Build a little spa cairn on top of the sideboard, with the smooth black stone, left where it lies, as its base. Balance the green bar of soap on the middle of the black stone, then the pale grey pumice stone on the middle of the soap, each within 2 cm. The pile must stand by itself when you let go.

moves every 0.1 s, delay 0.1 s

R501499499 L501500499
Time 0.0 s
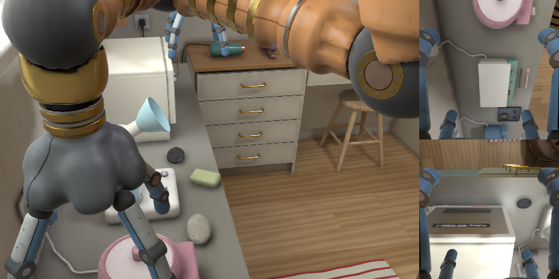C531 R490594546500600500441500420195t500390679i609500679m500609679r391500679e593536559 L467593337500600500559500580195t500610679i610500679m500390679r390500679e482530438

R502501496t500506500i494500500m500494500r506500500
R505504491500499500500t500512500i489500500m500489500r511500500
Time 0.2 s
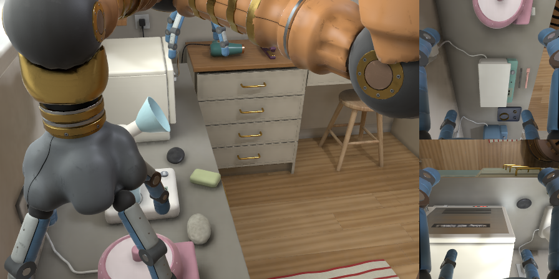C531 R490594546500600500441500420195t500390679i609500679m500609679r391500679e593536559 L467593337500600500559500580195t500610679i610500679m500390679r390500679e482530438

R510510484500498500500i489500500m500489500r511500500
R515515476500497500500t500509500i489500500m500489500r511500500
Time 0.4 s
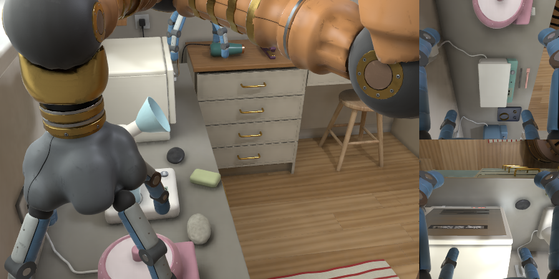C531 R491595544500600500441500419182t500399679i601500679m500601679r399500679e594537559 L467594337500600500559500580195t500610679i610500679m500390679r390500679e482530438

R518520469500497500500t500506500i489500500m500489500r511500500e509512503
R521524465500497500500t500505500i489500500m500489500r511500500
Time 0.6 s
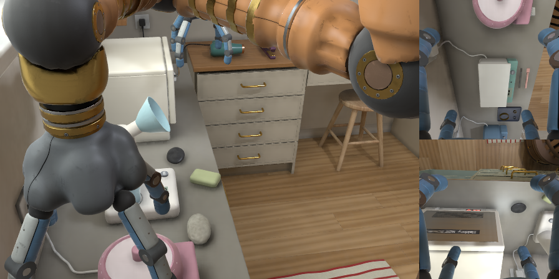C531 R495599538500600500443500418172t500404679i595500679m500595679r405500679e596539560 L467594337500600500559500580195t500610679i610500679m500390679r390500679e482530438

R520525462500497500500t500505500i489500500m500489500r511500500
R517526460499496500500t500507500i489500500m500489500r511500500
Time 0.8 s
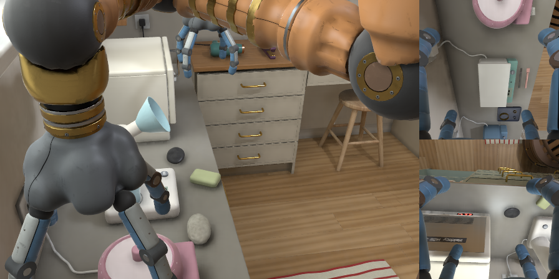C531 R499605530500600501445500416161t500407679i588500679m500588679r412500679e598542561 L467594337500600500559500580195t500610679i610500679m500390679r390500679e482531438

R512527458499496499500t500508500i489500500m500489500r511500500
R508527458500497499500t500508500i489500500m500489500r511500500e488516495
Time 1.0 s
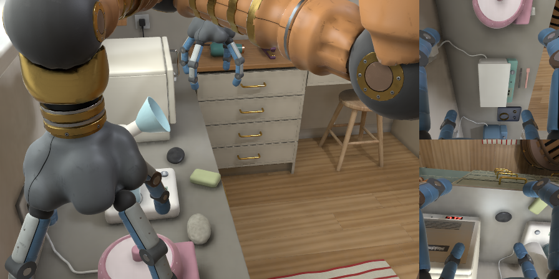C531 R502611521500600500447500415151t500412679i582500679m500582679r418500679e599546561 L467593337500600500559500580195t500610679i610500679m500390679r390500679e482530438

R506527457500497500500t500508500i489500500m500489500r511500500e486514494
R505526457499497500500t500509500i490500500m500490500r510500500e485517493
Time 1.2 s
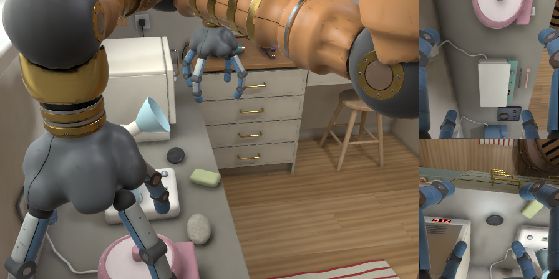C531 R504617512500600501449501414139t500417679i575500679m500575679r425500679e597550560 L467593337500600500559500580195t500610679i610500679m500390679r390500679e482530438

R504526457499497500500t500509500i495500500m500495500r505500500e481518491
R501526457499496500500t500509500i496500500m500496500r504500500 L501499499
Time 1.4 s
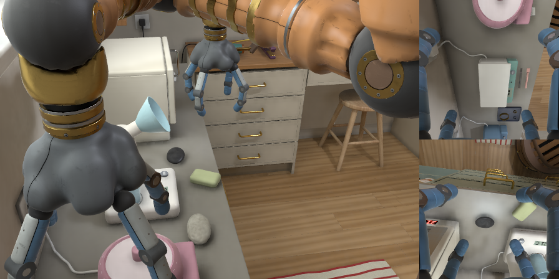C531 R505623503500600500451500413128t500422679i569500679m500569679r431500679e594553558 L467594337500600500559500580195t500610679i610500679m500390679r390500679e482530438

R497526457500496500500t500509500
R493525457500497500500t500504500
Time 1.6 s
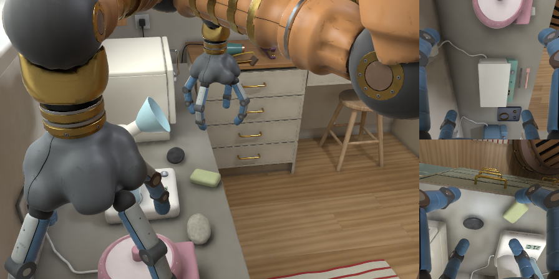C531 R504629494500600500454500411121t500428679i568500679m500568679r432500679e589557556 L467593337500600500559500580195t500610679i610500679m500390679r390500679e482530438

R490525459500497500500t500504500
R489525462500497501500t500503499i494500499m500494499r506500499e471514481
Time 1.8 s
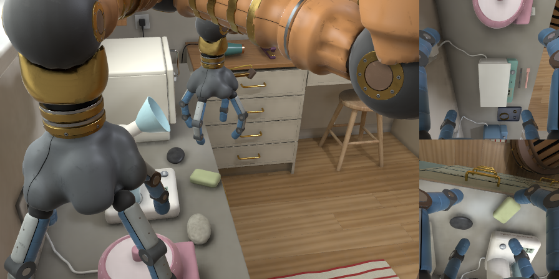C531 R502635484501600500456501410117t500431679i567500679m500567679r433500679e582561553 L467594337500600500559500580195t500610679i610500679m500390679r390500679e482530438

R492524468499497501500t500502500i499500500m500499500r501500500
R495523478499497501500t500501500
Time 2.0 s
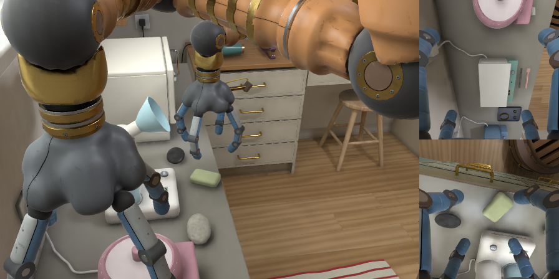C531 R499641476500600501458501409112t500433679i565500679m500565679r435500679e576564548 L467594336500600500559500580195t500610679i610500679m500390679r390500679e482530438

R498520487499497501500
R500514494500497501500i502500500m500502500r498500500
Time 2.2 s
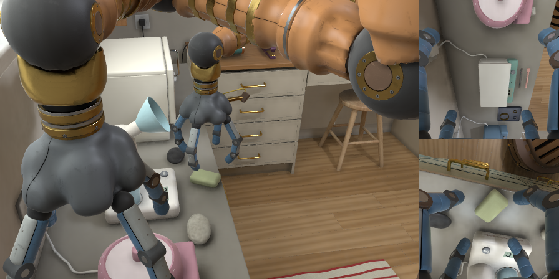C531 R498646472500600500460500408112t500433679i565500679m500565679r435500679e572567546 L467594336500600500559500580195t500610679i610500679m500390679r390500679e482530438

R501508499
hold
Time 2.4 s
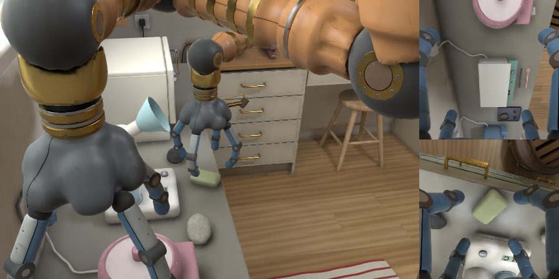C531 R498649471500600500462500408113t500433679i566500679m500566679r434500679e572569544 L467594336500600500559500580195t500610679i610500679m500390679r390500679e482530438

hold
hold
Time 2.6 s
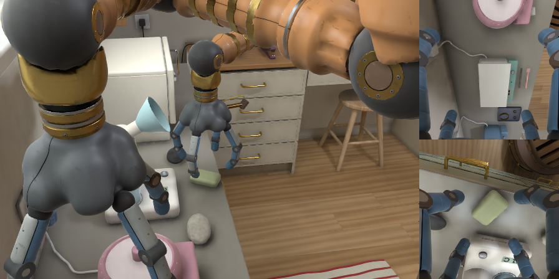C531 R498649471500600500462500408114t500433679i567500679m500567679r433500679e572570544 L467594336500600500559500580195t500610679i610500679m500390679r390500679e482530438

hold
hold
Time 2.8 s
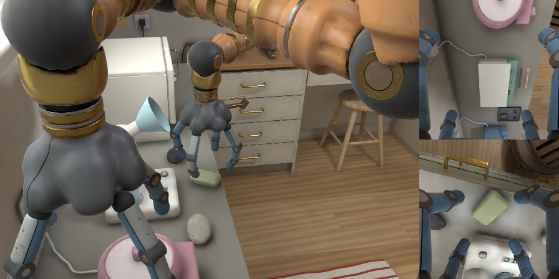C531 R498649471500600500462500408114t500433679i567500679m500567679r433500679e572570544 L467594336500600500559500580195t500610679i610500679m500390679r390500679e482530438

hold
R502498499
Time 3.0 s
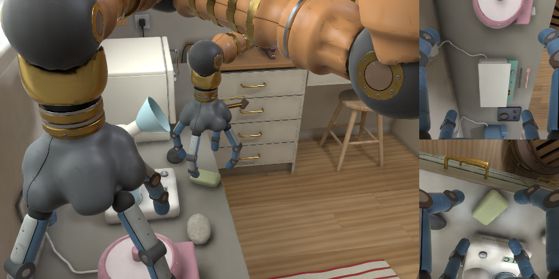C531 R498649471500600500462500408114t500433679i567500679m500567679r433500679e572570545 L467594336500600500559500580195t500610679i610500679m500390679r390500679e482530438

hold
hold
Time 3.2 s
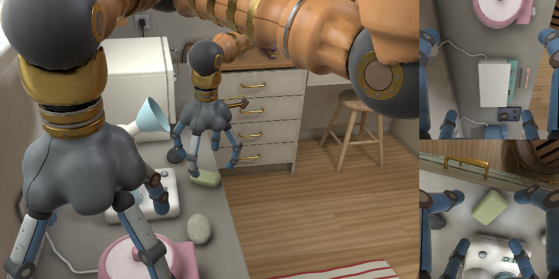C531 R498649471500600500462500408114t500433679i567500679m500567679r433500679e572570545 L467594336500600500559500580195t500610679i610500679m500390679r390500679e482530438

R501501500t500501500i499500500m500499500r501500500
R501505500t500506500i494500500m500494500r506500500
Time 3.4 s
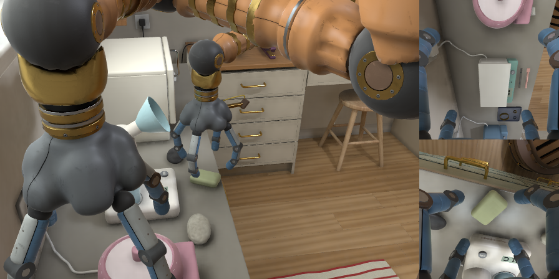C531 R498649471500600500462500408114t500433679i567500679m500567679r433500679e572570545 L467594336500600500559500580195t500610679i610500679m500390679r390500679e482530438

R500511500500499500500t500511500i489500500m500489500r511500500
R500519500500497500500t500506499i491500499m500491499r509500499
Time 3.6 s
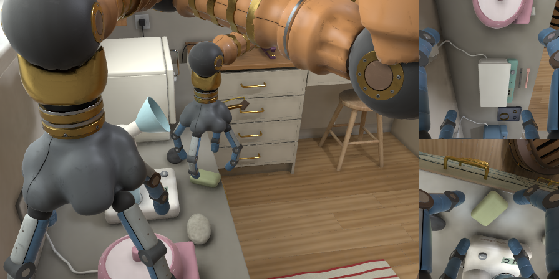C531 R498651471500600500462500407108t500436679i564500679m500564679r436500679e572570544 L467594336500600500559500580195t500610679i610500679m500390679r390500679e482530438

R500525500500497500500t500501500i499500500m500499500r501500500e499510496
R501524500500497500500t500502500i497500500m500497500r503500500
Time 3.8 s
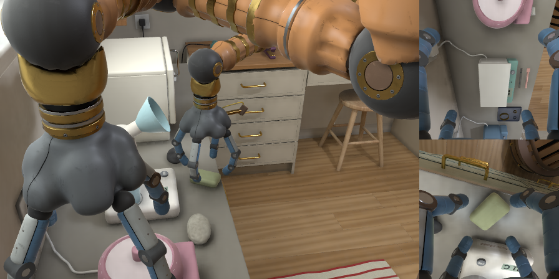C531 R498654471500600500464500407097t500442679i559500679m500559679r441500679e572572544 L467594336500600500559500580195t500610679i610500679m500390679r390500679e482530438

R501519500t500508499i490500498m500490498r510500498
R501513500500499500500t500502500i498500500m500498500r502500500
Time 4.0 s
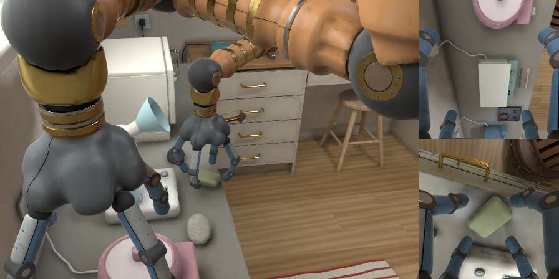C531 R498660471500600500466500406098t500441679i559500679m500559679r441500679e572574543 L467594336500600500559500580195t500610679i610500679m500390679r390500679e482530438

R501508500t500504499i494500499m500494499r506500499
Rt500498501i503500501m500503501r497500501
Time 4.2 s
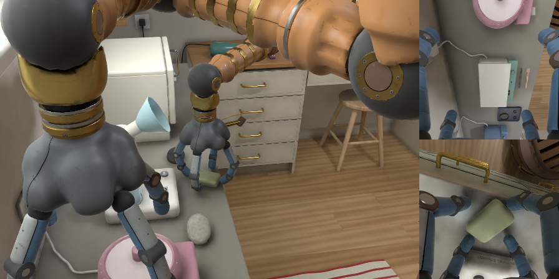C531 R498663472501600500467500406087t500446678i552500678m500552678r448500678e572576542 L467594336500600500559500580195t500610679i610500679m500390679r390500679e482530438

hold
hold
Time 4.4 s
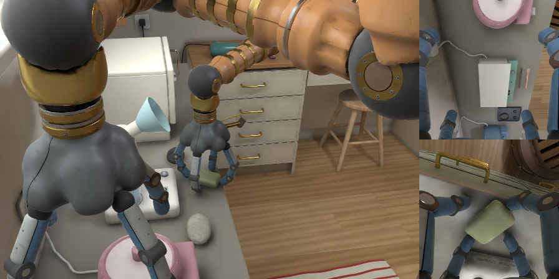C531 R498664472501600500467500406088t500445679i553500678m500553678r447500678e572576542 L467594336500600500559500580195t500610679i610500679m500390679r390500679e482530438

Rt500503500i498500500m500498500r502500500
Rt500506500i495500500m500495500r505500500
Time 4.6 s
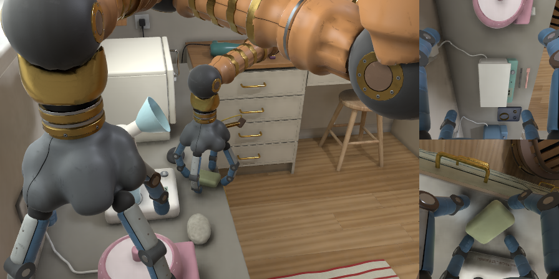C531 R498664471500600500467500406091t500444679i555500679m500555679r445500679e572576542 L467594336500600500559500580195t500610679i610500679m500390679r390500679e482530438

hold
Rt500505500i495500500m500495500r505500500
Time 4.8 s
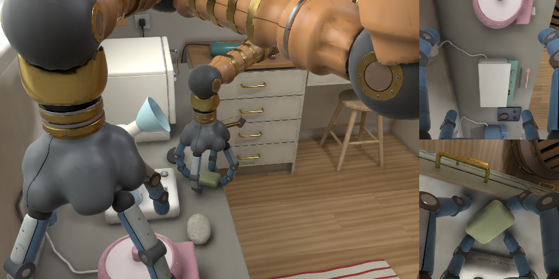C531 R498664471500600500467500406084t500448679i552500679m500552679r448500679e572576542 L467594336500600500559500580195t500610679i610500679m500390679r390500679e482530438

Rt500506500i495500500m500495500r505500500
Ri495500500m500495500
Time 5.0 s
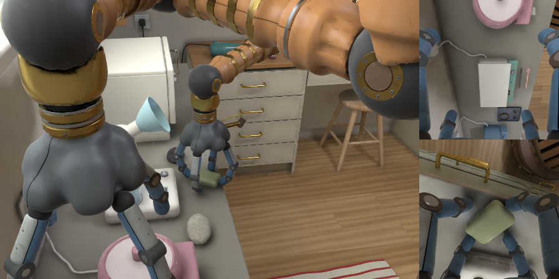C531 R498664471500600500467500406079t500451679i549500679m500549679r451500679e572576542 L467594336500600500559500580195t500610679i610500679m500390679r390500679e482530438

Rt500506500i501500500m500495500r499500500
Rt500505500i501500500m500495500r499500500
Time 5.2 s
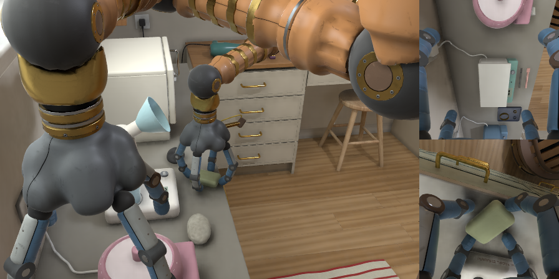C531 R498664471500600500467500406072t500455679i548500679m500546679r451500679e572576542 L467594336500600500559500580195t500610679i610500679m500390679r390500679e482530438

Rt500505500m500495500
Rt500505500m500495500
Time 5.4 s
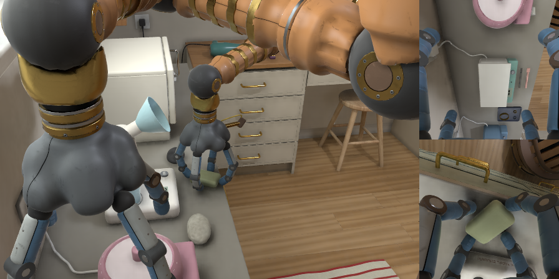C531 R498664471500600500467500406066t500458679i549500679m500543679r450500679e572576542 L467594336500600500559500580195t500610679i610500679m500390679r390500679e482530438

Rt500505500m500495500
Rt500505500m500495500
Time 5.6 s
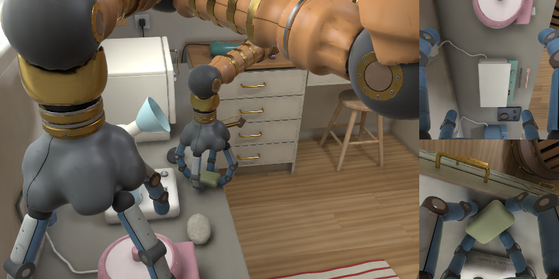C531 R498664471500600500467500406060t500461679i549500679m500541679r450500679e572576542 L467594336500600500559500580195t500610679i610500679m500390679r390500679e482530438

Rt500505500m500495500
Rt500505500m500495500
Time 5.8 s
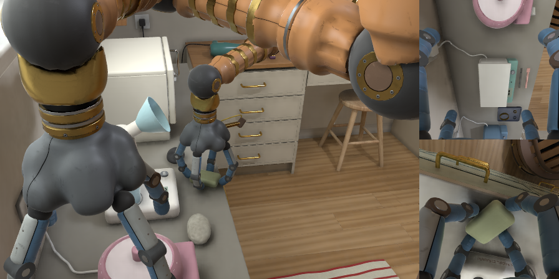C531 R498664471500600500467500406054t500464679i549500679m500538679r450500679e572576542 L467594336500600500559500580195t500610679i610500679m500390679r390500679e482530438

Rt500505500m500495500
Rt500501500i499500500m500499500r501500500
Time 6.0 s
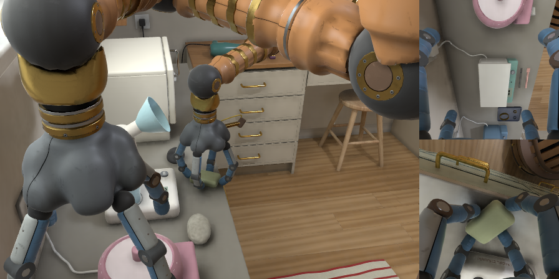C531 R498664471500600500467500406050t500467679i549500679m500536679r450500679e572576542 L467594336500600500559500580195t500610679i610500679m500390679r390500679e482530438

Rt500504498i494500499m500495498r506500499
Rt500507496i489500497m500490495r511500497
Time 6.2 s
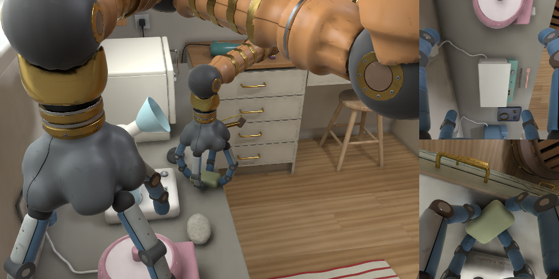C531 R498664471500600500467500406049t500467680i549500679m500536679r451500679e572576542 L467594336500600500559500580195t500610679i610500679m500390679r390500679e482530438

R501499499t500509495i487500496m500488494r513500496
R501494499t500508496m500488495
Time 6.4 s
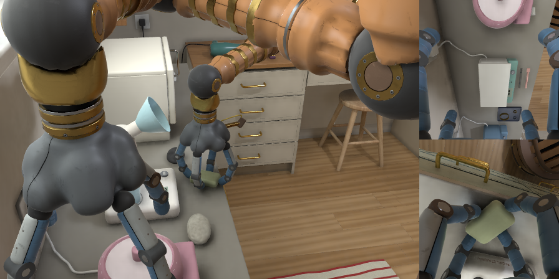C531 R498664471500600500467500406047t500468679i548500679m500535679r452500679e572576542 L467594336500600500559500580195t500610679i610500679m500390679r390500679e482530438

R501486500r511500497
R501476504i489500497
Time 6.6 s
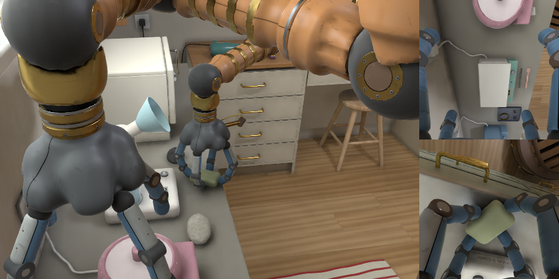C531 R498662471500600500467500406047t500468678i547500678m500535678r453500678e572576542 L467594336500600500559500580195t500610679i610500679m500390679r390500679e482530438

R500470509e501482507
R497473523
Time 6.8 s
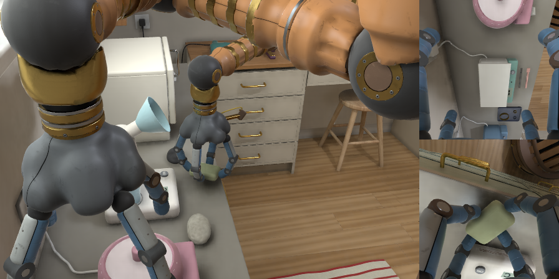C531 R498657473500600500467500406047t500468678i547500678m500535678r453500678e572574543 L467594336500600500559500580195t500610679i610500679m500390679r390500679e482530438

R492481536
R483489541500501500500
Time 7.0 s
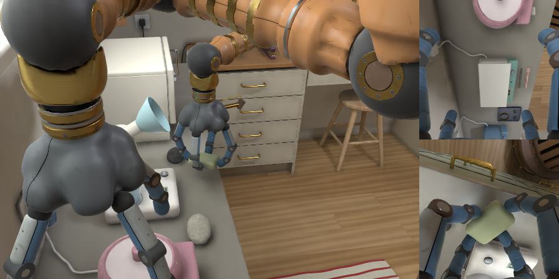C531 R497651479500600500467500406047t500468678i547500678m500535678r453500678e574569546 L467594336500600500559500580195t500610679i610500679m500390679r390500679e482530438

R475493540e499491502
R470494534500501500500e494491499
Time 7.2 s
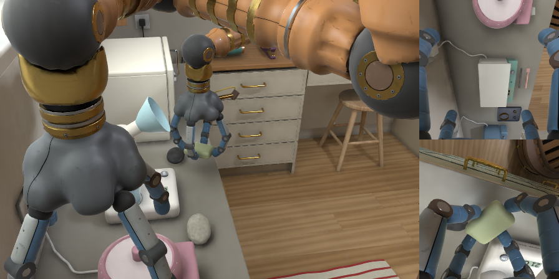C531 R492649488500600500466500406047t500468678i547500678m500535678r453500678e576568548 L467594337500600500559500580195t500610679i610500679m500390679r390500679e482530438

R468494528500502501500e489494495
R472496520e486498492
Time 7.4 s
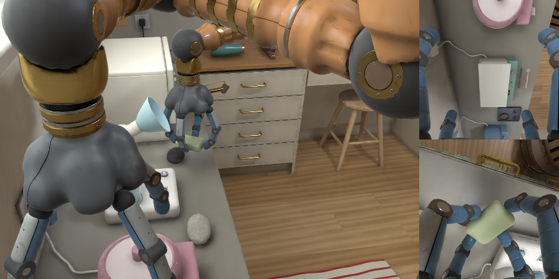C531 R485648495500600499465499406047t500468678i547500678m500535678r453500678e575565548 L467594337500600500559500580195t500610679i610500679m500390679r390500679e482530438

R477498515501501501500e487499492
R484500510e490498494
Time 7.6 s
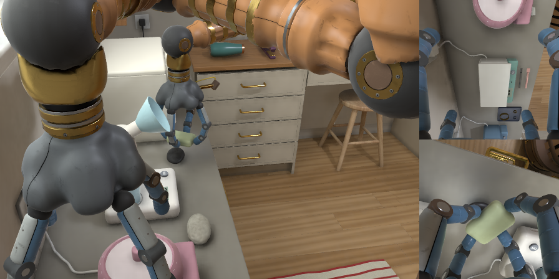C531 R479648499500600499464499407047t500468678i547500678m500535678r453500678e572564546 L467594337500600500559500580195t500610679i610500679m500390679r390500679e482530438

R491500506
R497500503
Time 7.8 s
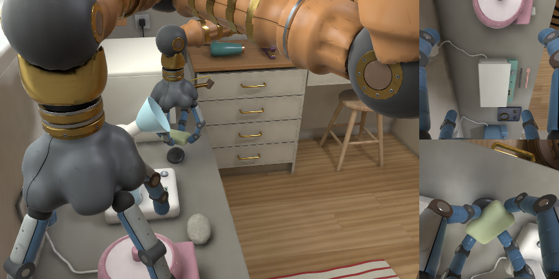C531 R476648501500600500464500407047t500468678i547500678m500535678r453500678e570564545 L467594336500600500559500580195t500610679i610500679m500390679r390500679e482530438

hold
hold
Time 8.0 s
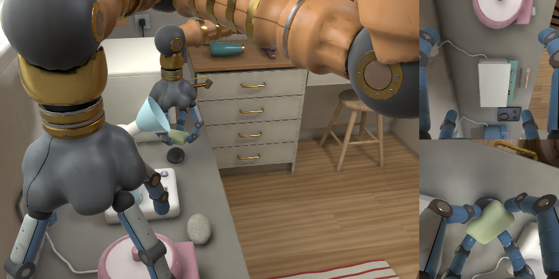C531 R475648502500600500464500407047t500468678i547500678m500535678r453500678e570564545 L467594336500600500559500580195t500610679i610500679m500390679r390500679e482530438

R501504499
R501510498500501500500
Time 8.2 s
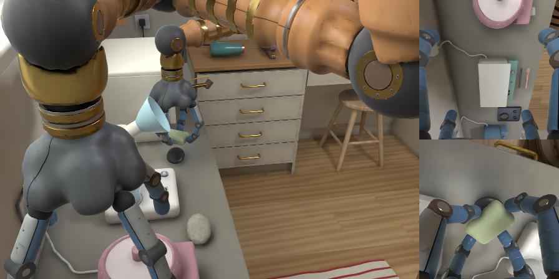C531 R475649502500600500464500407047t500468678i547500678m500535678r453500678e570564545 L467594336500600500559500580195t500610679i610500679m500390679r390500679e482530438

R501515498
R501517499
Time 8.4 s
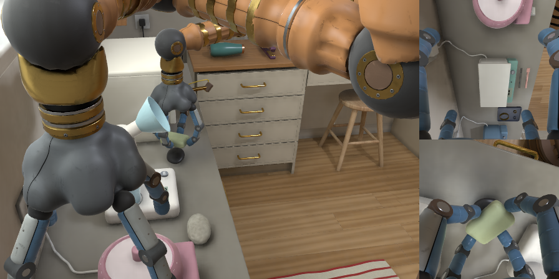C531 R475651502500600500463500407047t500468678i547500678m500535678r453500678e570565544 L467594336500600500559500580195t500610679i610500679m500390679r390500679e482530438

R501515499
R501511499
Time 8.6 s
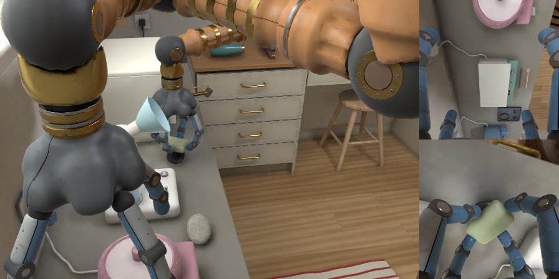C531 R475656502500600500463500407047t500468678i547500678m500535678r453500678e570568544 L467594336500600500559500580195t500610679i610500679m500390679r390500679e482530438

R502507499
R501504500
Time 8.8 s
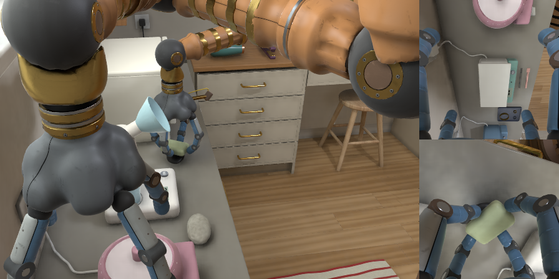C531 R475658501500600500463500407047t500468678i547500678m500535678r453500678e569569543 L467594337500600500559500580195t500610679i610500679m500390679r390500679e482530438

R501501500
hold
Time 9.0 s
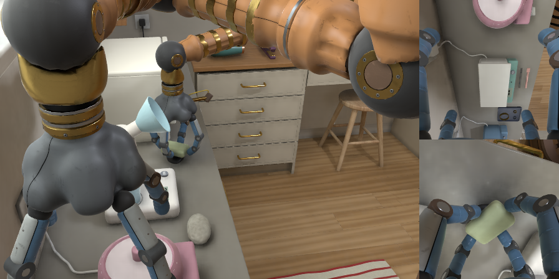C531 R475659501500600500463500407047t500468678i547500678m500535678r453500678e570570543 L467594336500600500559500580195t500610679i610500679m500390679r390500679e482530438

R501499500
hold
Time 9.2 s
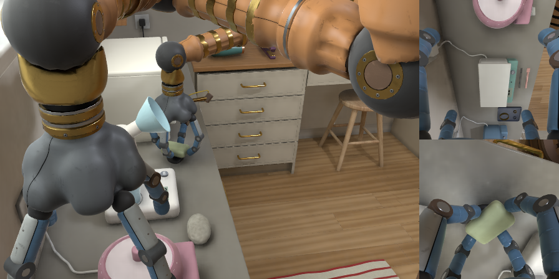C531 R475659501500600500463500407047t500468678i547500678m500535678r453500678e570570543 L467594336500600500559500580195t500610679i610500679m500390679r390500679e482530438

Rt500505498i492500498m500491497r508500498
Rt500502499i497500499m500497499r503500499
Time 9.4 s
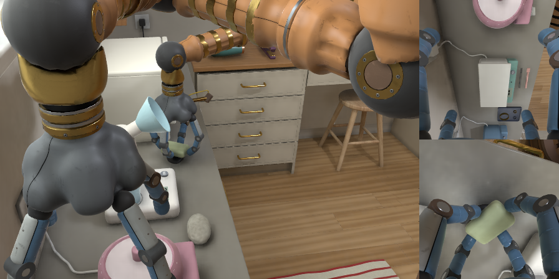C531 R475659501500600500463500407047t500468678i547500678m500535678r453500678e570570543 L467594336500600500559500580195t500610679i610500679m500390679r390500679e482530438

Rt500499500i501500500m500501500r499500500
Rt500499500i501500500m500501500r499500500
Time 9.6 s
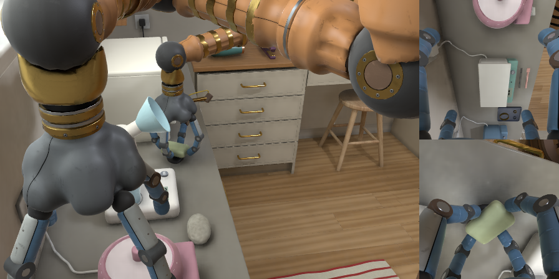C531 R475659501500600500463500407048t500467678i548500679m500535679r452500679e570570543 L467594336500600500559500580195t500610679i610500679m500390679r390500679e482530438

Rt500498500i502500500m500502500r498500500
Rt500498500i502500500m500502500r498500500
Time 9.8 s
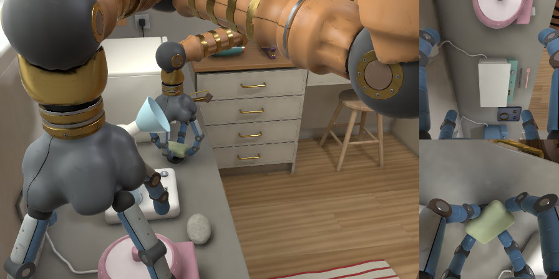C531 R475659501500600500463500407050t500466679i549500679m500536679r451500679e570570543 L467594336500600500559500580195t500610679i610500679m500390679r390500679e482530438

Rt500493500i506500500m500507500r494500500
Rt500484500i511500500m500514500r489500500
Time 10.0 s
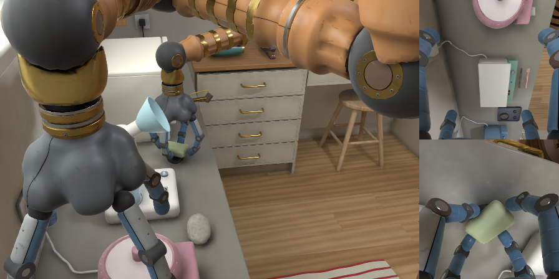C531 R475659501500600500463500407053t500465679i550500679m500538679r450500679e570570543 L467594336500600500559500580195t500610679i610500679m500390679r390500679e482530438

Rt500481500i513500500m500517500r487500500
Ri509500500r491500500
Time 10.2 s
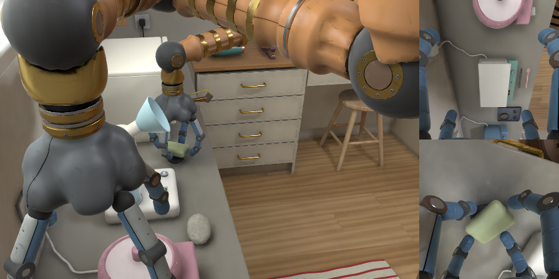C531 R475659501500600500463500407071t500455679i556500679m500545679r443500679e570570543 L467594336500600500559500580195t500610679i610500679m500390679r390500679e482530438

Ri503500500r497500500
Ri498500500r501500500
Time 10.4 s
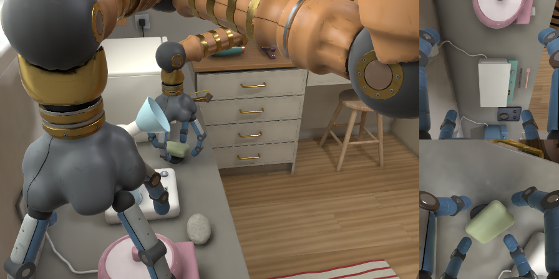C531 R475659501500600500463500407086t500447679i562500679m500553679r438500679e570570543 L467594336500600500559500580195t500610679i610500679m500390679r390500679e482530438

Ri496500500r503500500
Ri496500500r504500500
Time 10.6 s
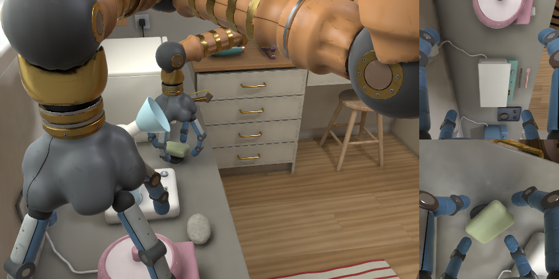C531 R475659501500600500463500407091t500445679i562500679m500555679r438500679e570570543 L467594336500600500559500580195t500610679i610500679m500390679r390500679e482530438

Ri495500500r505500500
Rr505500500
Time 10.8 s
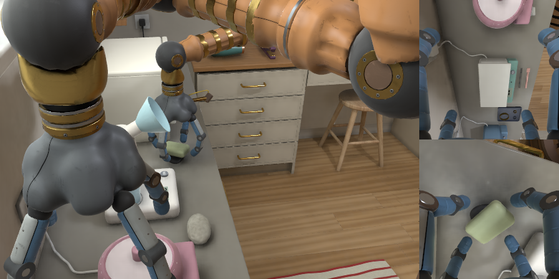C531 R475659501500600500463500407091t500445679i559500679m500555679r440500679e570570543 L467594336500600500559500580195t500610679i610500679m500390679r390500679e482530438

Rr503500500
R501498500
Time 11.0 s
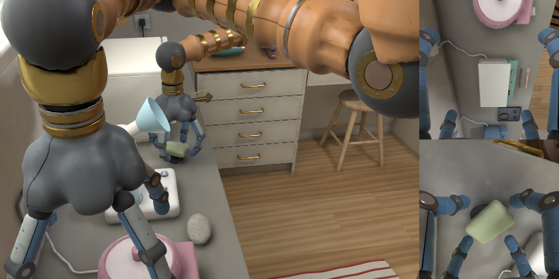C531 R475659501500600500463500407091t500445679i556500679m500555679r443500679e570570543 L467594336500600500559500580195t500610679i610500679m500390679r390500679e482530438

R501493500
R502485499
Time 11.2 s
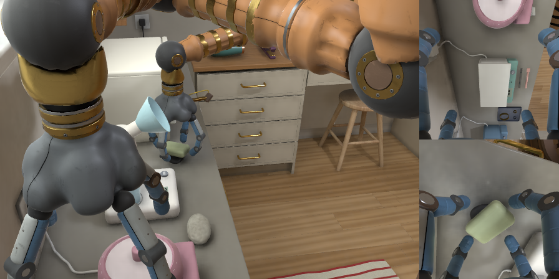C531 R475658502500600500463500407091t500445679i556500679m500555679r444500679e570570543 L467594336500600500559500580195t500610679i610500679m500390679r390500679e482530438

R504475498e499486504
R509468496e501482506
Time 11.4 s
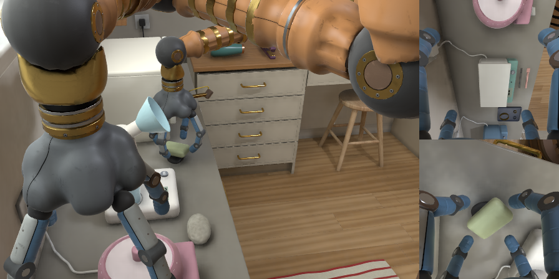C531 R475654501500600500463500407091t500445679i556500679m500555679r444500679e570569543 L467594337500600500559500580195t500610679i610500679m500390679r390500679e482530438

R522471491e510487510
R535480484e517494512
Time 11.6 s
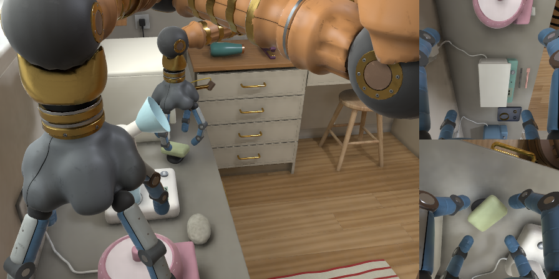C531 R478647500499600500463500407091t500445679i556500679m500555679r444500679e571564545 L467594336500600500559500580195t500610679i610500679m500390679r390500679e482530438

R538491475500501500500e514501508
R535498466500502499500e506506502
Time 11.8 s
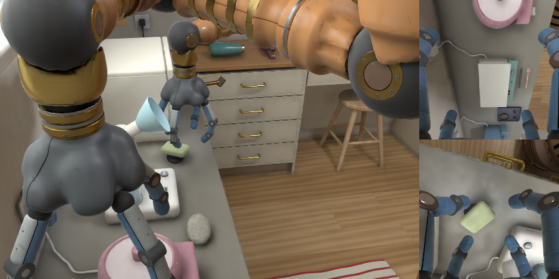C531 R486644496499600500463500407091t500445679i556500679m500555679r444500679e575563548 L467594336500600500559500580195t500610679i610500679m500390679r390500679e482530438

R527502458500502499500e495509495
R519503453499502499500e487509490
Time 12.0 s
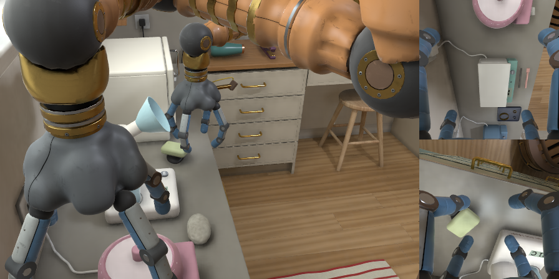C531 R493644488499600501461500408091t500445679i556500679m500555679r444500679e577564549 L467593337500600500559500580195t500610679i610500679m500390679r390500679e482530438

R514503451499502499500e481509486
R513502450500502499500e477508483
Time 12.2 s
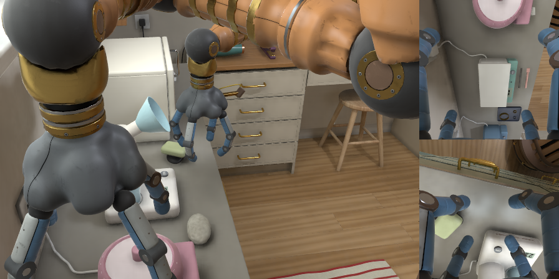C531 R496645478499600500460500409091t500445679i556500679m500555679r444500679e575565548 L467593337500600500559500580195t500610679i610500679m500390679r390500679e482530438

R513502450500502499500
R513502451
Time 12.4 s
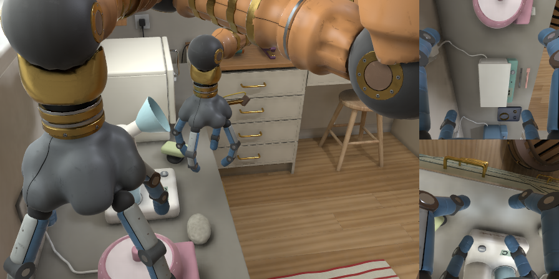C531 R499645467500600501458501409091t500445679i556500679m500555679r444500679e570567544 L467594337500600500559500580195t500610679i610500679m500390679r390500679e482530438

R513502451499502500500
R513502451499502500500
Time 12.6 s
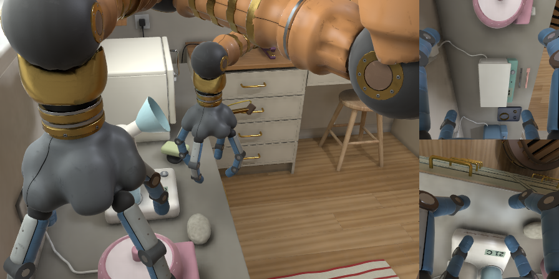C531 R500646459500600501457501410091t500445679i556500679m500555679r444500679e565569540 L467594336500600500559500580195t500610679i610500679m500390679r390500679e482530438

R511502451500502500500e474508474
R506502451500502500500e472506471
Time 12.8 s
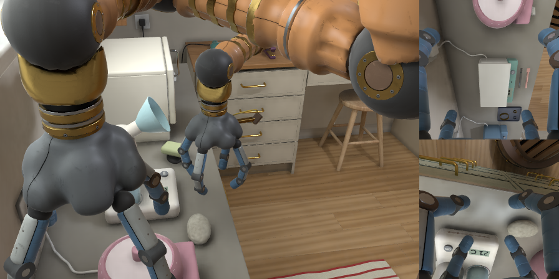C531 R504646445500600500455500411091t500445679i556500679m500555679r444500679e560572535 L467594336500600500559500580195t500610679i610500679m500390679r390500679e482530438

R495502455499502500500e472505468
R485501460499502500500
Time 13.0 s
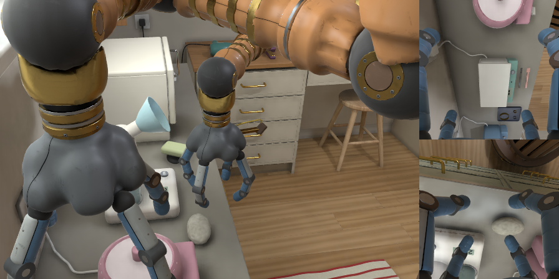C531 R504647434500600501454501411091t500445679i556500679m500555679r444500679e553573528 L467594336500600500559500580195t500610679i610500679m500390679r390500679e482530438

R481501469
R482503478500501500500
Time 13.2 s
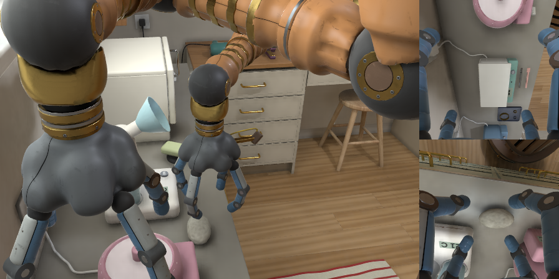C531 R500647426501600500453501412091t500445679i556500679m500555679r444500679e547574520 L467594336500600500559500580195t500610679i610500679m500390679r390500679e482530438

R487504487500502501500
R494505493
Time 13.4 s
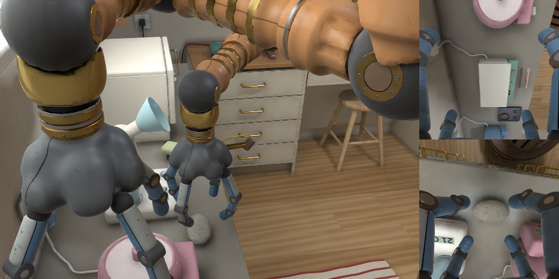C531 R495648422501600501452501412091t500445679i556500679m500555679r444500679e542574515 L467594336500600500559500580195t500610679i610500679m500390679r390500679e482530438

R499503498
hold
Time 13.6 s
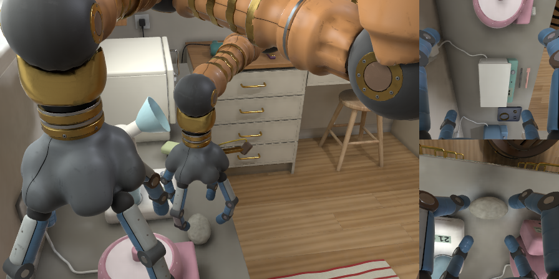C531 R494649421501600501451501413091t500445679i556500679m500555679r444500679e541575513 L467594336500600500559500580195t500610679i610500679m500390679r390500679e482530438

hold
hold
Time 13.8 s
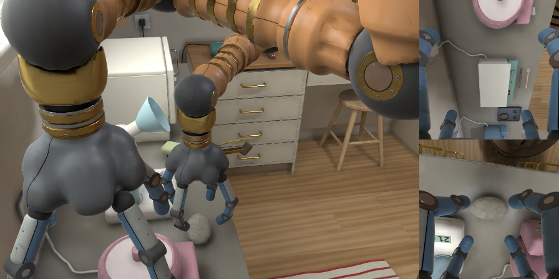C531 R494650421500600501451501413091t500445679i556500679m500555679r444500679e541575513 L467594336500600500559500580195t500610679i610500679m500390679r390500679e482530438

R501505500499500500500t500504500i495500500m500495500r505500500
R501512500499499500500
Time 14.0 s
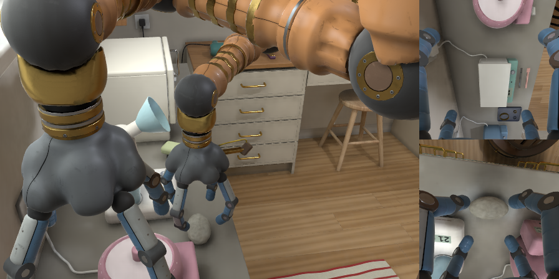C531 R494650421500600501451501413091t500445679i556500679m500555679r444500679e541575513 L467594336500600500559500580195t500610679i610500679m500390679r390500679e482530438

R502520501t500504500i495500500m500495500r505500500
R502524501500498500500e504509500
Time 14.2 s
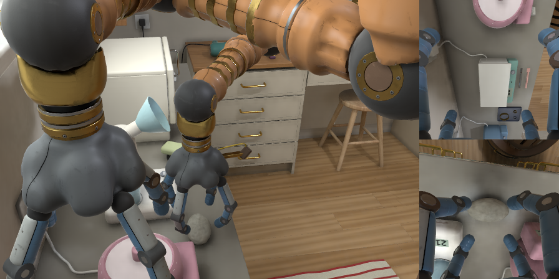C531 R494653421500600500452500412084t500448679i552500679m500552679r448500679e542577513 L467594336500600500559500580195t500610679i610500679m500390679r390500679e482530438

R502524500t500505499i493500498m500493498r507500498e503508499
R501519500500499501500t500501500i498500500m500498500r502500500
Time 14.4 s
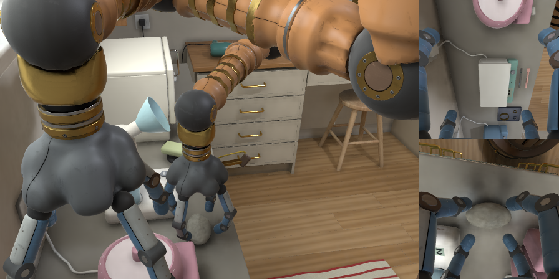C531 R494659421501600500453500412081t500449679i550500679m500550679r449500679e543579512 L467594336500600500559500580195t500610679i610500679m500390679r390500679e482530438

R501513500500499501500t500504500i494500499m500494499r506500499
R501507500t500499501i502500501m500503501r498500501
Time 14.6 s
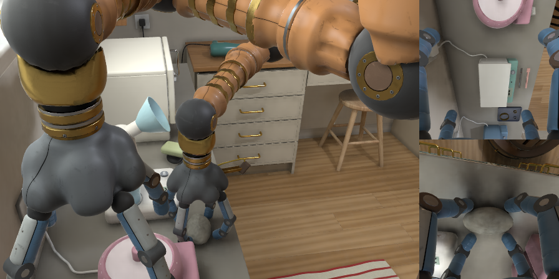C531 R494663421500600500454500411076t500451678i547500678m500547678r452500678e543581512 L467594336500600500559500580195t500610679i610500679m500390679r390500679e482530438

R502503500
hold
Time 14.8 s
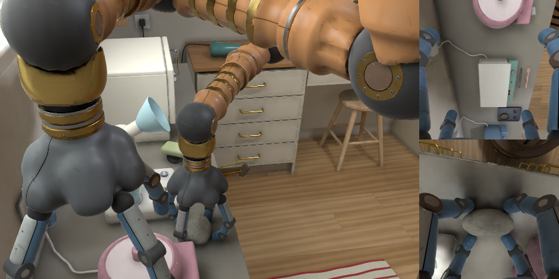C531 R494665421500600500454500411075t500452679i547500678m500547678r453500678e544582511 L467594336500600500559500580195t500610679i610500679m500390679r390500679e482530438

Rt500498500i503500500
Rt500498500r498500500
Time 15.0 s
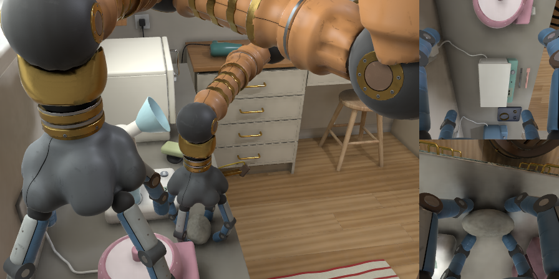C531 R494665421500600500454500411077t500452679i548500678m500549679r452500679e544582511 L467594336500600500559500580195t500610679i610500679m500390679r390500679e482530438

Rt500502500i498500500m500498500r502500500
Rt500504500i496500500m500496500r504500500
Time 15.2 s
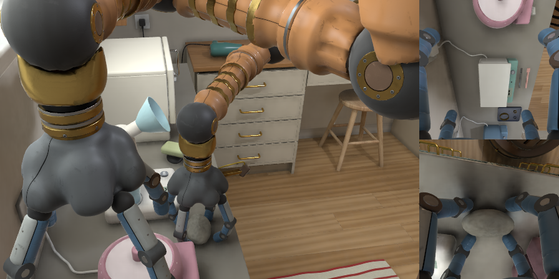C531 R494665421500600500454500411078t500451679i549500678m500549679r451500678e544582512 L467594336500600500559500580195t500610679i610500679m500390679r390500679e482530438

hold
Rt500505500i496500500m500496500r504500500
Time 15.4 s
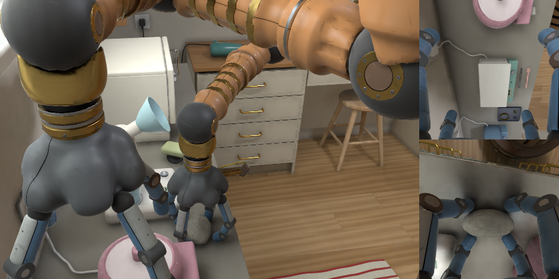C531 R494665421500600500454500411074t500453679i547500678m500547679r453500678e544582512 L467594336500600500559500580195t500610679i610500679m500390679r390500679e482530438

Rt500504500i496500500m500496500r504500500
Rt500504500m500496500r504500500
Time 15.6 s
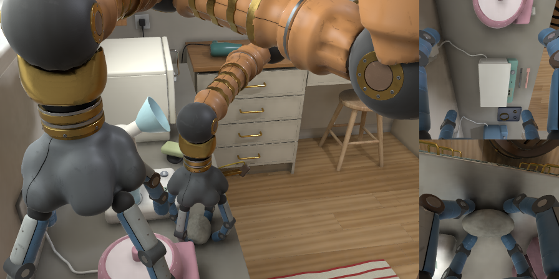C531 R494665421500600500454500411071t500455679i545500678m500545679r455500678e544582512 L467594336500600500559500580195t500610679i610500679m500390679r390500679e482530438

Rt500505500i496500500m500499500r504500500
Rt500499500i496500500m500501500r504500500
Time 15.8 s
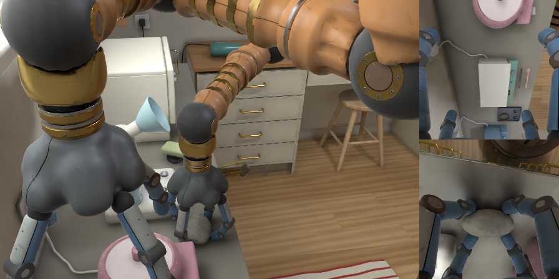C531 R494665421500600500454500411068t500456679i543500678m500545679r457500678e544582512 L467594336500600500559500580195t500610679i610500679m500390679r390500679e482530438

Rt500499500r504500501
Ri496500501r504500501
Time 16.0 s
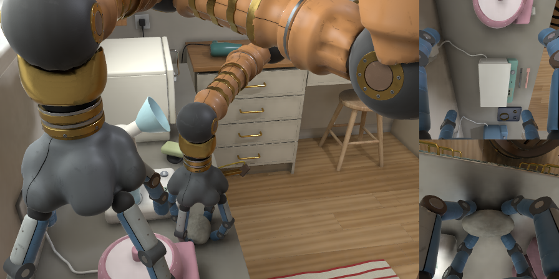C531 R494665421500600500454500411068t500457679i541500679m500545679r460500679e544582512 L467594336500600500559500580195t500610679i610500679m500390679r390500679e482530438

Rt500502500i499500500m500498500r501500500
Rr501500499
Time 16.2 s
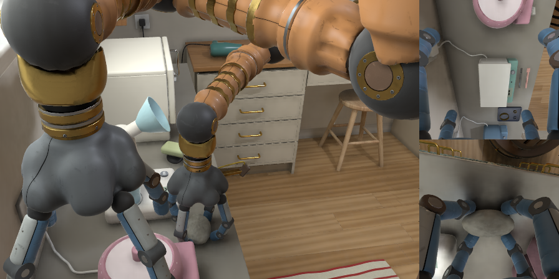C531 R494664421500600500454500411069t500456679i540500679m500545679r460500679e544582512 L467594336500600500559500580195t500610679i610500679m500390679r390500679e482530438

Ri499500499
R501498500m500498499
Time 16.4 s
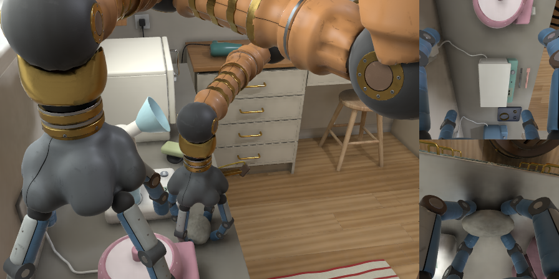C531 R494664421500600500454500411067t500458679i540500679m500545679r460500679e544582512 L467594336500600500559500580195t500610679i610500679m500390679r390500679e482530438

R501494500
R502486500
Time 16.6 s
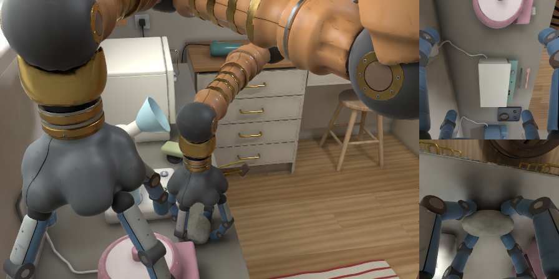C531 R494664421500600500454500411067t500458679i540500679m500545679r460500679e544582512 L467594336500600500559500580195t500610679i610500679m500390679r390500679e482530438

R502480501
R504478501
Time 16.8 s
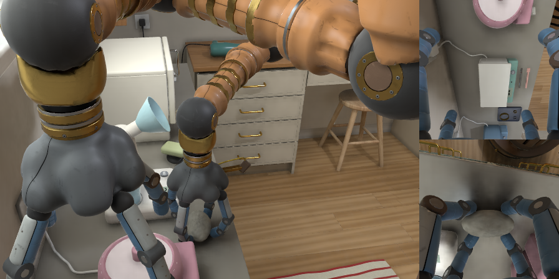C531 R494661421500600500454500411066t500458679i540500679m500544678r460500679e543581512 L467594336500600500559500580195t500610679i610500679m500390679r390500679e482530438

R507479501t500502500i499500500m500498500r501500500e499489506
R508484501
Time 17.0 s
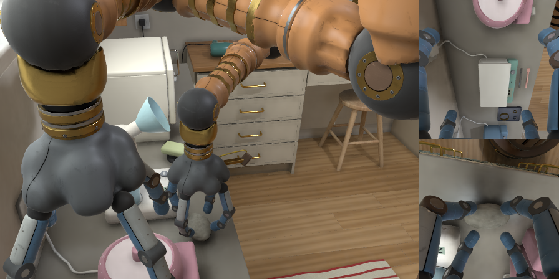C531 R495656421500600500454500411065t500459679i540500678m500543678r461500678e543579513 L467594336500600500559500580195t500610679i610500679m500390679r390500679e482530438

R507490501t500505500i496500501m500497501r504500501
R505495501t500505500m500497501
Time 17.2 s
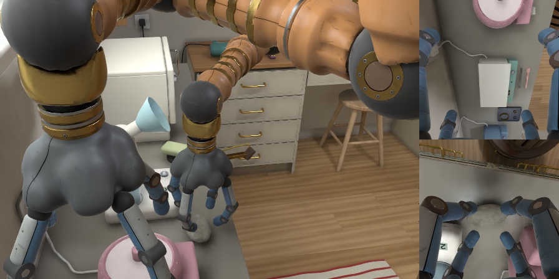C531 R496653421499600500454500411062t500460679i539500679m500542678r461500678e543577514 L467594336500600500559500580195t500610679i610500679m500390679r390500679e482530438

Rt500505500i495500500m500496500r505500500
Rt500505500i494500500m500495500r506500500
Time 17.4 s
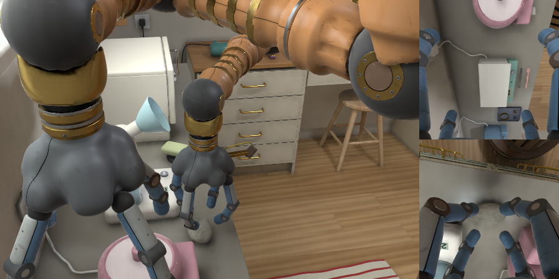C531 R497652421500600500454500411057t500464679i537500679m500540679r464500679e543577515 L467594336500600500559500580195t500610679i610500679m500390679r390500679e482530438

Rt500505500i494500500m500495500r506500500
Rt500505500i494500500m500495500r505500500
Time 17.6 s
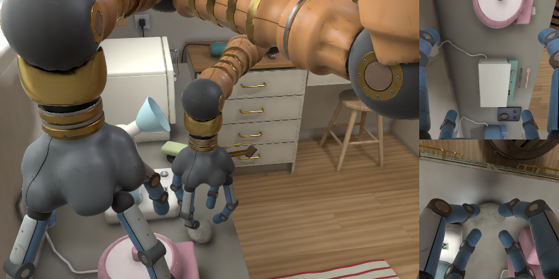C531 R497652421500600500454500411051t500467679i534500679m500538679r467500679e543576515 L467594336500600500559500580195t500610679i610500679m500390679r390500679e482530438

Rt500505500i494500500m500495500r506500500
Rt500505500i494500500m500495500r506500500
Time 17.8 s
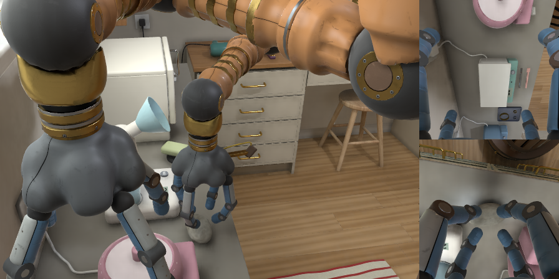C531 R497652421500600500454500411045t500470679i530500679m500535679r470500679e543577515 L467594336500600500559500580195t500610679i610500679m500390679r390500679e482530438

Rt500497500i503500500m500498500r497500500
Rt500490500i510500499m500505500r489500499
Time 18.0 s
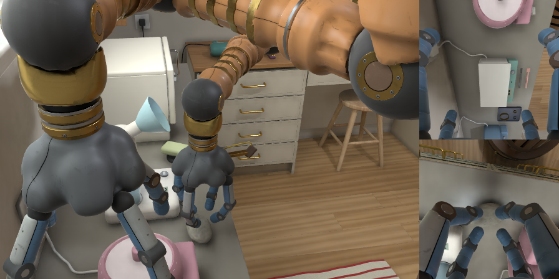C531 R497652421500600500454500411041t500472679i528500679m500533679r473500679e543577515 L467594336500600500559500580195t500610679i610500679m500390679r390500679e482530438

Rt500484500i517500500m500512500r483500500
Rt500482500i519500500m500517500r481500500
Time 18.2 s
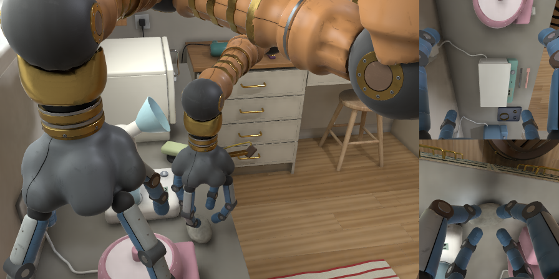C531 R497652421500600500454500411049t500466679i533500679m500534679r467500679e543577515 L467594336500600500559500580195t500610679i610500679m500390679r390500679e482530438

Rt500485500i516500500m500516500r484500500
hold
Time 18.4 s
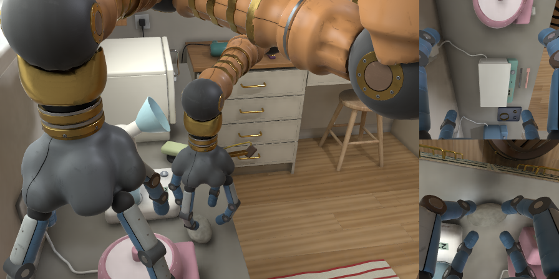C531 R497652421500600500454500411070t500455679i544500679m500544679r456500679e543577515 L467594336500600500559500580195t500610679i610500679m500390679r390500679e482530438

Rm500505500
hold
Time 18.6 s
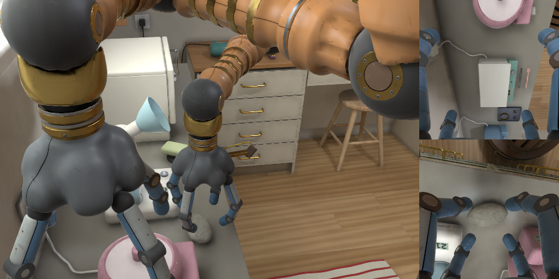C531 R497652421500600500454500411081t500449679i549500679m500550679r451500679e543577515 L467594336500600500559500580195t500610679i610500679m500390679r390500679e482530438

Ri501500500r499500500
hold
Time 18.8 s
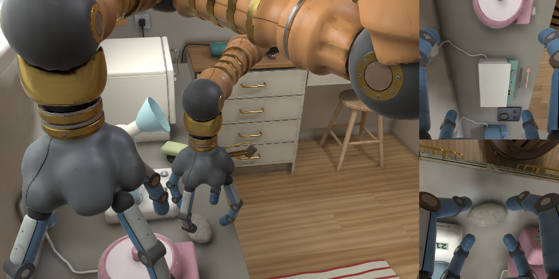C531 R497652421500600500454500411084t500448679i551500679m500551679r449500679e543577515 L467594336500600500559500580195t500610679i610500679m500390679r390500679e482530438

hold
R499503500500499500500t500501500i499500500m500499500r501500500
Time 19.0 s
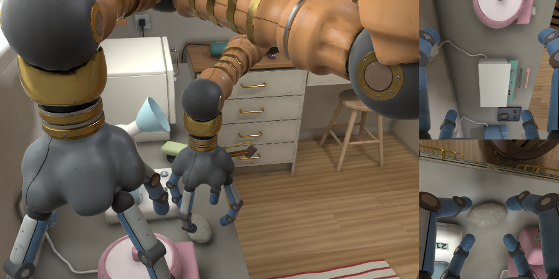C531 R497652421500600500454500411084t500448679i551500679m500551679r449500679e543577515 L467594336500600500559500580195t500610679i610500679m500390679r390500679e482530438

R496509500500498500500t500505499i494500499m500494499r506500499
R495516500500497500500t500502500i498500500m500498500r502500500
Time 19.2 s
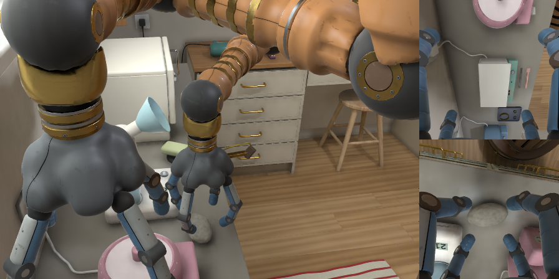C531 R496654421500600500455500411083t500449679i551500679m500551679r449500679e543577514 L467594336500600500559500580195t500610679i610500679m500390679r390500679e482530438

R495521500500496501500t500503499i497500499m500496499r503500499
R497520500500496501500t500500501i501500500m500501500r499500500
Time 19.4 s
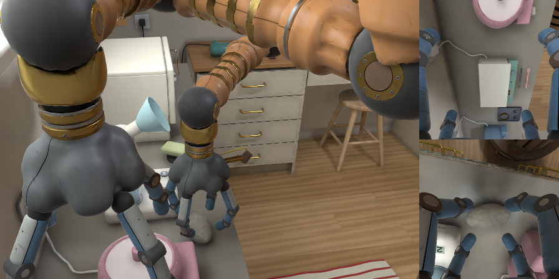C531 R495658421500600500457500410077t500451679i548500678m500548678r452500678e543578513 L467594336500600500559500580195t500610679i610500679m500390679r390500679e482530438

R501516500
R501511500i501500501r499500501
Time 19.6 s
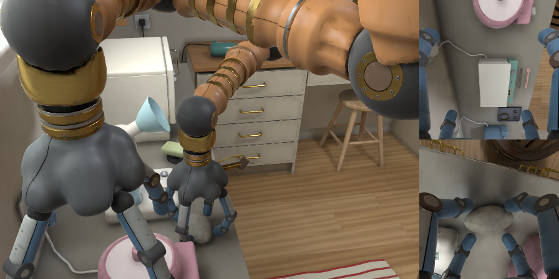C531 R494662421500600500460500408077t500452679i548500678m500548678r452500678e543580512 L467594336500600500559500580195t500610679i610500679m500390679r390500679e482530438

R501507500
hold
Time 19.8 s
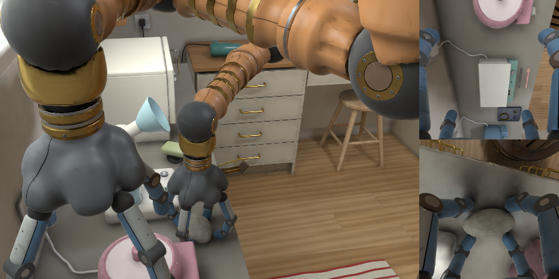C531 R494664421500600500460500408078t500451679i549500679m500549678r451500679e544582512 L467594336500600500559500580195t500610679i610500679m500390679r390500679e482530438

hold
Rt500504499i498500500m500498500r503500500
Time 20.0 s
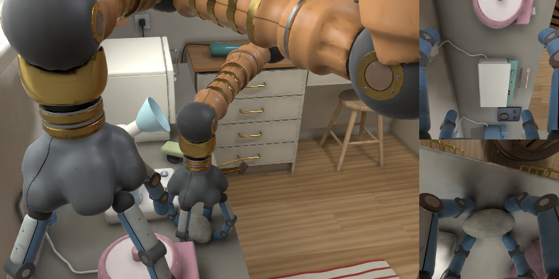C531 R494664421500600500460500408078t500451679i549500679m500549678r451500679e544582512 L467594336500600500559500580195t500610679i610500679m500390679r390500679e482530438

Rt500506500i495500500m500496501r505500500
hold
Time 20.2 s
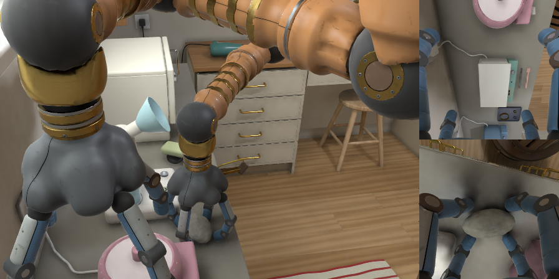C531 R494665421500600500460500408075t500453679i549500679m500548678r452500679e544582512 L467594336500600500559500580195t500610679i610500679m500390679r390500679e482530438

Rt500505500m500496500r505500500
Rt500506500i495500500m500495500r505500500
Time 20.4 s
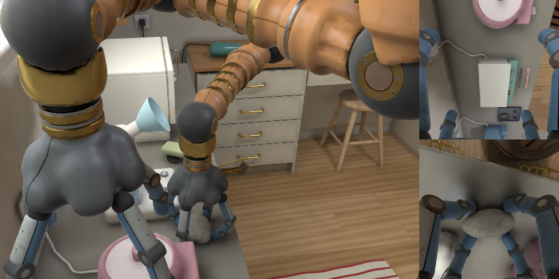C531 R494664421500600500460500408070t500456679i545500679m500546679r455500679e544582512 L467594336500600500559500580195t500610679i610500679m500390679r390500679e482530438

Ri495500500m500494500r505500500
Rt500505500m500495500r505500500
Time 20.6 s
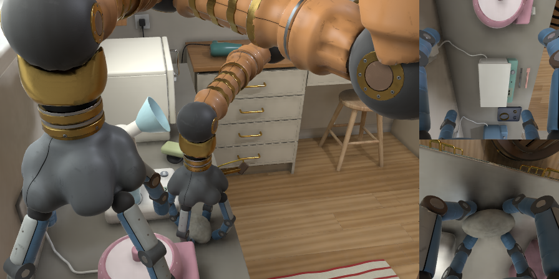C531 R494664421500600500460500409065t500459679i544500679m500544679r457500679e544582512 L467594336500600500559500580195t500610679i610500679m500390679r390500679e482530438

Rt500502499i498500499m500498499r503500499
Rm500498499
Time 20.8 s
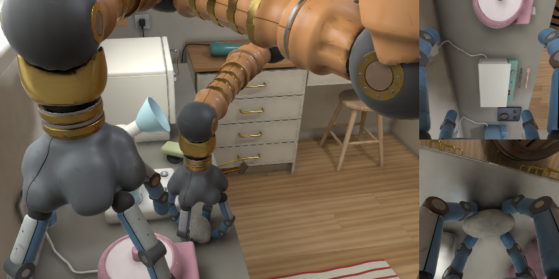C531 R494664421500600500460500408063t500460680i543500679m500543679r458500679e544582512 L467594336500600500559500580195t500610679i610500679m500390679r390500679e482530438

R502499500
R502495500e498495501
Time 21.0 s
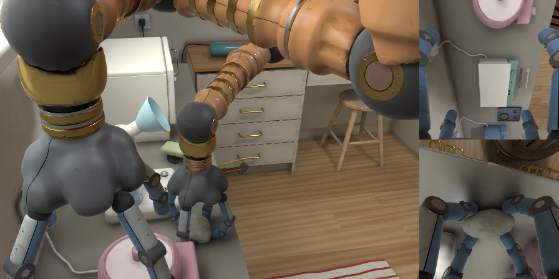C531 R494664421500600500460500409063t500460679i543500679m500543679r458500679e544582512 L467594336500600500559500580195t500610679i610500679m500390679r390500679e482530438

R502487500
R502480500500499500500
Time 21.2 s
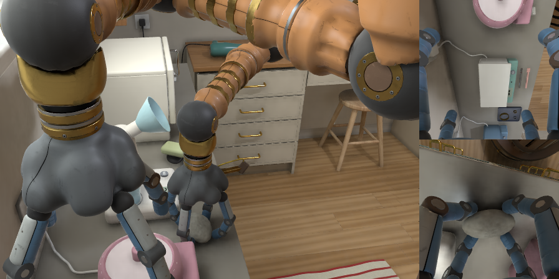C531 R494663421500600500460500409063t500460679i543500679m500543679r458500679e544581512 L467594336500600500559500580195t500610679i610500679m500390679r390500679e482530438

R504477501
R507478501
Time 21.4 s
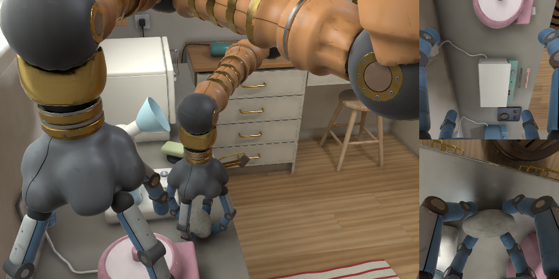C531 R494659421500600500460500408063t500460679i543500679m500543679r458500679e543579513 L467594336500600500559500580195t500610679i610500679m500390679r390500679e482530438

R509484501
R507490501
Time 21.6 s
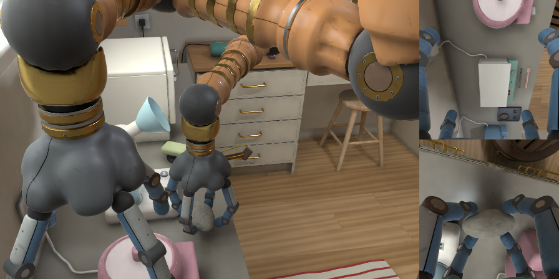C531 R496654422499600500460500408063t500460679i543500679m500543679r458500679e543577514 L467594336500600500559500580195t500610679i610500679m500390679r390500679e482530438

R504495501
R502498501
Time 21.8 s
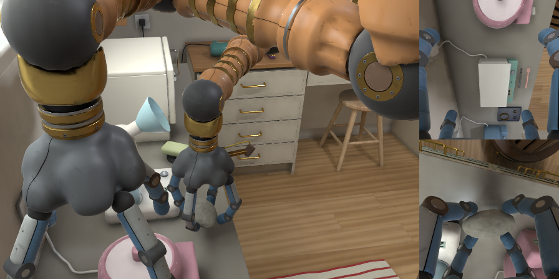C531 R497653422499600500460500408063t500460679i543500679m500543679r458500679e543577515 L467594336500600500559500580195t500610679i610500679m500390679r390500679e482530438

hold
hold
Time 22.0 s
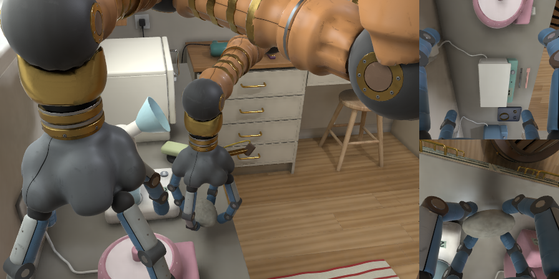C531 R497652422500600500460500408063t500460679i543500679m500543679r458500679e543576515 L467594336500600500559500580195t500610679i610500679m500390679r390500679e482530438

hold
R506499504
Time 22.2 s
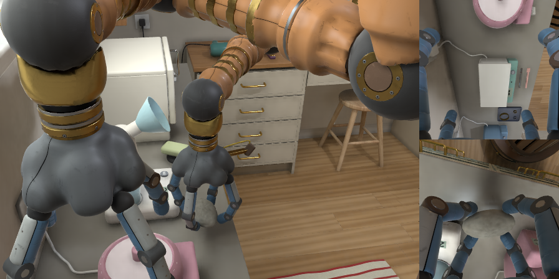C531 R497652422500600500460500408063t500460679i543500679m500543679r458500679e543576515 L467594336500600500559500580195t500610679i610500679m500390679r390500679e482530438

R511499510r502500499e508498512
R518498519i498501499e514497520
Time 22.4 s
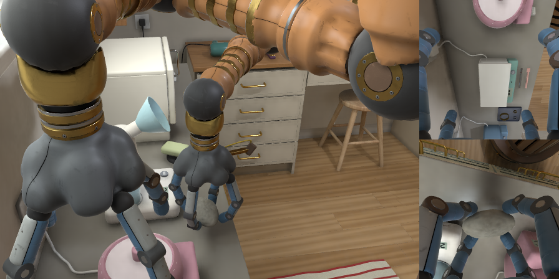C531 R499652423500600500460500408063t500460679i543500679m500543679r458500679e544576516 L467594336500600500559500580195t500610679i610500679m500390679r390500679e482530438

R522496527i498501500e521498527
R519495537t500501500e527497532
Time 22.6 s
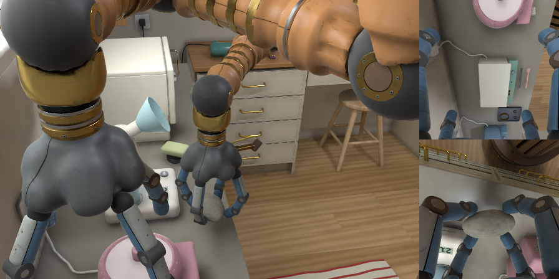C531 R503652428499600500460500408063t500460679i543500678m500543679r458500679e547576520 L467594336500600500559500580195t500610679i610500679m500390679r390500679e482530438

R512494544e529494533
R501494547e528491531
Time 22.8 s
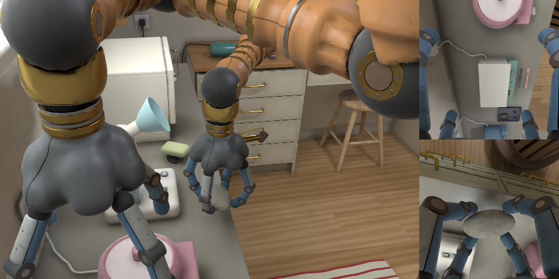C531 R506651437499600500460500408063t500460679i543500679m500543679r458500679e553575527 L467594336500600500559500580195t500610679i610500679m500390679r390500679e482530438

R492494548e525489527
R488494548e523489523
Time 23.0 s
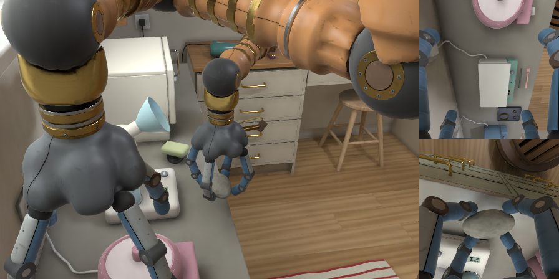C531 R506650444499600500461499408063t500460679i543500679m500543679r458500679e559573534 L467594336500600500559500580195t500610679i610500679m500390679r390500679e482530438

R488494548e522489521
R487493548e521489519
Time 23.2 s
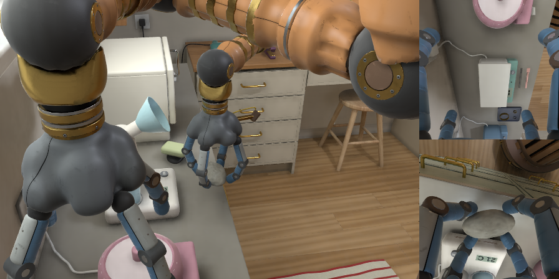C531 R503649458500600500461499408063t500460679i543500679m500543679r458500679e565571539 L467594336500600500559500580195t500610679i610500679m500390679r390500679e482530438

R487493547r501500500e519490516
R487494547e517489514
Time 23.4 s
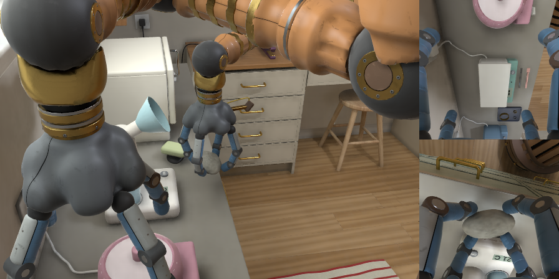C531 R501648466500600500461500408063t500460679i543500679m500543679r458500679e570568543 L467594336500600500559500580195t500610679i610500679m500390679r390500679e482530438

R487494547
R484494546
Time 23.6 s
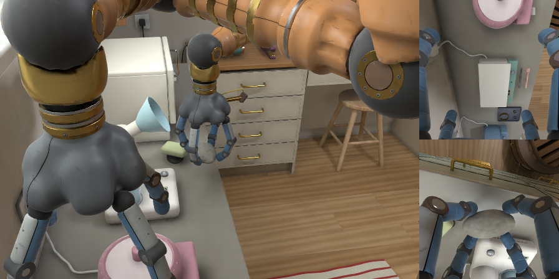C531 R497646479500600500461500408063t500460679i543500679m500543679r458500679e574566547 L467594337500600500559500580195t500610679i610500679m500390679r390500679e482530438

R479494543
R472494535
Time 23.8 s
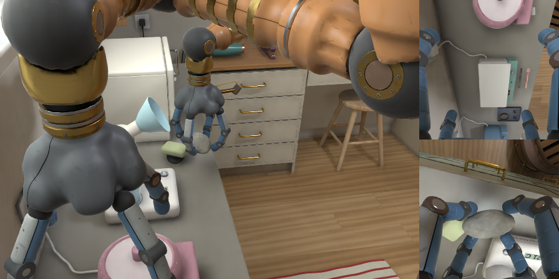C531 R493645489500600499461500408063t500460679i543500679m500543679r458500679e577564549 L467594337500600500559500580195t500610679i610500679m500390679r390500679e482530438

R467496526501501500500e485493493
R468498517m501498499e481494490
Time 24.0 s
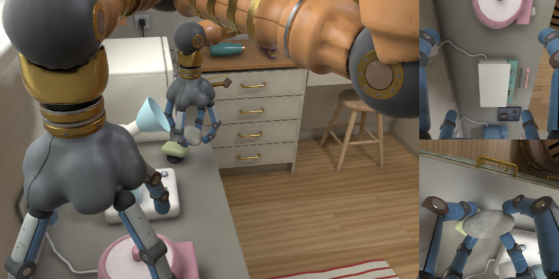C531 R486644496500600499460499408063t500460679i543500679m500543679r458500679e577563549 L467593337500600500559500580195t500610679i610500679m500390679r390500679e482530438

R473500511e483498490
R483503506e488502492
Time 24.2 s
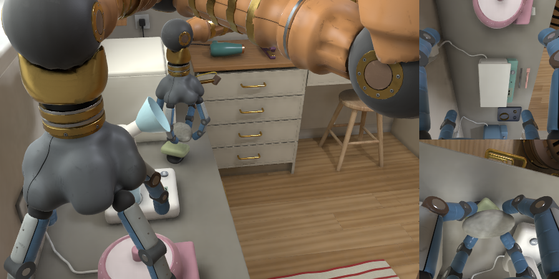C531 R479644500501600500460500408063t500460679i543500679m500543679r458500679e572562547 L467594337500600500559500580195t500610679i610500679m500390679r390500679e482530438

R492505502e494503495
R498503500
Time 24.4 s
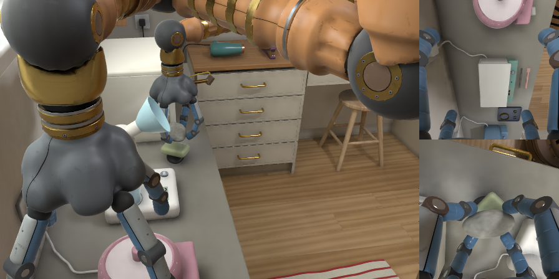C531 R476645501501600500460500408063t500460679i543500679m500543679r458500679e570562545 L467594336500600500559500580195t500610679i610500679m500390679r390500679e482530438

hold
hold
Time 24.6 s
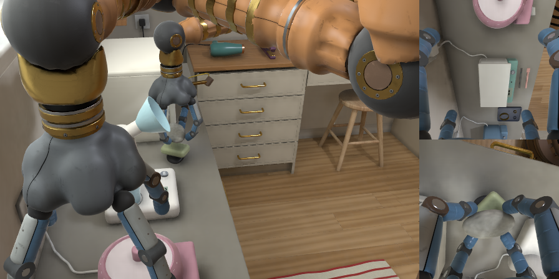C531 R475646501501600500460500408063t500460679i543500679m500543679r458500679e569562545 L467594336500600500559500580195t500610679i610500679m500390679r390500679e482530438

hold
R500503500
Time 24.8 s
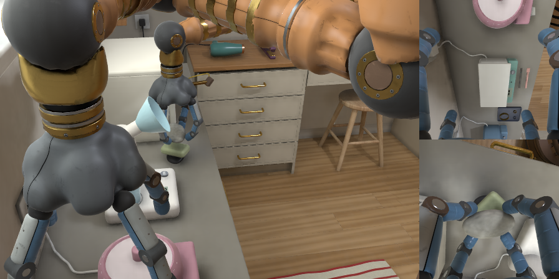C531 R475646501500600500460500408063t500460679i543500679m500543679r458500679e569562545 L467594336500600500559500580195t500610679i610500679m500390679r390500679e482530438

R500507500
R500510500
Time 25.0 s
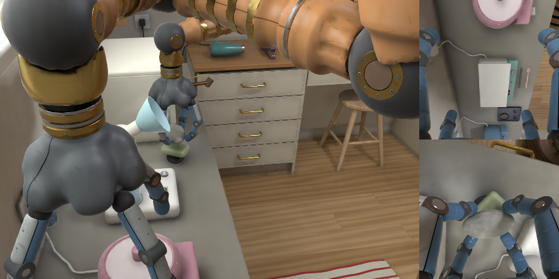C531 R475647501500600500460500408063t500460679i543500679m500543679r458500679e569562545 L467594336500600500559500580195t500610679i610500679m500390679r390500679e482530438

R500511500
R500510500
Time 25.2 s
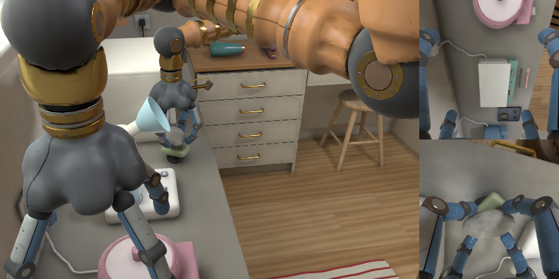C531 R475649501500600500460500408063t500460679i543500679m500543679r458500679e569564544 L467594336500600500559500580195t500610679i610500679m500390679r390500679e482530438

R501508500500500501500i498500499
R501505499
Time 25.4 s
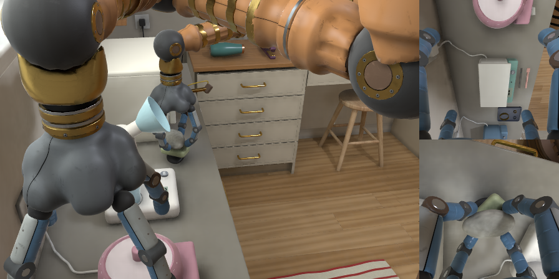C531 R475652501500600500460500408063t500460679i543500679m500543679r458500679e569565544 L467594336500600500559500580195t500610679i610500679m500390679r390500679e482530438

R501503499
hold
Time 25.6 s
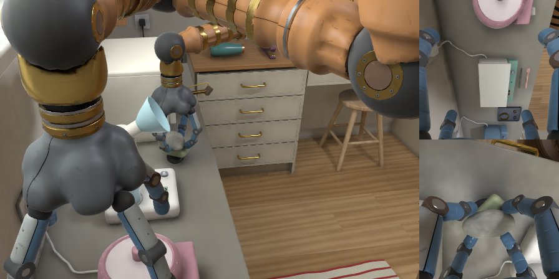C531 R475653501500600500460500408063t500460679i543500679m500543679r458500679e569566544 L467594336500600500559500580195t500610679i610500679m500390679r390500679e482530438

Rr502499500
hold
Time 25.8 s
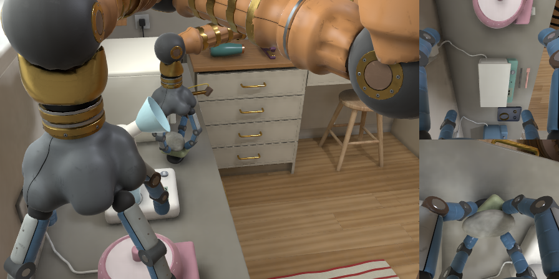C531 R475653501500600500460500408063t500460679i543500679m500543679r458500679e569567544 L467594336500600500559500580195t500610679i610500679m500390679r390500679e482530438

Rm500499500
Ri499500500
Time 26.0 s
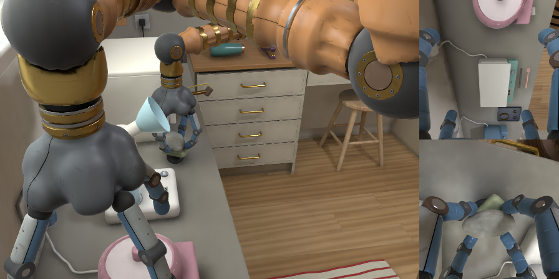C531 R475653501500600500460500408063t500460679i543500679m500543679r458500679e569567544 L467594336500600500559500580195t500610679i610500679m500390679r390500679e482530438

Rt500501500r501500500
Rt500499500i501500500m500501500r499500500
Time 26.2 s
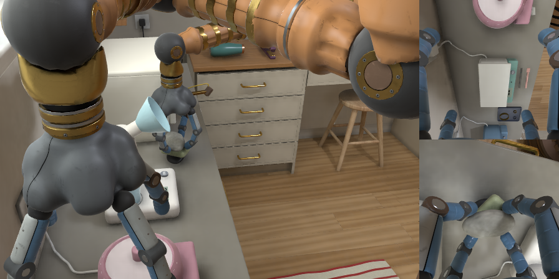C531 R475653501500600500460500408064t500460679i543500679m500544679r458500679e569567544 L467594336500600500559500580195t500610679i610500679m500390679r390500679e482530438

Rt500498500i501500500r498500500
Rt500497500i502500500m500502500r497500500
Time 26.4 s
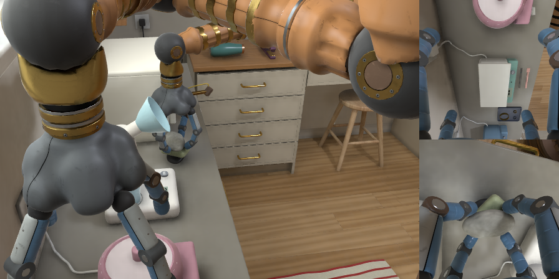C531 R475653501500600500460500408065t500460679i544500679m500544679r457500679e569567544 L467594336500600500559500580195t500610679i610500679m500390679r390500679e482530438

Rt500497500i503500500m500503500r497500500
Rt500493500i506500500m500506500r494500500
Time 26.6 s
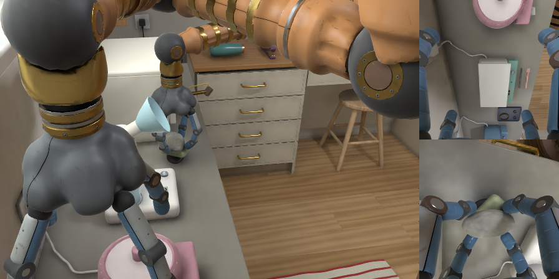C531 R475653501500600500460500408067t500458679i544500679m500545679r456500679e569567544 L467594336500600500559500580195t500610679i610500679m500390679r390500679e482530438

Rt500491500i508500500m500508500r493500500
Ri506500500m500506500
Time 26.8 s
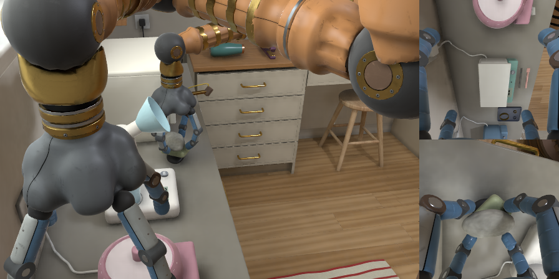C531 R475653501500600500460500408071t500456679i546500679m500547679r454500679e569567544 L467594336500600500559500580195t500610679i610500679m500390679r390500679e482530438

Ri503500500m500502500
hold
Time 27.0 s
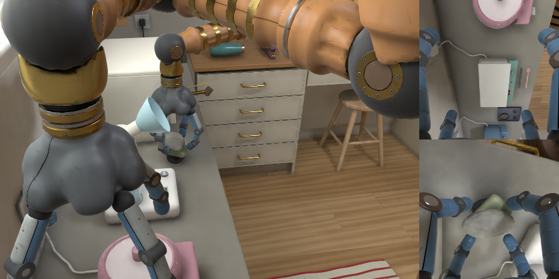C531 R475653501500600500460500408084t500449679i552500679m500552679r449500679e569567544 L467594336500600500559500580195t500610679i610500679m500390679r390500679e482530438

hold
Rr500500499
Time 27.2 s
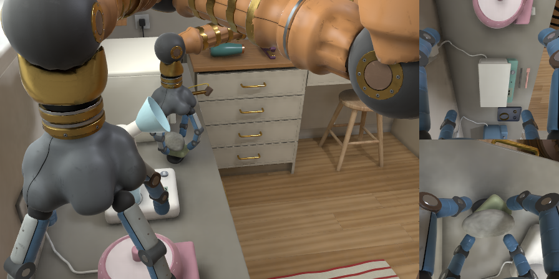C531 R475653501500600500460500408084t500448679i552500679m500552679r448500680e569567544 L467594336500600500559500580195t500610679i610500679m500390679r390500679e482530438

R502495500
R502489500
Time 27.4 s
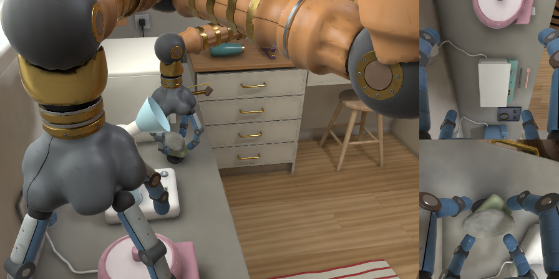C531 R475653501500600500460500408084t500448679i552500679m500552679r449500679e569567544 L467594336500600500559500580195t500610679i610500679m500390679r390500679e482530438

R501480500e499490502
R501472500e498484503
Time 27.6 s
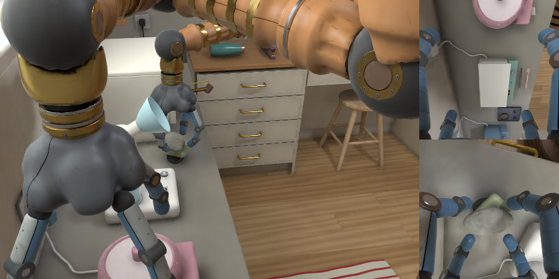C531 R475650501500600500460500408084t500448679i552500679m500552679r449500679e569566544 L467594337500600500559500580195t500610679i610500679m500390679r390500679e482530438

R507463501e502481506
R516460502e509480510
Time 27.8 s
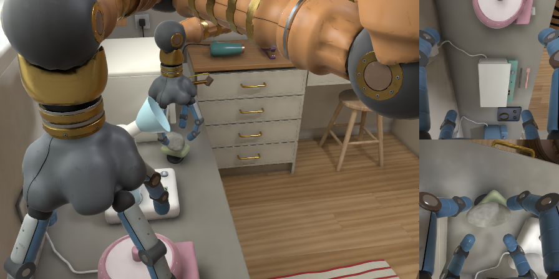C531 R475645502499600500460500408084t500448679i552500679m500552679r449500679e569562545 L467594337500600500559500580195t500610679i610500679m500390679r390500679e482530438

R528466504
R537475506
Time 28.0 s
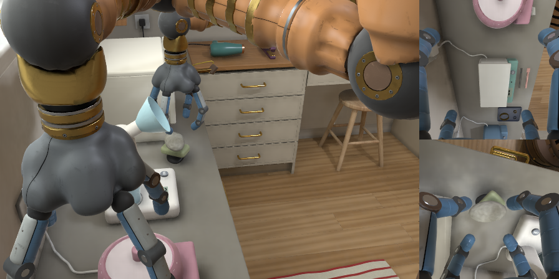C531 R479635502499600501460500408084t500448679i552500679m500552679r449500679e572557548 L467594336500600500559500580195t500610679i610500679m500390679r390500679e482530438

R537483506
R531488505
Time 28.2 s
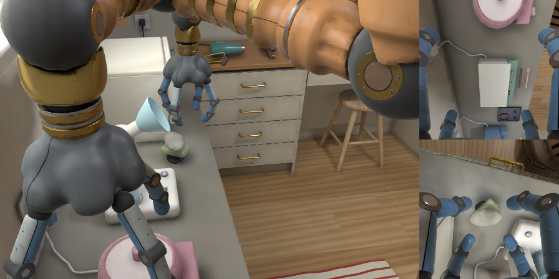C531 R487630503499600501460500408084t500448679i552500679m500552679r449500679e578555552 L467594336500600500559500580195t500610679i610500679m500390679r390500679e482530438

R521493503
R513496501
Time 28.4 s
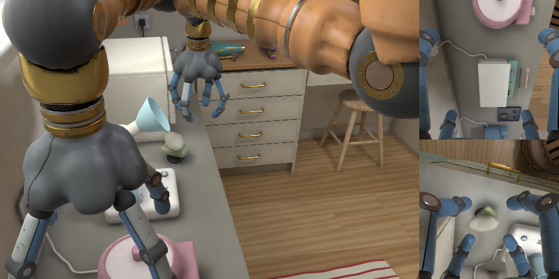C531 R492628504499600501460500408084t500448679i552500679m500552679r449500679e584554555 L467593337500600500559500580195t500610679i610500679m500390679r390500679e482530438

R507498500
hold
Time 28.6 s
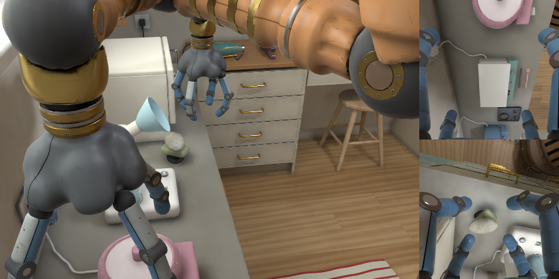C531 R495627505499600500460500408084t500448679i552500679m500552679r449500679e587554556 L467593337500600500559500580195t500610679i610500679m500390679r390500679e482530438

R501499499
hold
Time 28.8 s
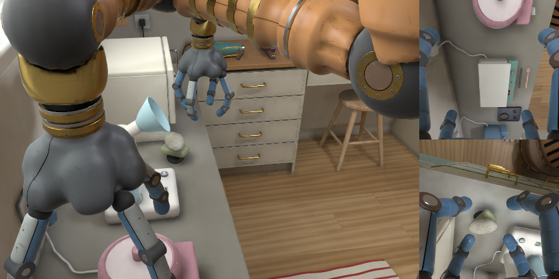C531 R496627505499600500460500408084t500448679i552500679m500552679r449500679e587554556 L467594337500600500559500580195t500610679i610500679m500390679r390500679e482530438

hold
hold
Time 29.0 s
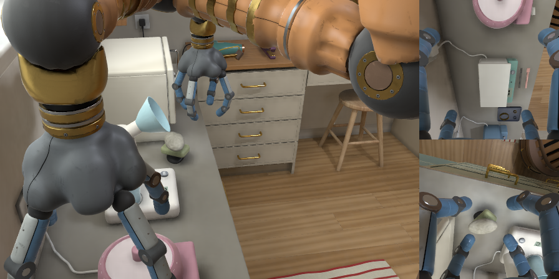C531 R496627505500600500460500408084t500448679i552500679m500552679r449500679e587554556 L467594337500600500559500580195t500610679i610500679m500390679r390500679e482530438

hold
hold
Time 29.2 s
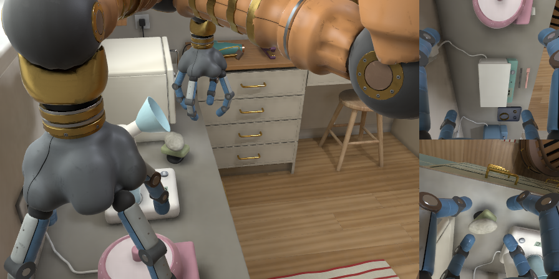C531 R496627505500600500460500408084t500448679i552500679m500552679r449500679e587554556 L467594337500600500559500580195t500610679i610500679m500390679r390500679e482530438

hold
hold
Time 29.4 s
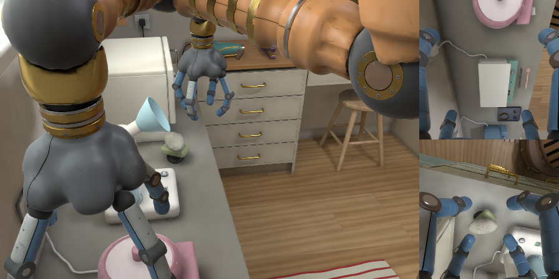C531 R496627505500600500460500408084t500448679i552500679m500552679r449500679e587554556 L467594337500600500559500580195t500610679i610500679m500390679r390500679e482530438

hold
hold
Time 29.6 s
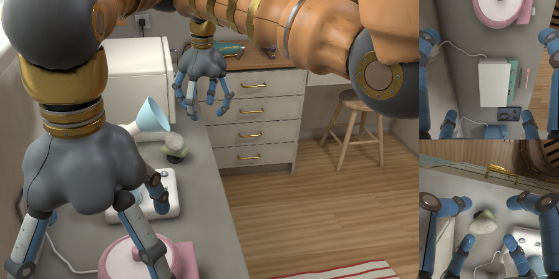C531 R496627505500600500460500408084t500448679i552500679m500552679r449500679e587554556 L467594337500600500559500580195t500610679i610500679m500390679r390500679e482530438

hold
hold
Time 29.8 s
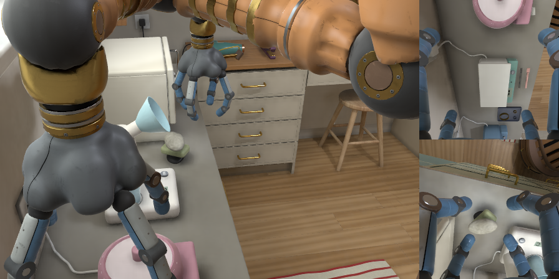C531 R496627505500600500460500408084t500448679i552500679m500552679r449500679e587554556 L467594337500600500559500580195t500610679i610500679m500390679r390500679e482530438

hold
hold
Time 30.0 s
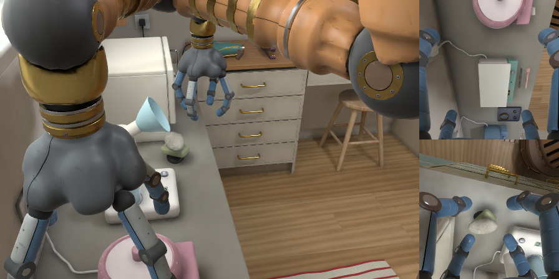C531 R496627505500600500460500408084t500448679i552500679m500552679r449500679e587554556 L467594337500600500559500580195t500610679i610500679m500390679r390500679e482530438

done
